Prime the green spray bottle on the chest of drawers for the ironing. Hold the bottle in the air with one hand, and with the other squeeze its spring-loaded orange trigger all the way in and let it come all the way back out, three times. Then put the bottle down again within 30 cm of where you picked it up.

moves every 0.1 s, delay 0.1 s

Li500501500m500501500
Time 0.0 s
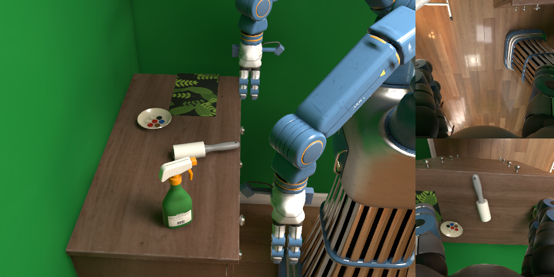C540 R527657505500600500495500400115t500428616i515570617m485570617e586574546 L537666384500600500505500600115t500572616i515429617m485429617e593575423

R500500499499499502500t500505500i500495500m500495500 L496498506500503500500t500495500i500506500m500506500
R499501497497498505500 L488496514500508500500t500488500i500512500m500512500
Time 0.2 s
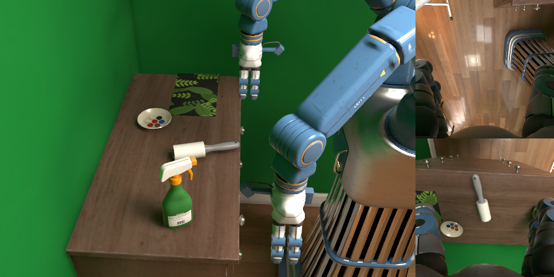C540 R527657505500600500495500400115t500428616i515570617m485570617e586574546 L537666385500600500506500600115t500572616i515430617m485430617e593575423

R498503495494497507500 L479494523500512500500t500488500i500511500m500511500
R496504493492496510500t500504499i500496499m500496499 L472492531500516500500t500490499i500511499m500511499
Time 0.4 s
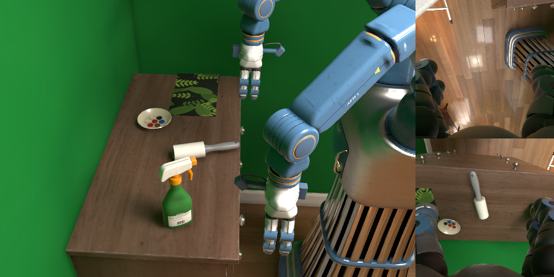C540 R526657504495600497497497400111t500433616i515566618m485566618e587573546 L533665388500600500513500599105t500565617i515438618m485438618e592575424

R495504492491495512500t500502501i500498501m500498501 L468491536500518500500t500490499i500511499m500511499
R496504492491495512500t500509503i500493502m500493502 L468492537500519500500t500489500i500511500m500511500
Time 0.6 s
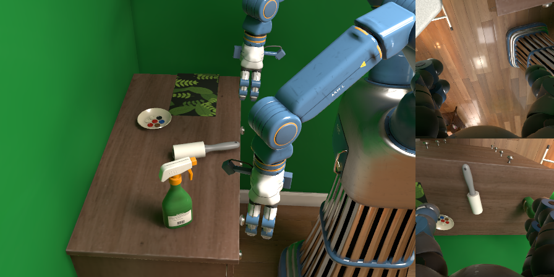C540 R525658502487599490501490401107t500434616i515564618m485564618e589572548 L526664396500600500526500597093t500559616i515444618m485444618e590575426

R497504492491495512500t500502500i500498500m500498500 L468494537500519500500t500488500i500510500m500510500
R497504491492495512500t500508501i500494501m500494501 L467496537500518500500t500494500i500505500m500505500
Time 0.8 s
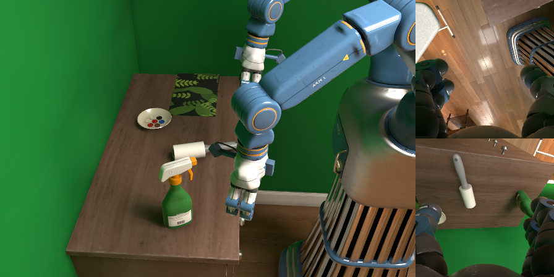C540 R524659501479596482506483402102t500438618i515562619m485562619e590571550 L519662404500600500540500592080t500553616i515450617m485450617e586577428

R496504492492495512500t500512501i500491501m500491501 L467498537500518500500t500499500i500502500m500502500
R496505492491495512500t500497499i500502499m500502499 L467499537500519500500t500499500i500501500m500501500
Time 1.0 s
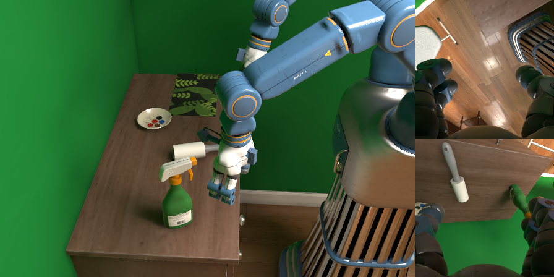C540 R524660499471593476511478403097t500440617i515559619m485559619e591570552 L511661412500600500552500585073t500548616i515453617m485453617e582579431

R496505492491495512500 L467499537500519501500t500491500i500507500m500507500
R496504492491495512500t500491498i500506498m500506498 L468499536500518501500t500497500i500502500m500502500
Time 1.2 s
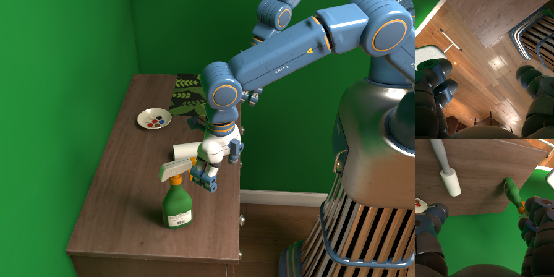C540 R523661497464588468517472405092t500443618i515557619m485557619e592570554 L504661420500600500564500576073t500548616i515453617m485453617e577582435

R496504492491495512500 L468500537500518500500t500495500i500505500m500505500
R496505491491495512500 L467500537500518500500t500502500i500499500m500499500
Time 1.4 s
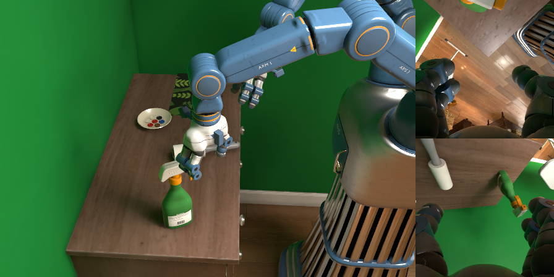C540 R522662495458582461524468408101t500437617i515561618m485561618e592570555 L497661428500600500574500567065t500544616i515456617m485456617e572587438

R496505492491495512500 L472500532500518500500
R496505492491495512500 L479500524500519500500
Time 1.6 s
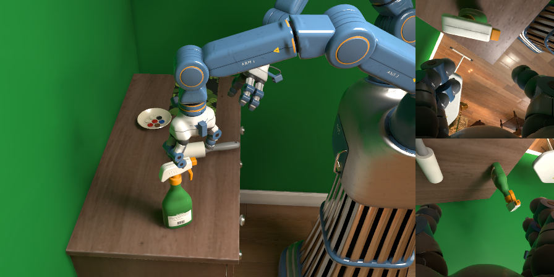C540 R521664493453575453530464412104t500436616i515562617m485562617e591571555 L489661436500600500583500556065t500544616i515457617m485457617e567593442

R496505491491495512500 L488500514501521501500
R496504491492495513500 L495500505501523501500
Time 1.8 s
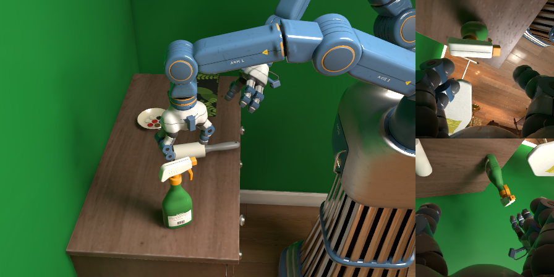C540 R520665491448567446537461416104t500436616i515562617m485562617e589572555 L485661441500600500591500542067t500546616i515456617m485456617e563600445

R497504491491495512500 L500499500500527500500
R496505492491495512500 L501499499500531500500
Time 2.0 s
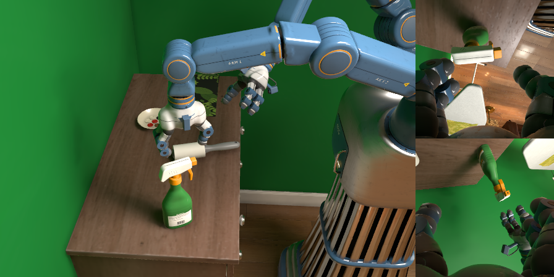C540 R519666489444558440544460420104t500436616i515562617m485562617e587574554 L484661441500600500597500525068t500546616i515456617m485456617e562601446

R496505492491495512500 L500500500500533500500
R496505492491495512500 L500500500500533500500
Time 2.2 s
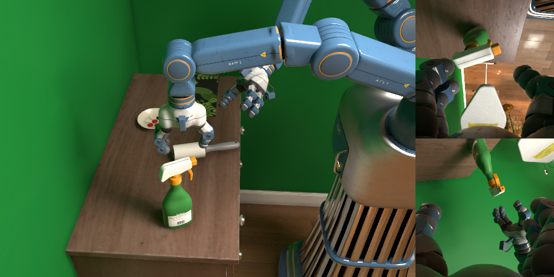C540 R518667488442549434551459424104t500436616i515562617m485562617e583577554 L485661441500600500600500500068t500546616i515455617m485455617e562602445

R496505491491495512500 L501500500500534500500
R496505491491495512500 L501499500500534500500
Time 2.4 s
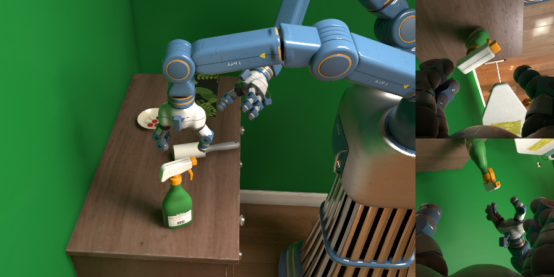C540 R517668486441539429557458430104t500436616i515562617m485562617e579581554 L484661441500600500597500475068t500546616i515455617m485455617e562602444

R496504492491495512500 L500499500500534500500
R495505492491495512500 L500500500500534500500
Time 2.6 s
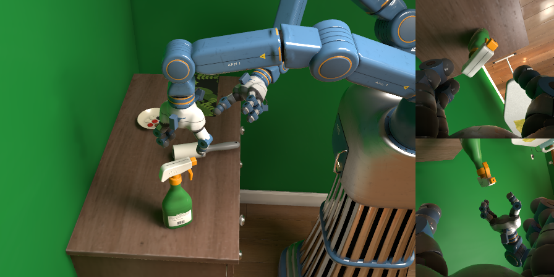C540 R516669484441528424564459435104t500436616i515562617m485562617e575586554 L484661441500600500587500450068t500546616i515455617m485455617e562602444

R495505492491495512500 L501500500500534500500
R496505491491495512500 L501499499500534500500
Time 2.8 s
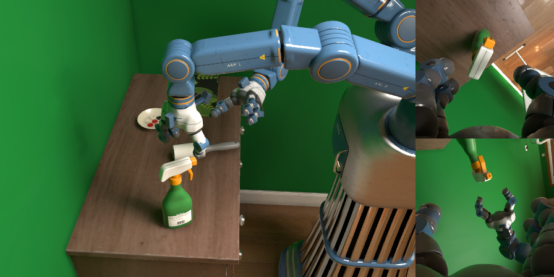C540 R515671482442518421570461440104t500436616i515562617m485562617e571592554 L484661441500600500571500429068t500546616i515455617m485455617e562603443

R497504493493496511500 L501499500500529500500
R498503495494497508500 L501500500500521500500
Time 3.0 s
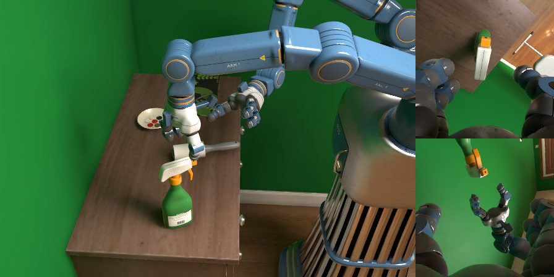C540 R514672480444507418575463445104t500436616i515562617m485562617e567598554 L484661441500600500551500414068t500546616i515455617m485455617e562603442

R499501497496498505500 L501500500500512500500
hold
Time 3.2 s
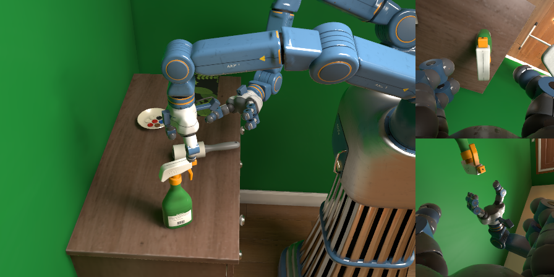C540 R513672479445501416578465448104t500436616i515562617m485562617e565603554 L484661441500600500539500408068t500546616i515455617m485455617e562603442

hold
hold
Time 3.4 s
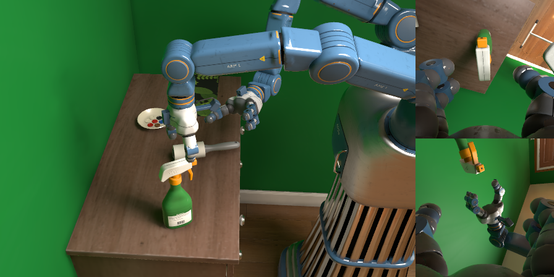C540 R513672479446500416579466449104t500436616i515562617m485562617e565604554 L485661441500600500537500407068t500546616i515455617m485455617e562603442

R500500500
L499501500t500497500i500503500m500503500
L497507500t500495500i500505500m500505500
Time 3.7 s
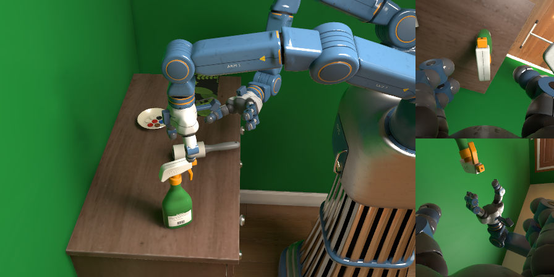C540 R513672479445500416579466449104t500436616i515562617m485562617e564604554 L484661441500600500537500407068t500546616i515455617m485455617e562603442

L495514499
L492521498t500495500i500505500m500505500
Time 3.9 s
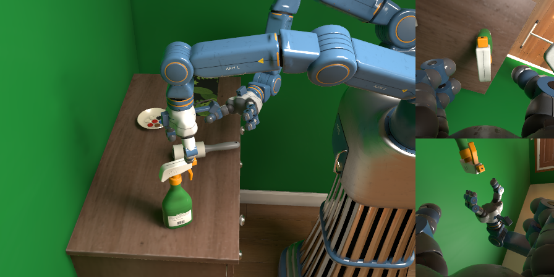C540 R513672479446500416579466449104t500436616i515562617m485562617e564604554 L484663441500600500537500407063t500543616i515458617m485458617e561604442

L490526497t500495500i500505500m500505500
L492527497t500495500i500505500m500505500
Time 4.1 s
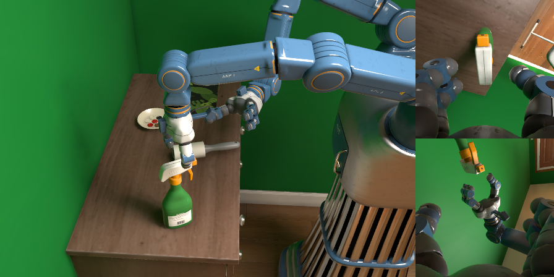C540 R513672479445500416579466449104t500436616i515562617m485562617e564604554 L482669440501600500537500407058t500541616i515460617m485460617e559608443

L494524498t500494500i500505500m500505500
L496518499t500494500i500505500m500505500
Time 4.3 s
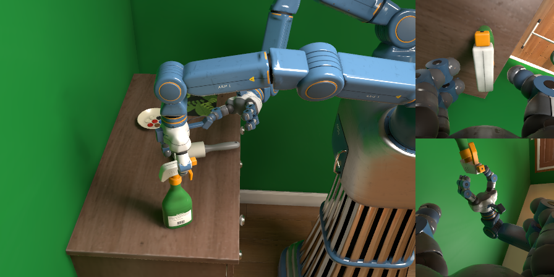C540 R513673479445500416579466449104t500436616i515562617m485562617e564604554 L480675440501600500537500407053t500538616i515463617m485463617e557614443

L498513499t500494500i500505500m500505500
L499506499t500494500i500505500m500505500
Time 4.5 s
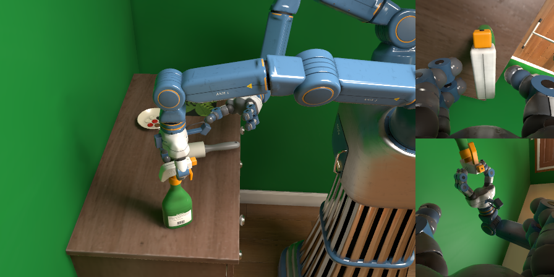C540 R513673479445500416579466449104t500436616i515562617m485562617e564604554 L479678439501600500537500407046t500535616i515465617m485465617e556618444

Lt500494500i500505500m500505500
Lt500494500i500505500m500505500
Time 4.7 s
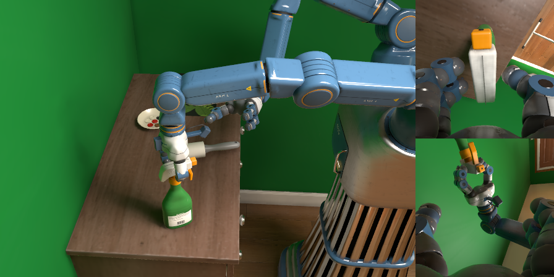C540 R513673479445500416579466449104t500436616i515562617m485562617e564604554 L479679439500600500537500407041t500531616i515468617m485468617e556620444

Lt500494500i500505500m500505500
Lt500494500i500505500m500505500
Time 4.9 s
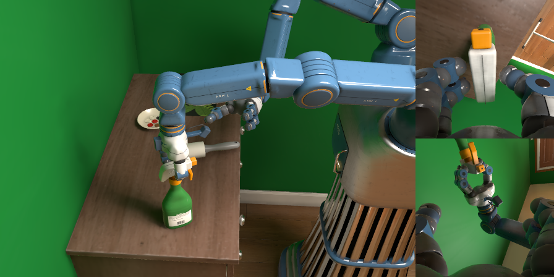C540 R513672479446500416579466449104t500436616i515562617m485562617e564604554 L479679439500600500537500407035t500528616i515471617m485471617e556620444

Lt500494500i500505500m500505500
Lt500494500i500505500m500505500
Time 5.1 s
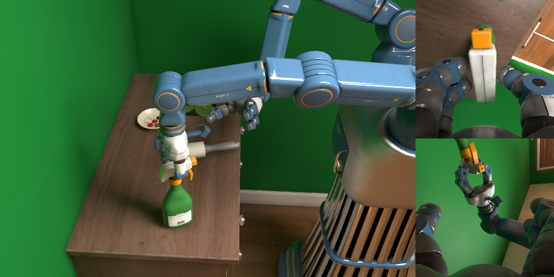C540 R513673479445500416579466449104t500436616i515562617m485562617e564604554 L479679439500600500537500407029t500525616i515473618m485473618e556620444

Lt500494500i500505500m500505500
Lt500499500i500506500m500506500
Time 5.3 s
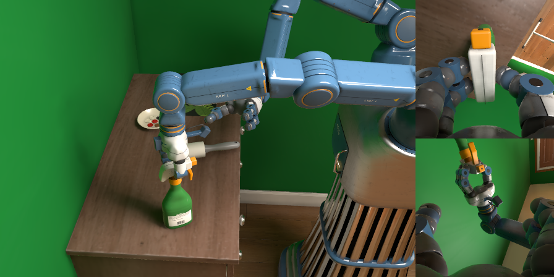C540 R513673479446500416579466449104t500436616i515562617m485562617e564604554 L479679439500600500537500407024t500522616i515476618m485476618e556620444

Li500506500m500506500
Lt500494497i500504498m500504498
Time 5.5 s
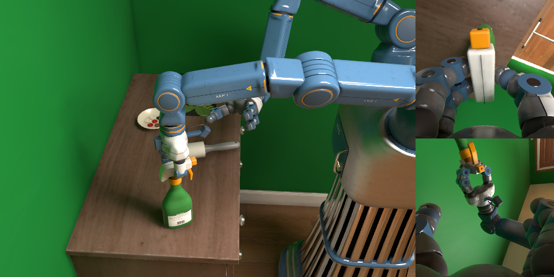C540 R513672479446500416579466449104t500436616i515562617m485562617e564604554 L479679439500600500537500407021t500522617i515478618m485478618e556620444

Lt500486493i500507496m500507496
Lt500480488i500512493m500512493
Lt500481488i500513493m500513493
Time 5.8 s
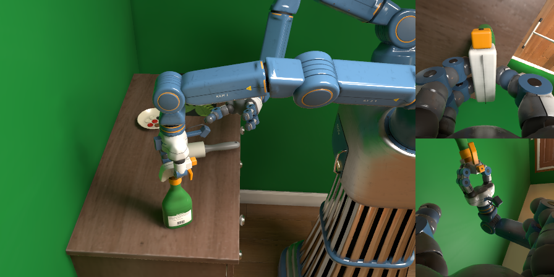C540 R513673479446500416579466449104t500436616i515562617m485562617e564604554 L479679439500600500537500407019t500521616i515479618m485479618e556620444

Lt500482488i500514492m500514492
hold
L501498500t500482489
hold
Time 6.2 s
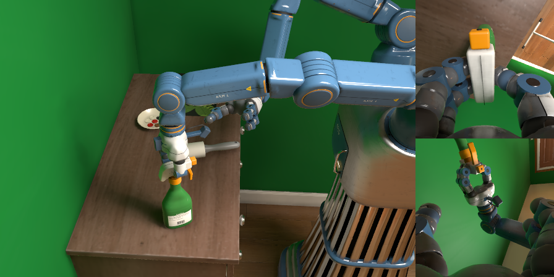C540 R513673479446500416579466449104t500436616i515562617m485562617e564604554 L479680439500600500537500407018t500519616i515479617m485479617e556620444

L501497500
hold
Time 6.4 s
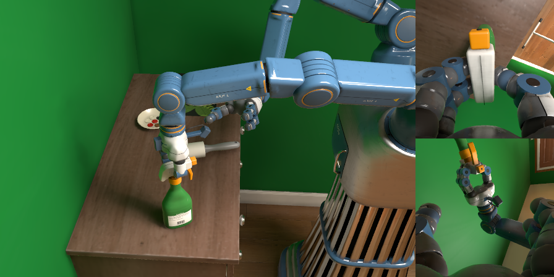C540 R513673479446500416579466449104t500436616i515562617m485562617e564604554 L479680439501600500537500407018t500519616i515479617m485478617e556620444

hold
R500499498 L501491500
R499500496 L501483500
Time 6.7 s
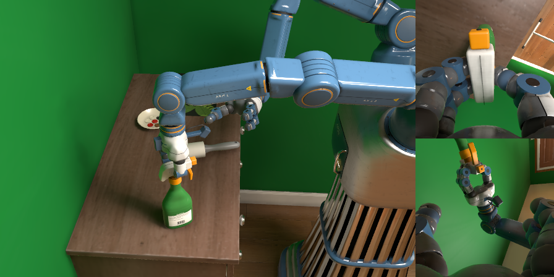C540 R513673479446500416579466449104t500436616i515562617m485562617e564604554 L479679439501600500537500407018t500519616i515478617m485478617e556619444

R497500495 L502475501500495501500
R496500494 L505470503500490500500
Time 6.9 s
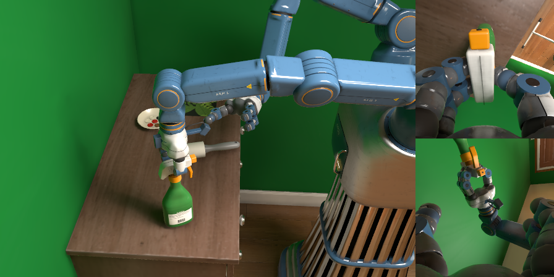C540 R512673478446500416579466449104t500436616i515562617m485562617e564605553 L479676439500600500537500407018t500519616i515478617m485478617e556619444

R496499493 L512471506500486500500
R496500493 L518478509500483500500
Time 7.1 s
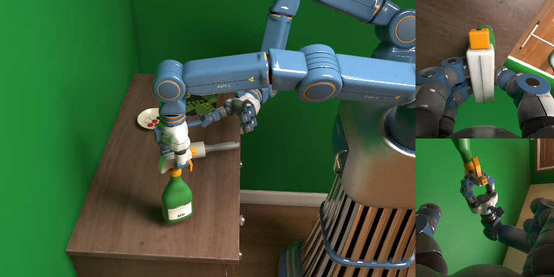C540 R511673477446500416579466449104t500436616i515562617m485562617e564605552 L479671440500600500544500410018t500519616i515478617m485478617e557615444

R495500494 L520486509500482500500
R495499494 L517493508500481500500
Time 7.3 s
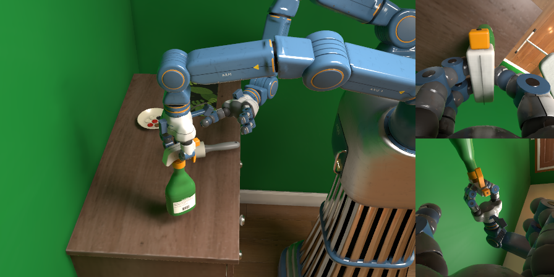C540 R510673475446500416579466449104t500436616i515562617m485562617e564606551 L483666442500600500556500417018t500519616i515478617m485478617e560605443

R495499494 L509497505500477500500
R495500493 L503498502500473500500
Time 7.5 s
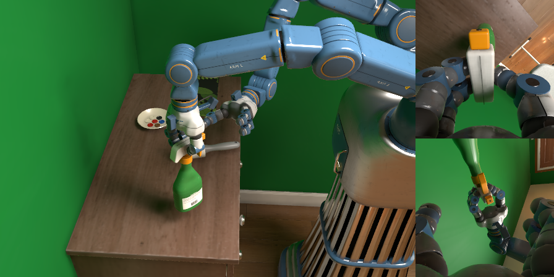C540 R509673474446500416579466449104t500436616i515562617m485562617e563606550 L487665443500600500567500426018t500519616i515478617m485478617e563599442

R496500492 L501498500501468500500
R496500493 L501497499500464500500
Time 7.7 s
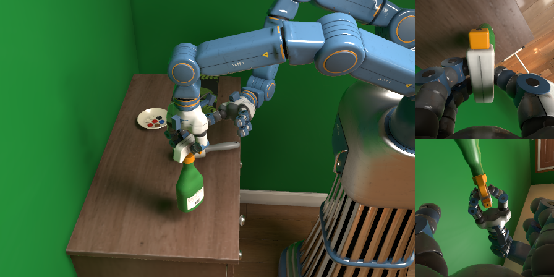C540 R507673472446500416579466449104t500436616i515562617m485562617e563607549 L487665444500600500581500441018t500519616i515478617m485478617e564598443

R496500494 L501497500500462500500
R495499494 L501498501500462500500
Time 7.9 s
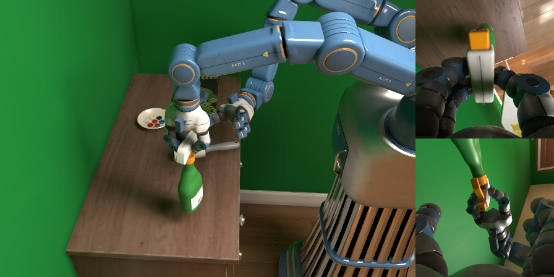C540 R506673470446500416579466449104t500436616i515562617m485562617e563608548 L487665444500600500594500465018t500519616i515478617m485478617e564598444

R495500493 L501498501500462500500
R495500493 L501498500500462500500
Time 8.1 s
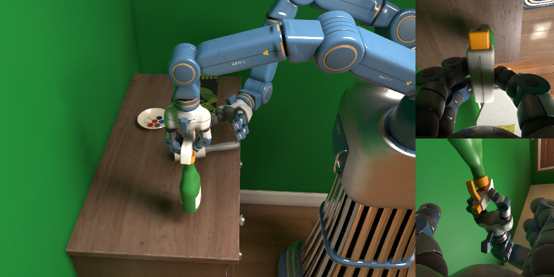C540 R505673469446500416579466449104t500436616i515562617m485562617e562608547 L487665444500600500600500494018t500519616i515478617m485478617e564598445

R496499493 L501497500500462500500
R496499494 L501497500500462500500
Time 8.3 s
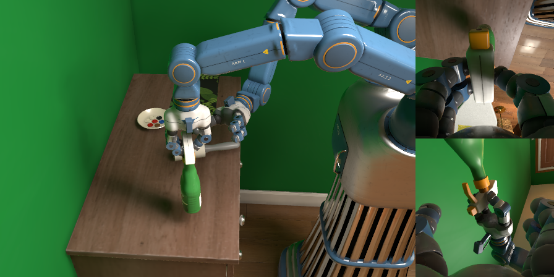C540 R504673467446500416579466449104t500436616i515562617m485562617e562609546 L487665444500600500597500523018t500519616i515478617m485478617e563598446

R495500494 L501497500499462500500
R496500494 L501498500499464500500
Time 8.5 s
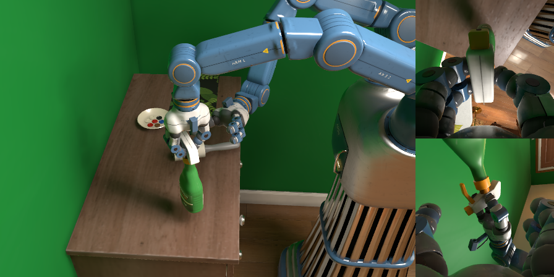C540 R503673466446500416579466449104t500436616i515562617m485562617e562610545 L487665444500600501587499550018t500519616i515478617m485478617e563597447

R497500495 L501498500500471501500
R498500496 L502497500500480501500
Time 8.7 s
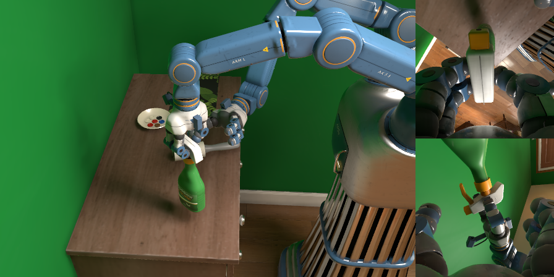C540 R501673464446500416579466449104t500436616i515562617m485562617e562611544 L487665444500600500569500572018t500519616i515478617m485478617e563597449

R499499498 L502497500500490500500
L501497500
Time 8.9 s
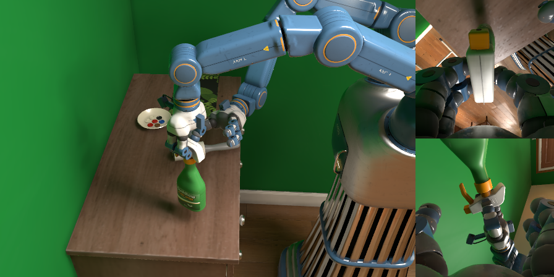C540 R501674463446500416579466449104t500436616i515562617m485562617e561611543 L487665444500600500557500582018t500519616i515478617m485478617e564597449

hold
L501498500500500500500
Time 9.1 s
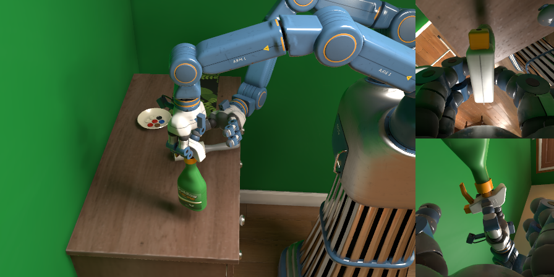C540 R501673463446500416579466449104t500436616i515562617m485562617e561611543 L487665444500600500554500584018t500519616i515478617m485478617e563597449

hold
hold
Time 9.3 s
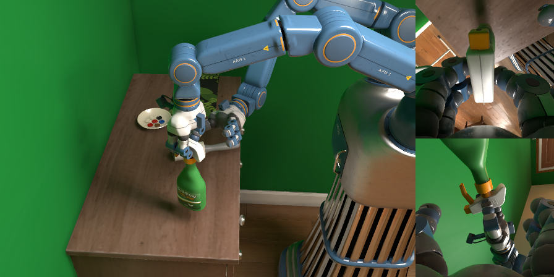C540 R500674463446500416579466449104t500436616i515562617m485562617e561611543 L487665444500600500554500584018t500519616i515478617m485478617e563597449

R502499500
L502498500
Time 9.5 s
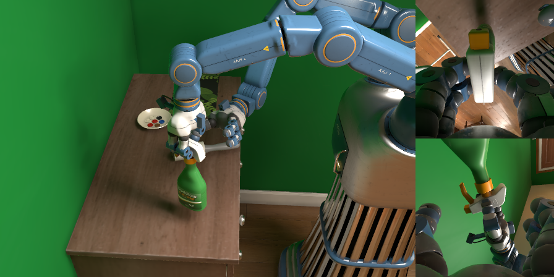C540 R501674463446500416579466449104t500436616i515562617m485562617e561611543 L487665444500600500554500584018t500519616i515478617m485478617e563597449

R502498500
hold
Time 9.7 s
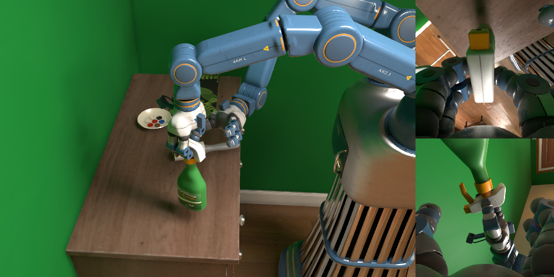C540 R501674463445500416579466449104t500436616i515562617m485562617e561611543 L487665444500600500554500584018t500519616i515478617m485478617e564597449

hold
hold
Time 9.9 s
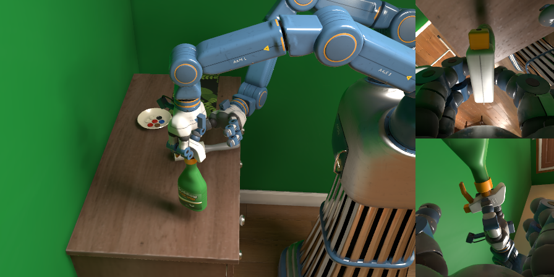C540 R501673463445500416579466449104t500436616i515562617m485562617e562611543 L487665444500600500554500584018t500519616i515478617m485478617e564597449

R497500494
R493499487
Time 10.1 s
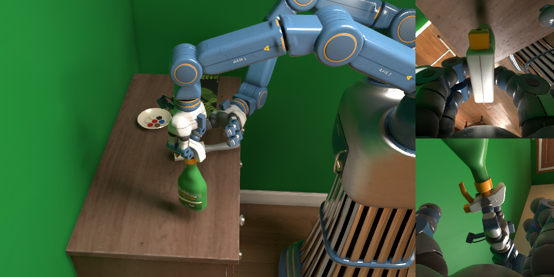C540 R501673463445500416579466449104t500436616i515562617m485562617e562611543 L487665444500600500554500584018t500519616i515478617m485478617e564597449

R489499480501500500500
R487499476
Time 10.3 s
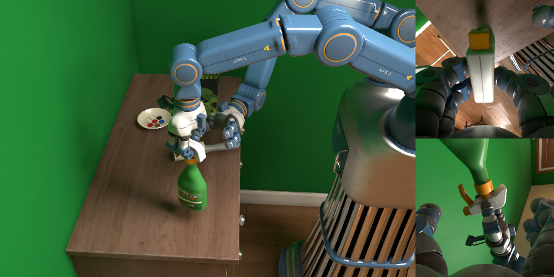C540 R499673460446500416579466449104t500436616i515562617m485562617e561612541 L487665444500600500554500584018t500519616i515478617m485478617e564597449

R487498477500501499500
R488499480
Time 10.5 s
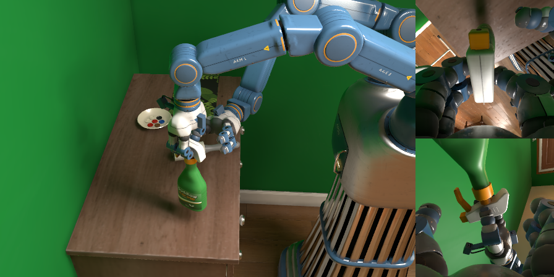C540 R496673455446501416579466449104t500436616i515562617m485562617e561614537 L487665444500600500554500584018t500519616i515478617m485478617e564597449

R489500483
R491499485
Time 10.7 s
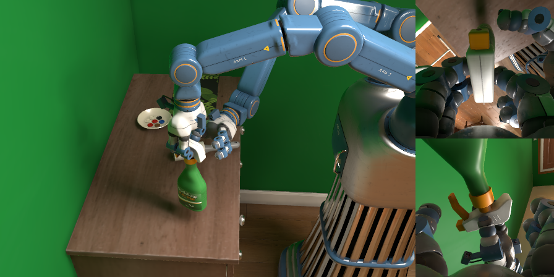C540 R493673450445501416578465448104t500436616i515562617m485562617e561616534 L487665444500600500554500584018t500519616i515478617m485478617e564597449

R493499488
R496499492
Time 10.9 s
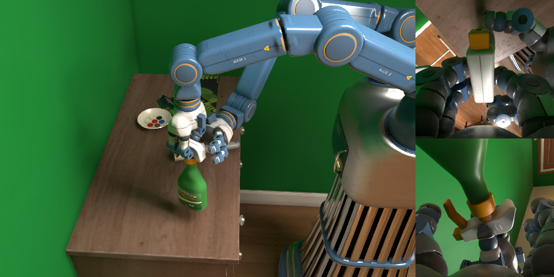C540 R491673447445501416578465448104t500436616i515562617m485562617e561619531 L487665444500600500554500584018t500519616i515478617m485478617e564597449

R499499496
hold
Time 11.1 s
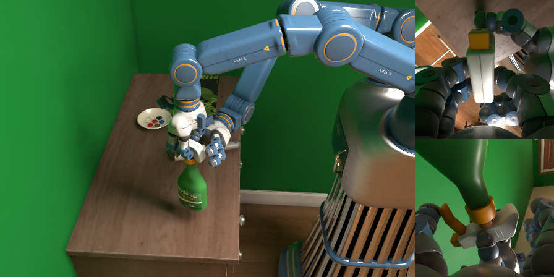C540 R490673445445501416578465448104t500436616i515562617m485562617e561620530 L487665444500600500554500584018t500519616i515478617m485478617e564597449

hold
Rt500502500i500497500m500497500
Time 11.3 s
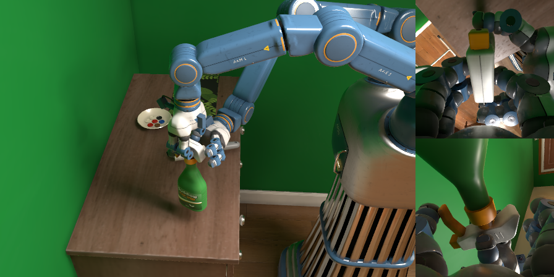C540 R490673444445501417578465448104t500436616i515562617m485562617e561620529 L487665444500600500554500584018t500519616i515478617m485478617e564597449

Rt500499500i500491500m500491500
Rt500499500i500488500m500488500
Rt500499500i500488500m500488500
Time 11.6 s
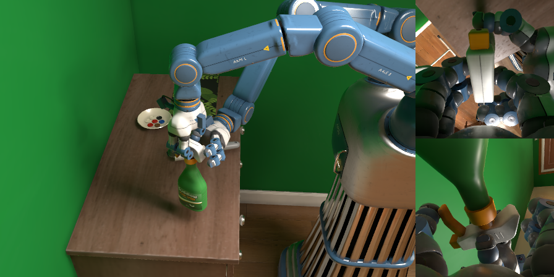C540 R489673444445501417578465448100t500436616i515558617m485558617e561620529 L487665444500600500554500584018t500519616i515478617m485478617e564597449

Ri500488500m500488500
Ri500488500m500488500
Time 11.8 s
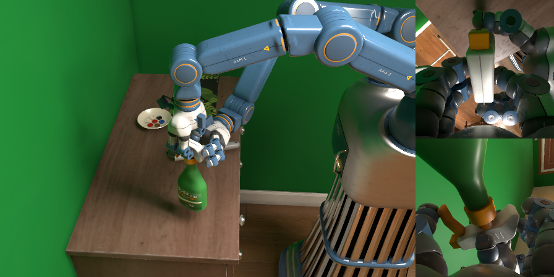C540 R490673444445501417578465448094t500435616i515551617m485551617e561620529 L487665444500600500554500584018t500519616i515478617m485478617e564597449

Ri500488500m500488500
Rt500503501i500499500m500498500
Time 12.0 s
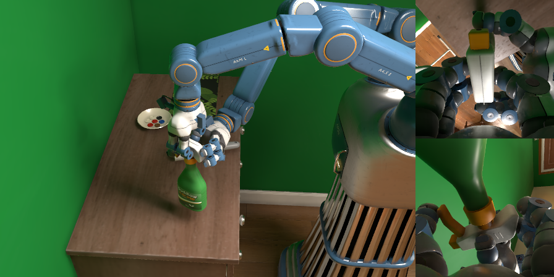C540 R490673444445501417578465448089t500435616i515544617m485547617e561620529 L487665444500600500554500584018t500519616i515478617m485478617e564597449

R500499501t500512503i500496500m500493500
Rt500521503i500491498m500488498
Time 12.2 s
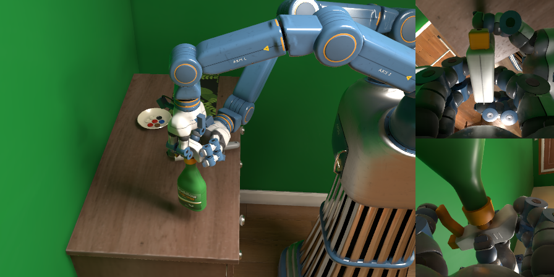C540 R490673444445501417578465448087t500435616i515543617m485546618e561620529 L487665444500600500554500584018t500519616i515478617m485478617e564597449

Rt500523503i500487498m500484498
Rt500520500i500486497m500481496
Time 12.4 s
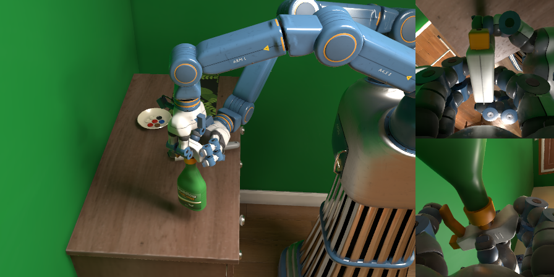C540 R490673444445501417578465448079t500442618i516541617m484546617e561620529 L487665444500600500554500584018t500519616i515478617m485478617e564597449

Rt500516499i499487497m501479496
Rt500514498i497489497m502478495
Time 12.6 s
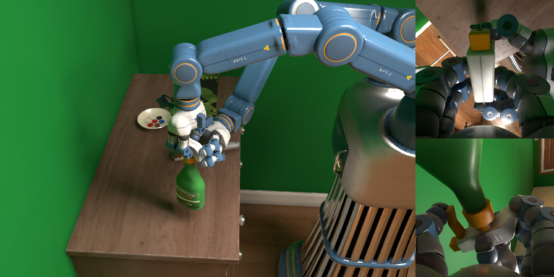C540 R490673444445501416578465448069t500448618i517535616m483545617e561620529 L487665444500600500555500584018t500519616i516479617m485478617e564596449

Rt500514498i497491498m503476495 Lt500483490m499516492
Rt500515497m504476494
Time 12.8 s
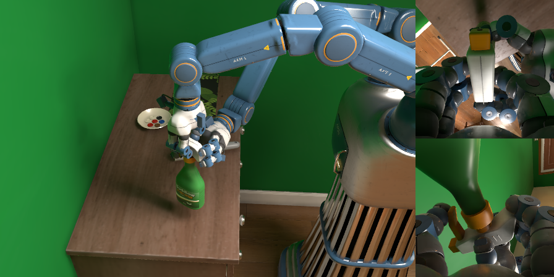C540 R490673444445501416578465448066t500450618i517532615m483544617e561620529 L487665444500600500555500584018t500519616i516479617m485478617e564596449

Rt500512498i498495499m502481496
Rt500504500i499499500m501494500
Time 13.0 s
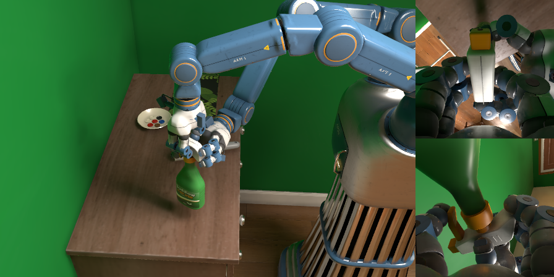C540 R490673444445501416578465448065t500450617i517530615m483544617e561620529 L487665444500600500555500584018t500519616i516479617m485478618e564596449

Rt500500501i500502500m500501500
Rt500499501i499503500m500501500
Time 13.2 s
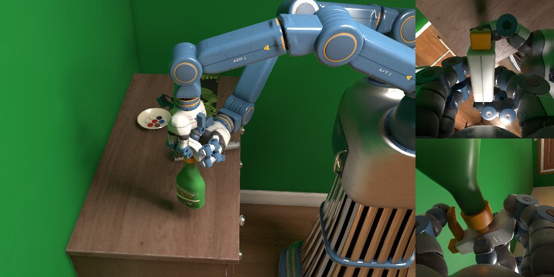C540 R490673444445501416578465448067t500448617i518530615m483545617e561620529 L487665444500600500555500584018t500519616i516479617m486478618e564596449

Rt500500501i499503500m500500499
Rt500501501i498503500m500499500
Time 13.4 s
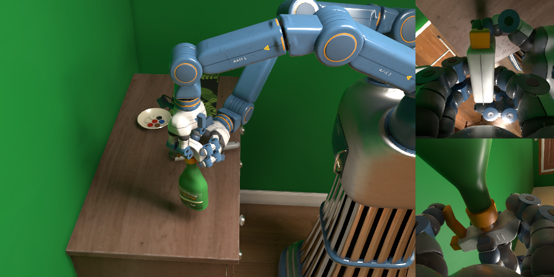C540 R489673445445501416578465448075t500444617i519533616m483549617e561620529 L487665444500600500555500584018t500519616i516478617m485478618e564596449

Rt500498501i498508501m501503500
R502498500500500500500t500490500i497522501m501511500
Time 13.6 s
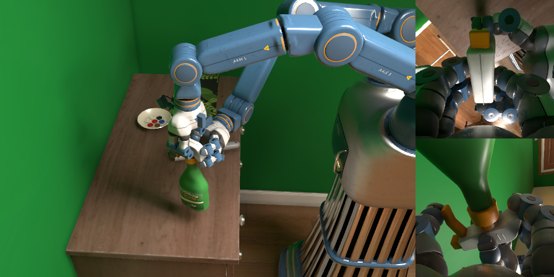C540 R489673445445501416578466448078t500442617i519534616m483551617e561620529 L488665444500600500555500584018t500519616i515478617m485478617e564597449

Rt500486498i497533499m502513499
Rt500487497i496533497m502513500
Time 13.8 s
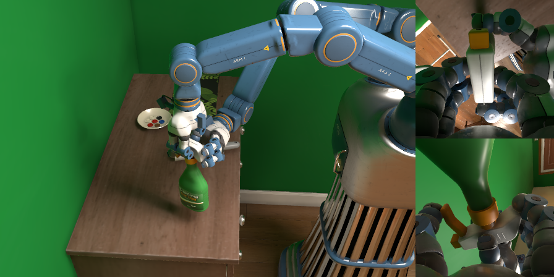C540 R489673445445501416578466448090t500437617i518544617m483555617e561620529 L487665444500600500555500584018t500519616i515478617m485478617e564597449

Ri497520498m501506500
R501500500t500498499i499505500
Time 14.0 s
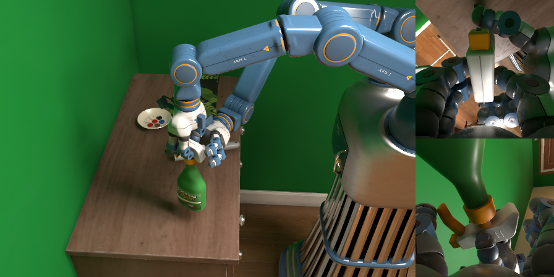C540 R489673445445501416578466448113t500429616i516564616m485563617e561620529 L487665444500600500554500584018t500519616i515478617m485478618e563597449

Rt500502500i500497501m500499500
Rt500504501i500495502
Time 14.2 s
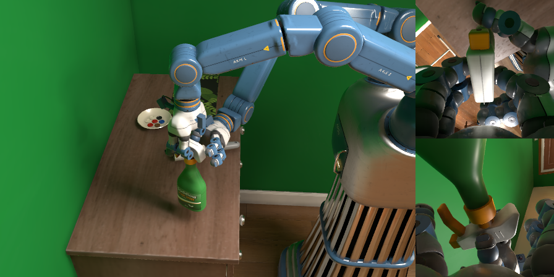C540 R489673445445501416578466448115t500428615i515568616m485564617e561620529 L487665444500600500554500584018t500519616i515478617m485478618e564597449

Rt500505501
Rt500505500
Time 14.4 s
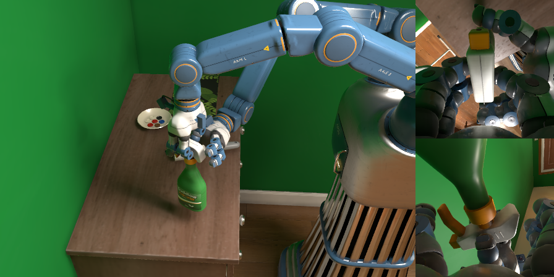C540 R489673445445501416578465448112t500430616i515565617m485563617e561620529 L487665444500600500554500584018t500519616i515478617m485478618e564597449

Rt500504500
hold
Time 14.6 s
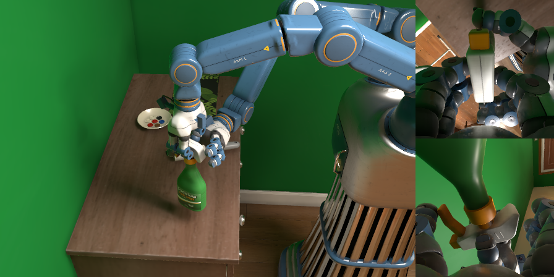C540 R489673445445501416578465448108t500433616i515564617m485563617e561620529 L487665444500600500554500584018t500519616i515478617m485478618e564597449

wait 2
Rt500505500i500495500m500494500
Rt500511500i500489500m500488500
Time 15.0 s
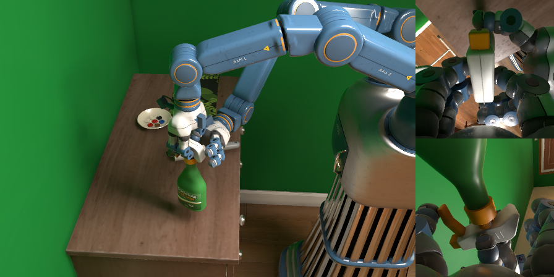C540 R489673445445501416578465448106t500435616i515563618m485563617e561620529 L487665444500600500554500584018t500519616i515478617m485478618e564597449

Ri500488500m500488500
Rt500498500i500489500m500488500
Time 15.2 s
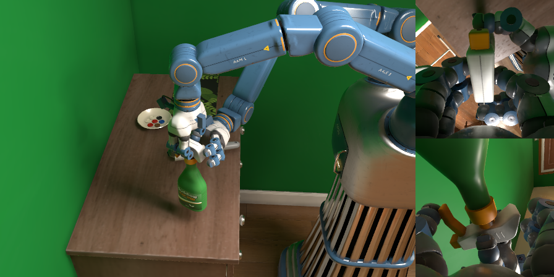C540 R489673445445501417578465448094t500440616i515557618m485556617e561620529 L487665444500600500554500584018t500519616i515478617m485478618e564597449

Ri500489500m500488500
Ri500488500m500488500
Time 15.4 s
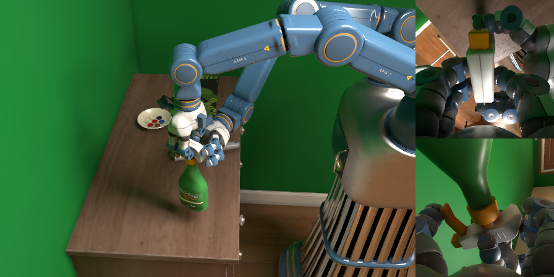C540 R489673445445501416578466448089t500440616i515551618m485551617e561620529 L488665444500600500554500584018t500519616i515478617m485478617e564596449

Ri500488500m500502500
Rt500501500i500492500m501500500
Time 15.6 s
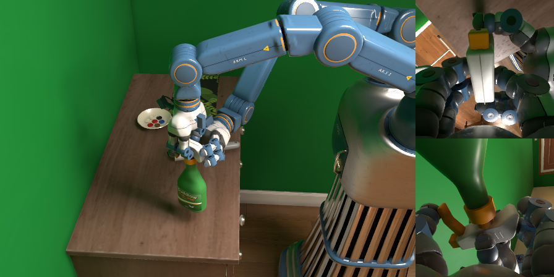C540 R490673444445501416578466448087t500436616i515545618m485547617e561620529 L487665444500600500554500584018t500519616i515478617m485479617e564597449

Rt500509502i500498500m500495500
Rt500518502i500493499m500487499
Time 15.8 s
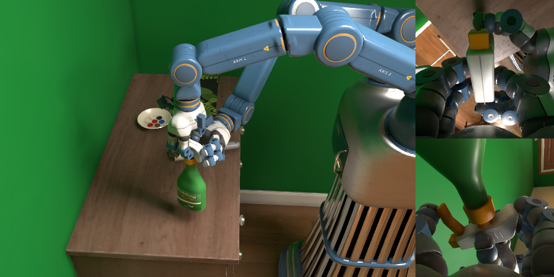C540 R490673444445501417578466448087t500436616i515543618m485548617e561620529 L487665444500600500554500584018t500519616i515478617m485478617e563597449

Rt500524502i500488498m500483498
Rt500521501i499487497
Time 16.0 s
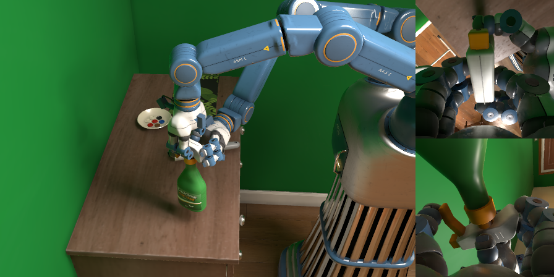C540 R490673444445501416578466448081t500442617i516543618m485547618e561620529 L487665444500600500554500584018t500519616i515478617m485478617e564597449

Rt500519499i499485496m501480496
Rt500516498i498486497m502478496
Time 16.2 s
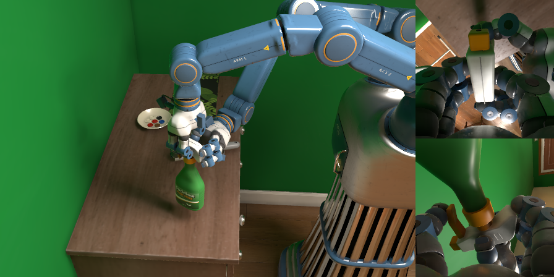C540 R490673444445501416578465448071t500449618i516538617m484545618e561620529 L487665444500600500554500584018t500519616i515478617m485478618e564596449

Rt500515497m503477495
Rt500516497i496490498m504475494
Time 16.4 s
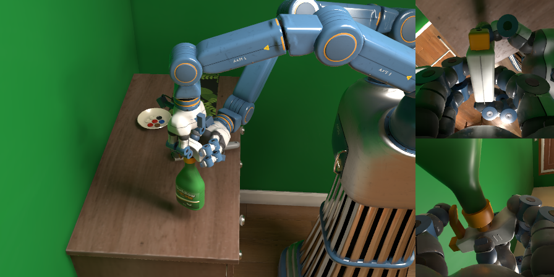C540 R490674444445502416578465448066t500451617i517533616m483545617e561620529 L487665444500600500554500584018t500519616i515478617m485478618e564596449

Rt500517497m504474494
Rt500509499i498497499m502487498
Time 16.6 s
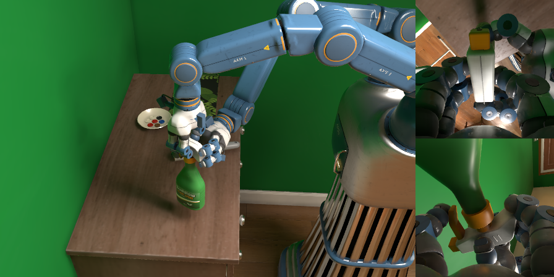C540 R490673444445502416578465448065t500450616i518531616m483544617e561620529 L487665444500600500555500584018t500519616i516479617m485478618e564596449

Rt500500501i500502500m501500500
Rt500499501i500503500m500501500
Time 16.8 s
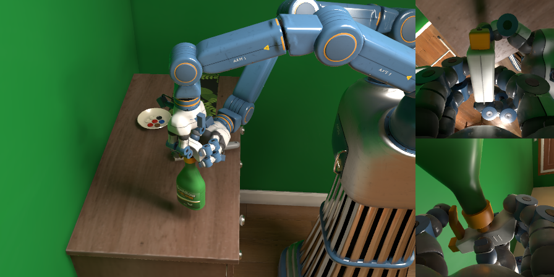C540 R490674444445502416578466448065t500450616i518530615m482545617e561620529 L487665444500600500555500584018t500519616i516479617m485478618e564596449

Rt500499501i499504500m500501500
Rt500501500i499503500m500499500
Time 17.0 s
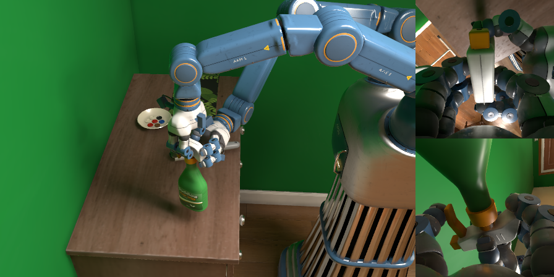C540 R489673445445501416578466448073t500445617i519532616m482550617e561620529 L487665444500600500555500584018t500519616i515478617m485478617e564596449

Rt500501500i498503500m500499500
Rt500495500i497515501m501505500
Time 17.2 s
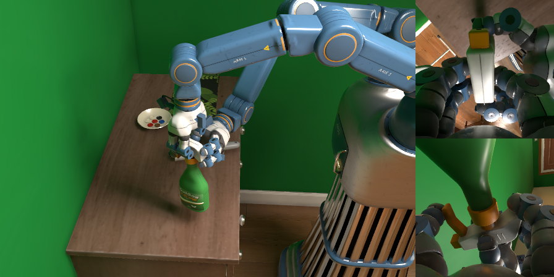C540 R489673445445501416578466448077t500444617i519534616m482551617e561620529 L488665444500600500555500584018t500519616i515478617m484479617e564597449

Rt500489500i497531500m502512500
Rt500486499i496533499m503514500
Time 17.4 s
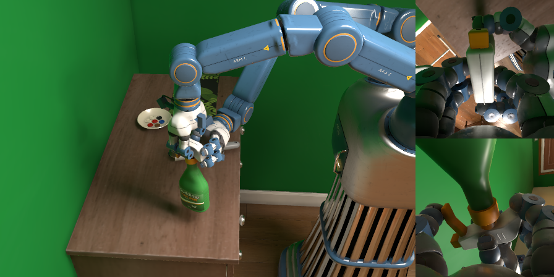C540 R489673445445501416578466448083t500441616i519540616m483553617e561620529 L488665444500600500555500584018t500519616i515478617m484479617e564597449

Rt500488498i496526497m502509500
Rt500494499i498508499m501503500
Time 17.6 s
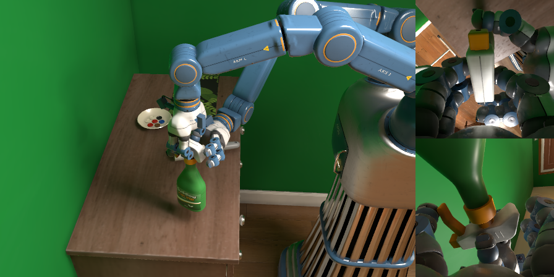C540 R489673444445501416578466448107t500432616i516561617m484561618e561620529 L487665444500600500555500584018t500519616i515478617m485478618e563597449

Rt500501500i499499501m500499500
Rt500505501i500495502
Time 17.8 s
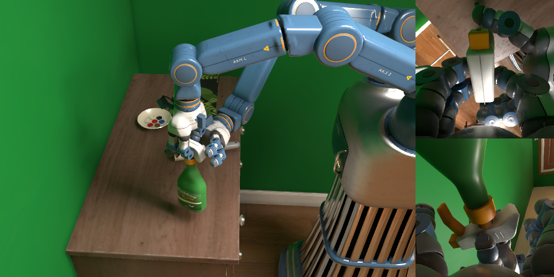C540 R489673444445501416578466448114t500428615i515566616m485563618e561620529 L487665444500600500554500584018t500519616i515478617m485478618e564597449

Rt500507500
Rt500506500
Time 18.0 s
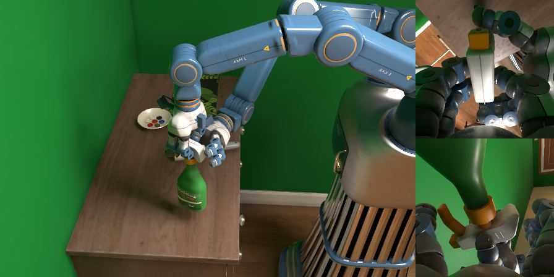C540 R489673444445501416578465448109t500431616i515564617m485562618e561620529 L487665444500600500554500584018t500519616i515478617m485478618e564597449

hold
hold
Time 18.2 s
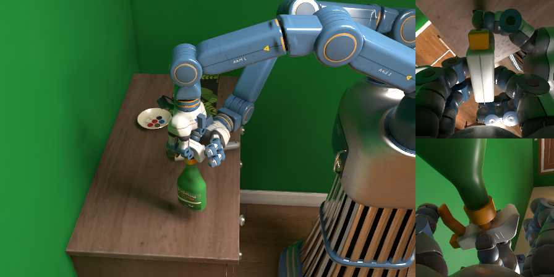C540 R489673445445501416578465448105t500435616i515562618m485562618e561620529 L487665444500600500554500584018t500519616i515478617m485478618e564597449

hold
hold
hold
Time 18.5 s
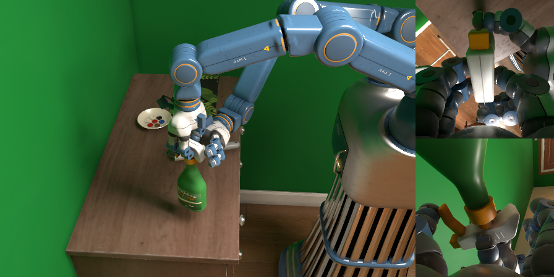C540 R489673445445501416578466448103t500436616i515562618m485562618e561620529 L487665444500600500554500584018t500519616i515478617m485478618e564597449

Rt500505500i500495500m500495500
Rt500511500i500490500m500490500
Rt500502500i500489500m500489500
Rt500497500i500489500m500489500
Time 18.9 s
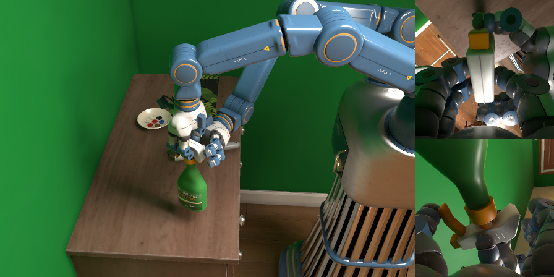C540 R489673445445501417578465448097t500439616i515558618m485558618e561620529 L487665444500600500554500584018t500519616i515478617m485478617e564597449

Ri500489500m500489500
Ri500489500m500489500
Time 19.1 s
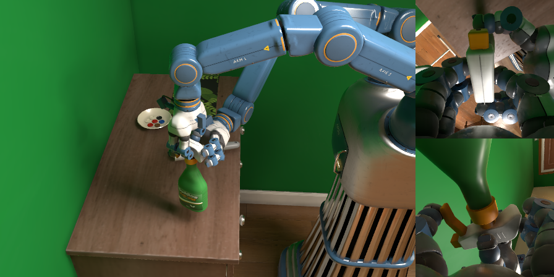C540 R489673445445501416578466448090t500439616i515552618m485552618e561620529 L487665444500600500554500584018t500519616i515478617m484479617e564597449

Ri500489500m500499500
Rt500501501i500498500 Lt500483489m501516491
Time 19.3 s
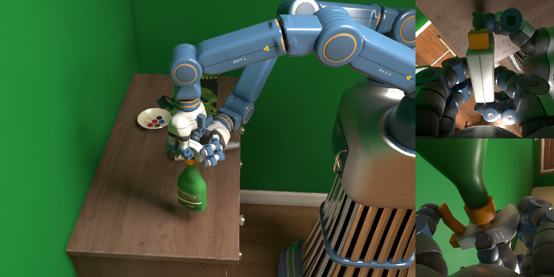C540 R490673444445501416578466448088t500436616i515546618m485547618e561620529 L487665444500600500554500584018t500519616i515478617m484479617e564597449

Rt500510502i500498499m500495499
Rt500519502i500493498m500488498
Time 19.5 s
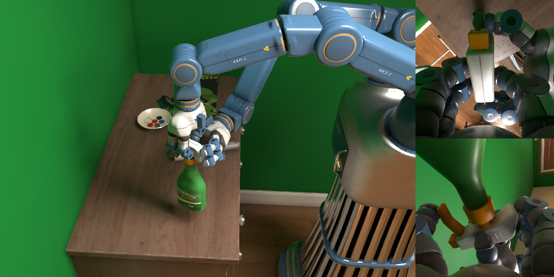C540 R490673444445501416578466448087t500436616i515543618m485548618e561620529 L487665444500600500554500584018t500519616i515478617m485479617e564597449

Rt500523501i500487497m500483497
Ri500486498
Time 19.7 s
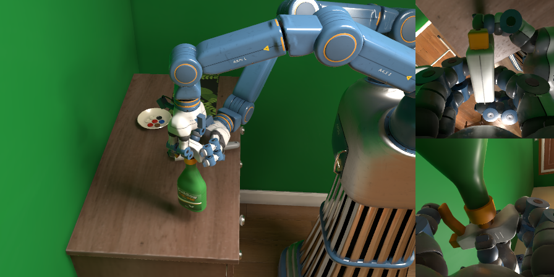C540 R489673445445501417578466448083t500440617i515544617m485547617e561620529 L487665444500600500554500584018t500519616i515478617m485479617e564597449

Rt500518499i499485497m501480497
Rt500516498i498486497m502478496
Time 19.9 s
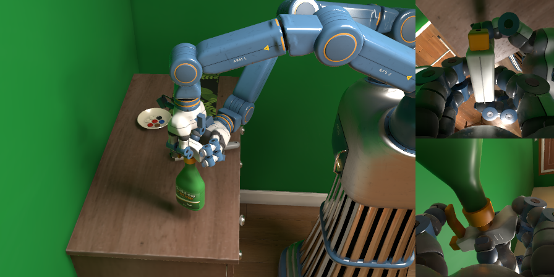C540 R490673444445502416578465448072t500448617i516539616m484546617e561620529 L487665444500600500554500584018t500519616i515478617m485479617e564596449

Rt500516497m503477495
Rt500517497i496490498m504476494
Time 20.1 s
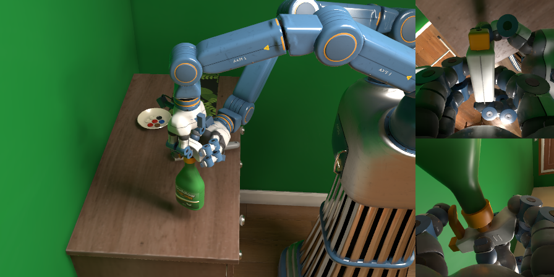C540 R490673444445502416578465448067t500450617i517534616m483544617e561620529 L487665444500600500554500584018t500519616i515479617m485479617e564596449

Rt500518497m504474494
Rt500509499i498497499m502487498
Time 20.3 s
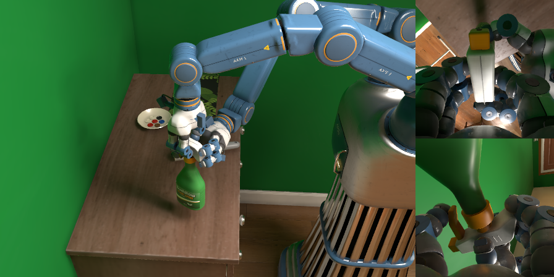C540 R490674444445502416578465448065t500450616i517531615m482544617e561620529 L487665444500600500555500584018t500519616i516479617m485479617e564596449

Rt500499500i500502500m500499500
Ri500504500m501501500
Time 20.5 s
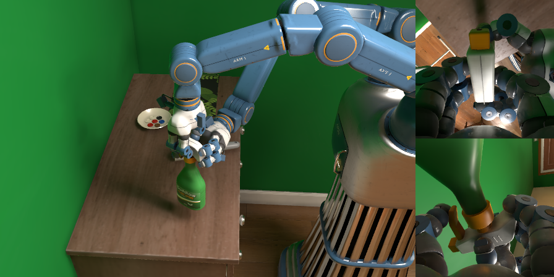C540 R490674444445502416578465448064t500451616i517529615m482545617e561620529 L487665444500600500555500584018t500519616i516479617m485478617e564596449

Rt500499501i499504501m501501500
Rt500501501i499504500m501499500
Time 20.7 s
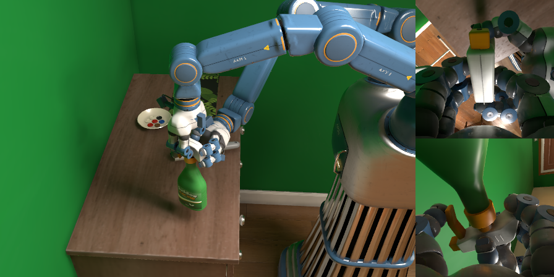C540 R489673444445501416578466448072t500446616i519531615m482548617e561620529 L487665444500600500555500584018t500519616i515478617m485479617e564596449

Rt500501501i498503500m500499500
Rt500496500i497515501m501505500
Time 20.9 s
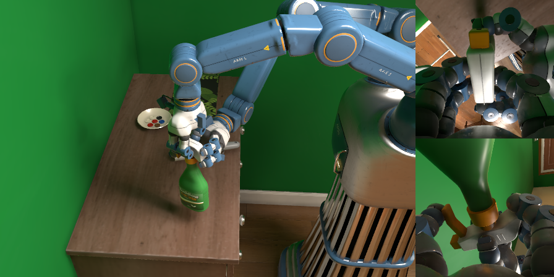C540 R489673445445501416578466448076t500443616i519533616m482550617e561620529 L488665444500600500555500584018t500519616i515478617m485479617e564597449

Rt500489500i497527500m502512500
Rt500486499i496535498m503514499
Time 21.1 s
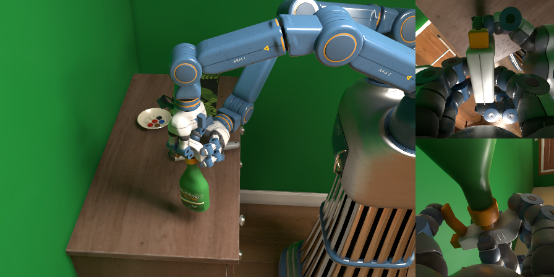C540 R489673445445501416578466448079t500442616i519536616m483551617e561620529 L488665444500600500555500584018t500519616i515478617m485479617e564597449

Rt500488499i496529497m502511500
Ri498512499m501505500
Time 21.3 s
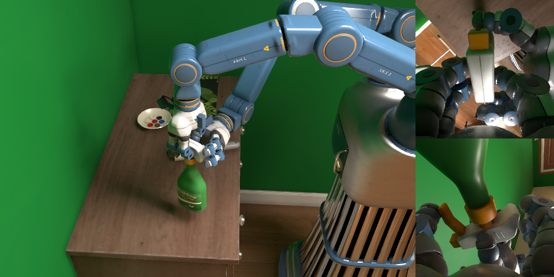C540 R489673445445501416578466448101t500434616i517554617m484559617e561620529 L487665444500600500554500584018t500519616i515478617m485479617e563597449

Rt500501500i499500501m500501500
R504500505t500505501
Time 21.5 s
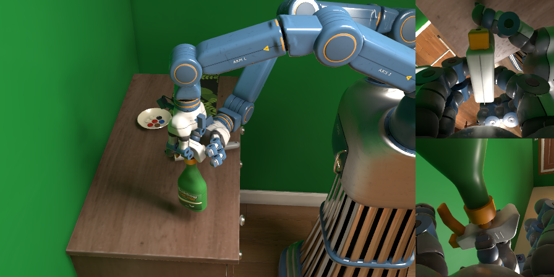C540 R489673444445501416578466448115t500428615i515568615m485564617e561620529 L487665444500600500554500584018t500519616i515478617m485479617e564597449

R511499515t500506500
R518498526
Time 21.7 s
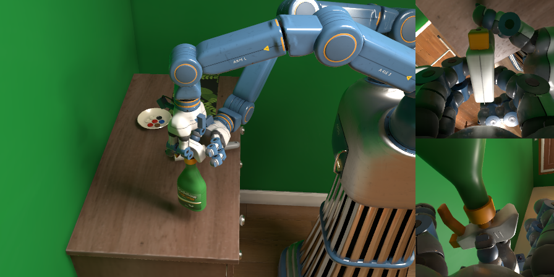C540 R490673445445501416578465448113t500430616i515566616m485564617e561619530 L487665444500600500554500584018t500519616i515478617m485479617e564597449

R524499534t500503500
R528499540
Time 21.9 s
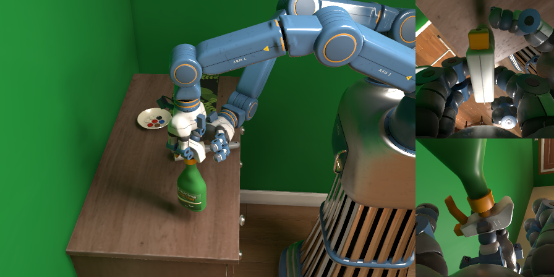C540 R493673451445501417578465448108t500433616i515565617m485563617e561616534 L487665444500600500554500584018t500519616i515478617m485479617e564597449

R529499541t500501500
R526499535
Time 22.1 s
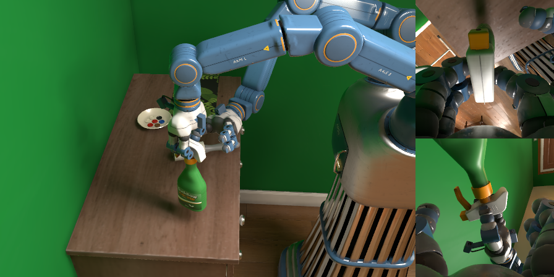C540 R499673460445501417578465448107t500434616i515564617m485563617e562611540 L487665444500600500554500584018t500519616i515478617m485479617e564597449

R520499527
R512499517
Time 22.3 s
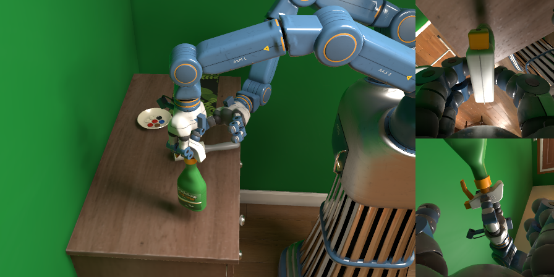C540 R505673468445501417578465448107t500435616i515564617m485563617e563608546 L487665444500600500554500584018t500519616i515478617m485479617e564597449

R506499507
hold
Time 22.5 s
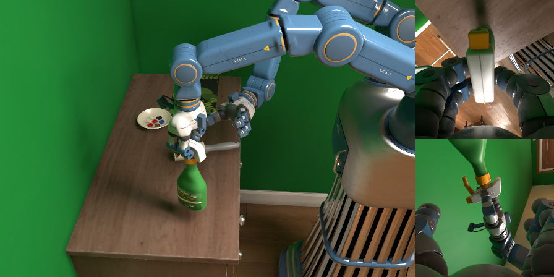C540 R507672472445501417578466448107t500435616i515564617m485563617e563606549 L487665444500600500554500584018t500519616i515478617m485479617e564597449

hold
hold
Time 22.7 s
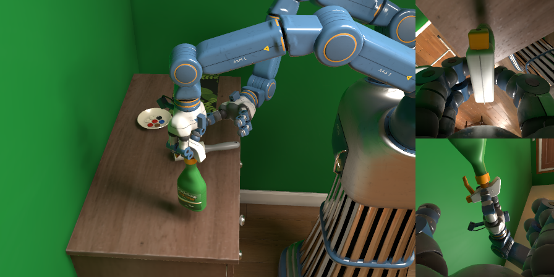C540 R508673472445501417578466448107t500435616i515564617m485563617e563606549 L487665444500600500554500584018t500519616i515478617m485479617e564597449

L501504500
L501512500
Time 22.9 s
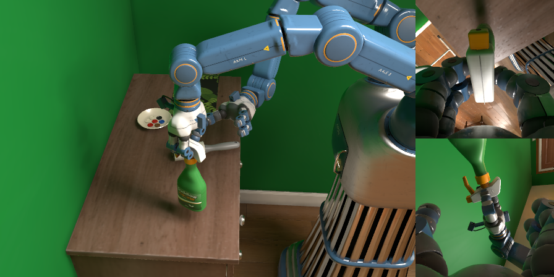C540 R508673472445501417578466448107t500435616i515564617m485563617e563606549 L487665444500600500554500584018t500519616i515478617m485479617e564597449

L501520500
L501523500
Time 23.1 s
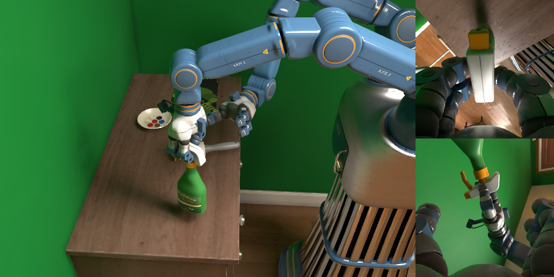C540 R508673472445501416578466448107t500435616i515564617m485563617e563606549 L487669444500600500554500584018t500519616i515478617m485479617e563597449

L501520501
L501514501
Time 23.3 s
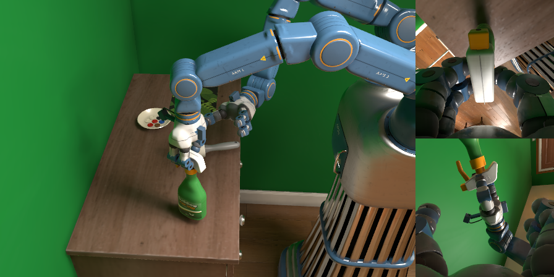C540 R508673472445501416578465448107t500435616i515564617m485563617e563606549 L487675444500600500554500584018t500519616i515478617m485479617e562599449

L501508500499500501500
L501504500
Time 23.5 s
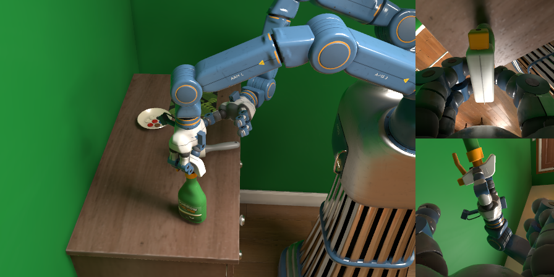C540 R508673472445501416578465448107t500435616i515564617m485563617e563606549 L487678444500600500554500584018t500519616i515478617m485479617e561601449

hold
hold
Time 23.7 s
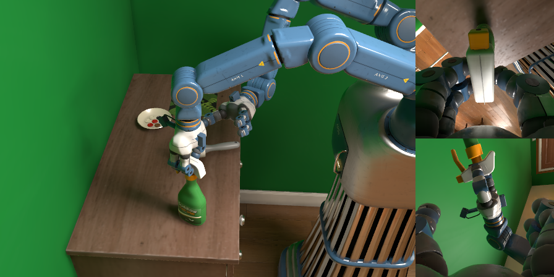C540 R508673472445501416578466448107t500435616i515564617m485563617e563606549 L487679444500600499554501584018t500519616i515478617m485479617e561601449

hold
L502499500t500491495i500507497m500509496
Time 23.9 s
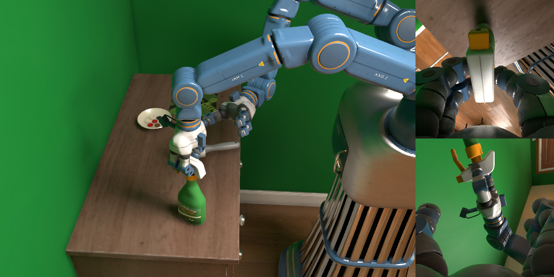C540 R508673472445501416578465448107t500435616i515564617m485563617e563606549 L487679444500600499554501584018t500519616i515478617m485479617e561601449

Lt500499500i500501500m500501500
Lt500501500i500499500m500499500
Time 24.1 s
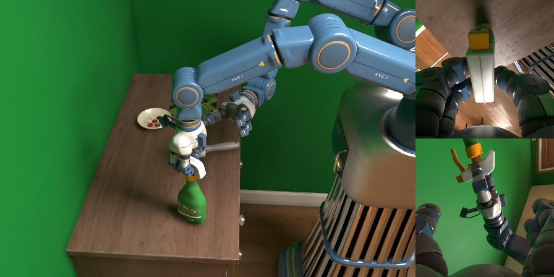C540 R508673472445501416578466448107t500435616i515564617m485563617e563606549 L487679444499600499554501584018t500519616i515478617m485478618e561601449

Lt500501500i500499500m500499500
Lt500502499i500498499m500498499
Lt500502499i500498499m500498499
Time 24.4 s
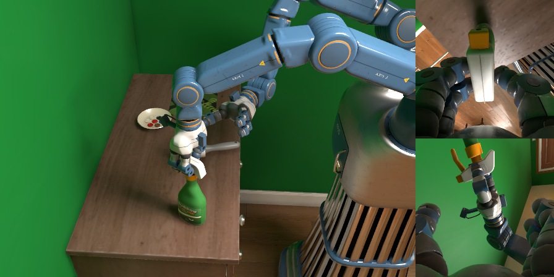C540 R508673472445501416578466448107t500435616i515564617m485563617e563606549 L487679444499600499554501584022t500521617i515476618m485477618e561601449

Lt500511499i500491499m500491499
Lt500515500i500487500m500486500
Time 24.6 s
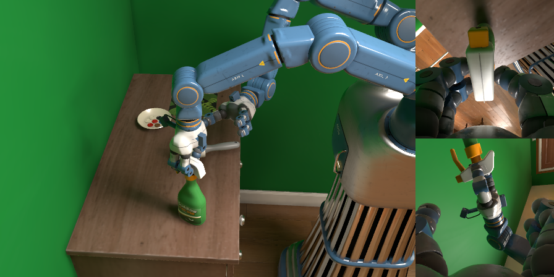C540 R508673472445501416578466448107t500435616i515564617m485563617e563606549 L487679444499600499554501584024t500522616i515476617m485476617e561601449

Lt500513500m500489500
L500500500i500494500m500494500
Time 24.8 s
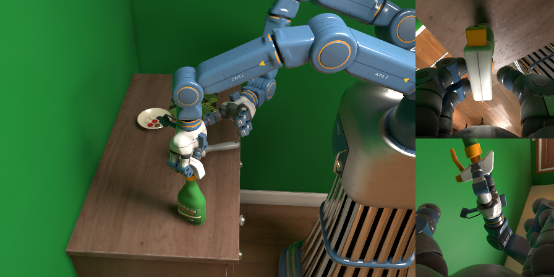C540 R508673472445501416578466448107t500435616i515564617m485563617e563606549 L488679444499600499554501584036t500529616i515470617m485470617e561601449

Lt500503500i500499500m500499500
hold
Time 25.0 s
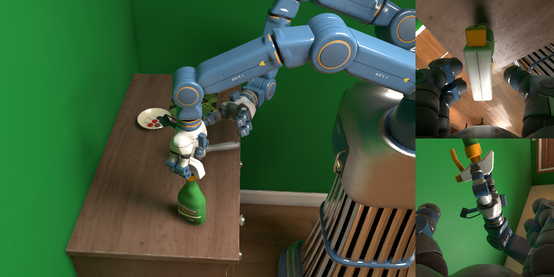C540 R508673472445501416578466448107t500435616i515564617m485563617e563606549 L488679444499600499554501584048t500535616i515465617m485465617e561601450

L501495500
L501488500
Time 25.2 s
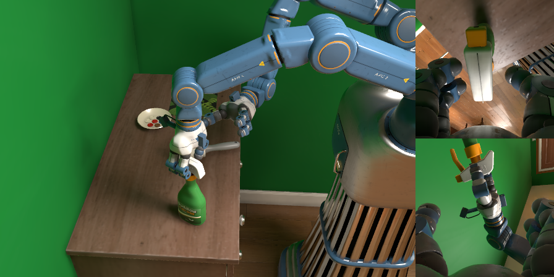C540 R508673472445501416578466448107t500435616i515564617m485563617e563606549 L487679444500600499554501584048t500536616i515465617m485465617e561601449

L500480500
L500473500
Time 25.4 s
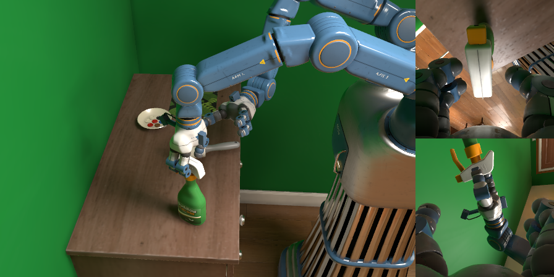C540 R508673472445501416578466448107t500435616i515564617m485563617e563606549 L488677444500600499554501584048t500536616i515465617m485465617e562600449

L501469500
L501468500
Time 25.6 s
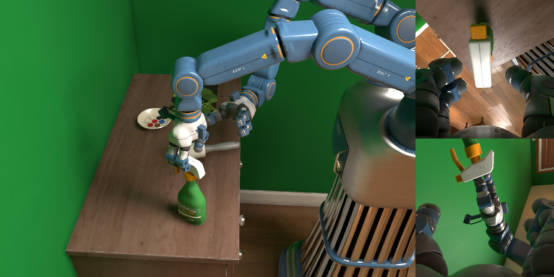C540 R508673472445501416578466448107t500435616i515564617m485563617e563606549 L487671444499600499554501584048t500536616i515465617m485465617e563598450

L501472500
L500478500
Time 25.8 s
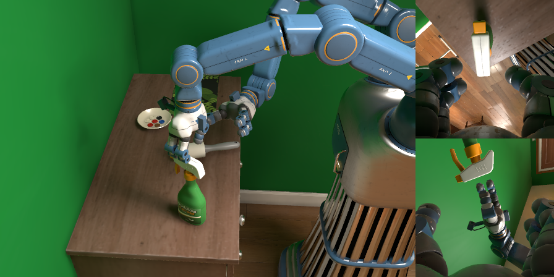C540 R508673472445501416578466448107t500435616i515564617m485563617e563606549 L488664444499600499554501584048t500536616i515465617m485465617e564596450

R500500500 L500486500
hold
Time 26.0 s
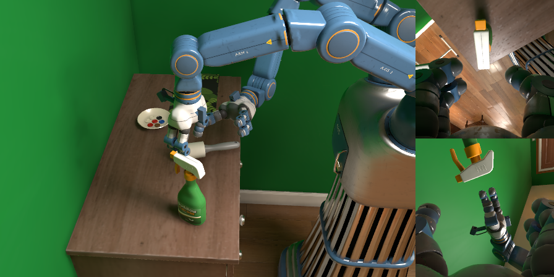C540 R508673472445501416578466448107t500435616i515564617m485563617e563606549 L487659444499600499554501584048t500536616i515465617m485465617e565595450

hold
hold
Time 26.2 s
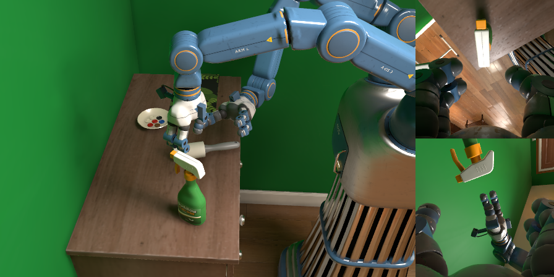C540 R508673472445501416578466448107t500435616i515564617m485563617e563606549 L487658444499600499554501584048t500536616i515465617m485465617e565595450

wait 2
L500500500
hold
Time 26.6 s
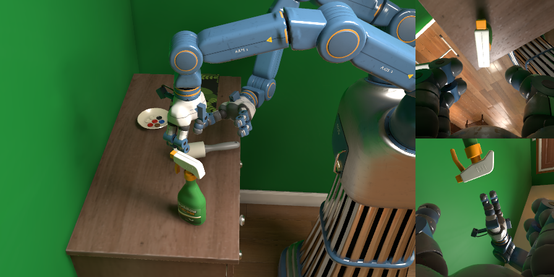C540 R508673472445501416578466448107t500435616i515564617m485563617e563606549 L487658444499600499554501584048t500536616i515465617m485465617e565595450

hold
hold
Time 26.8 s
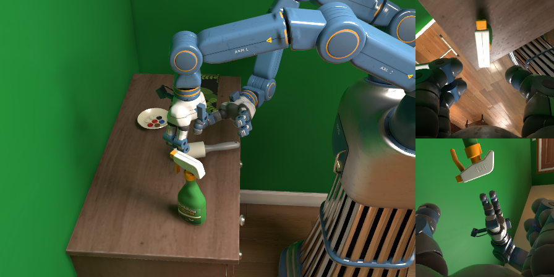C540 R508673472445501416578466448107t500435616i515564617m485563617e563606549 L487658444499600499554501584048t500536616i515465617m485465617e564595450

hold
hold
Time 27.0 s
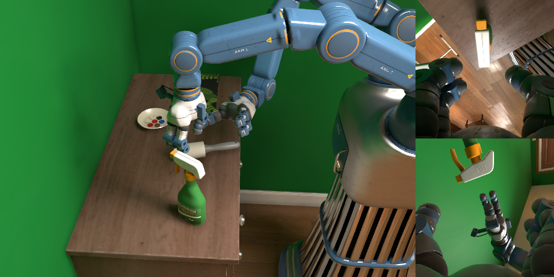C540 R508673472445501416578466448107t500435616i515564617m485563617e563606549 L487658444499600499554501584048t500536616i515465617m485465617e564595450

hold
hold
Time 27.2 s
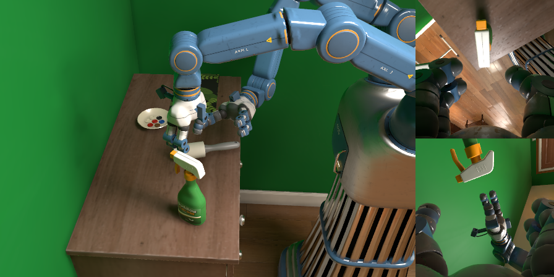C540 R508673472445501416578466448107t500435616i515564617m485563617e563606549 L487658444499600499554501584048t500536616i515465617m485465617e564595450

hold
hold
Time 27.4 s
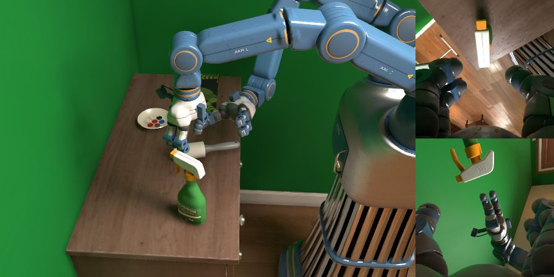C540 R508673472445501416578466448107t500435616i515564617m485563617e563606549 L487658444499600499554501584048t500536616i515465617m485465617e564595450

done
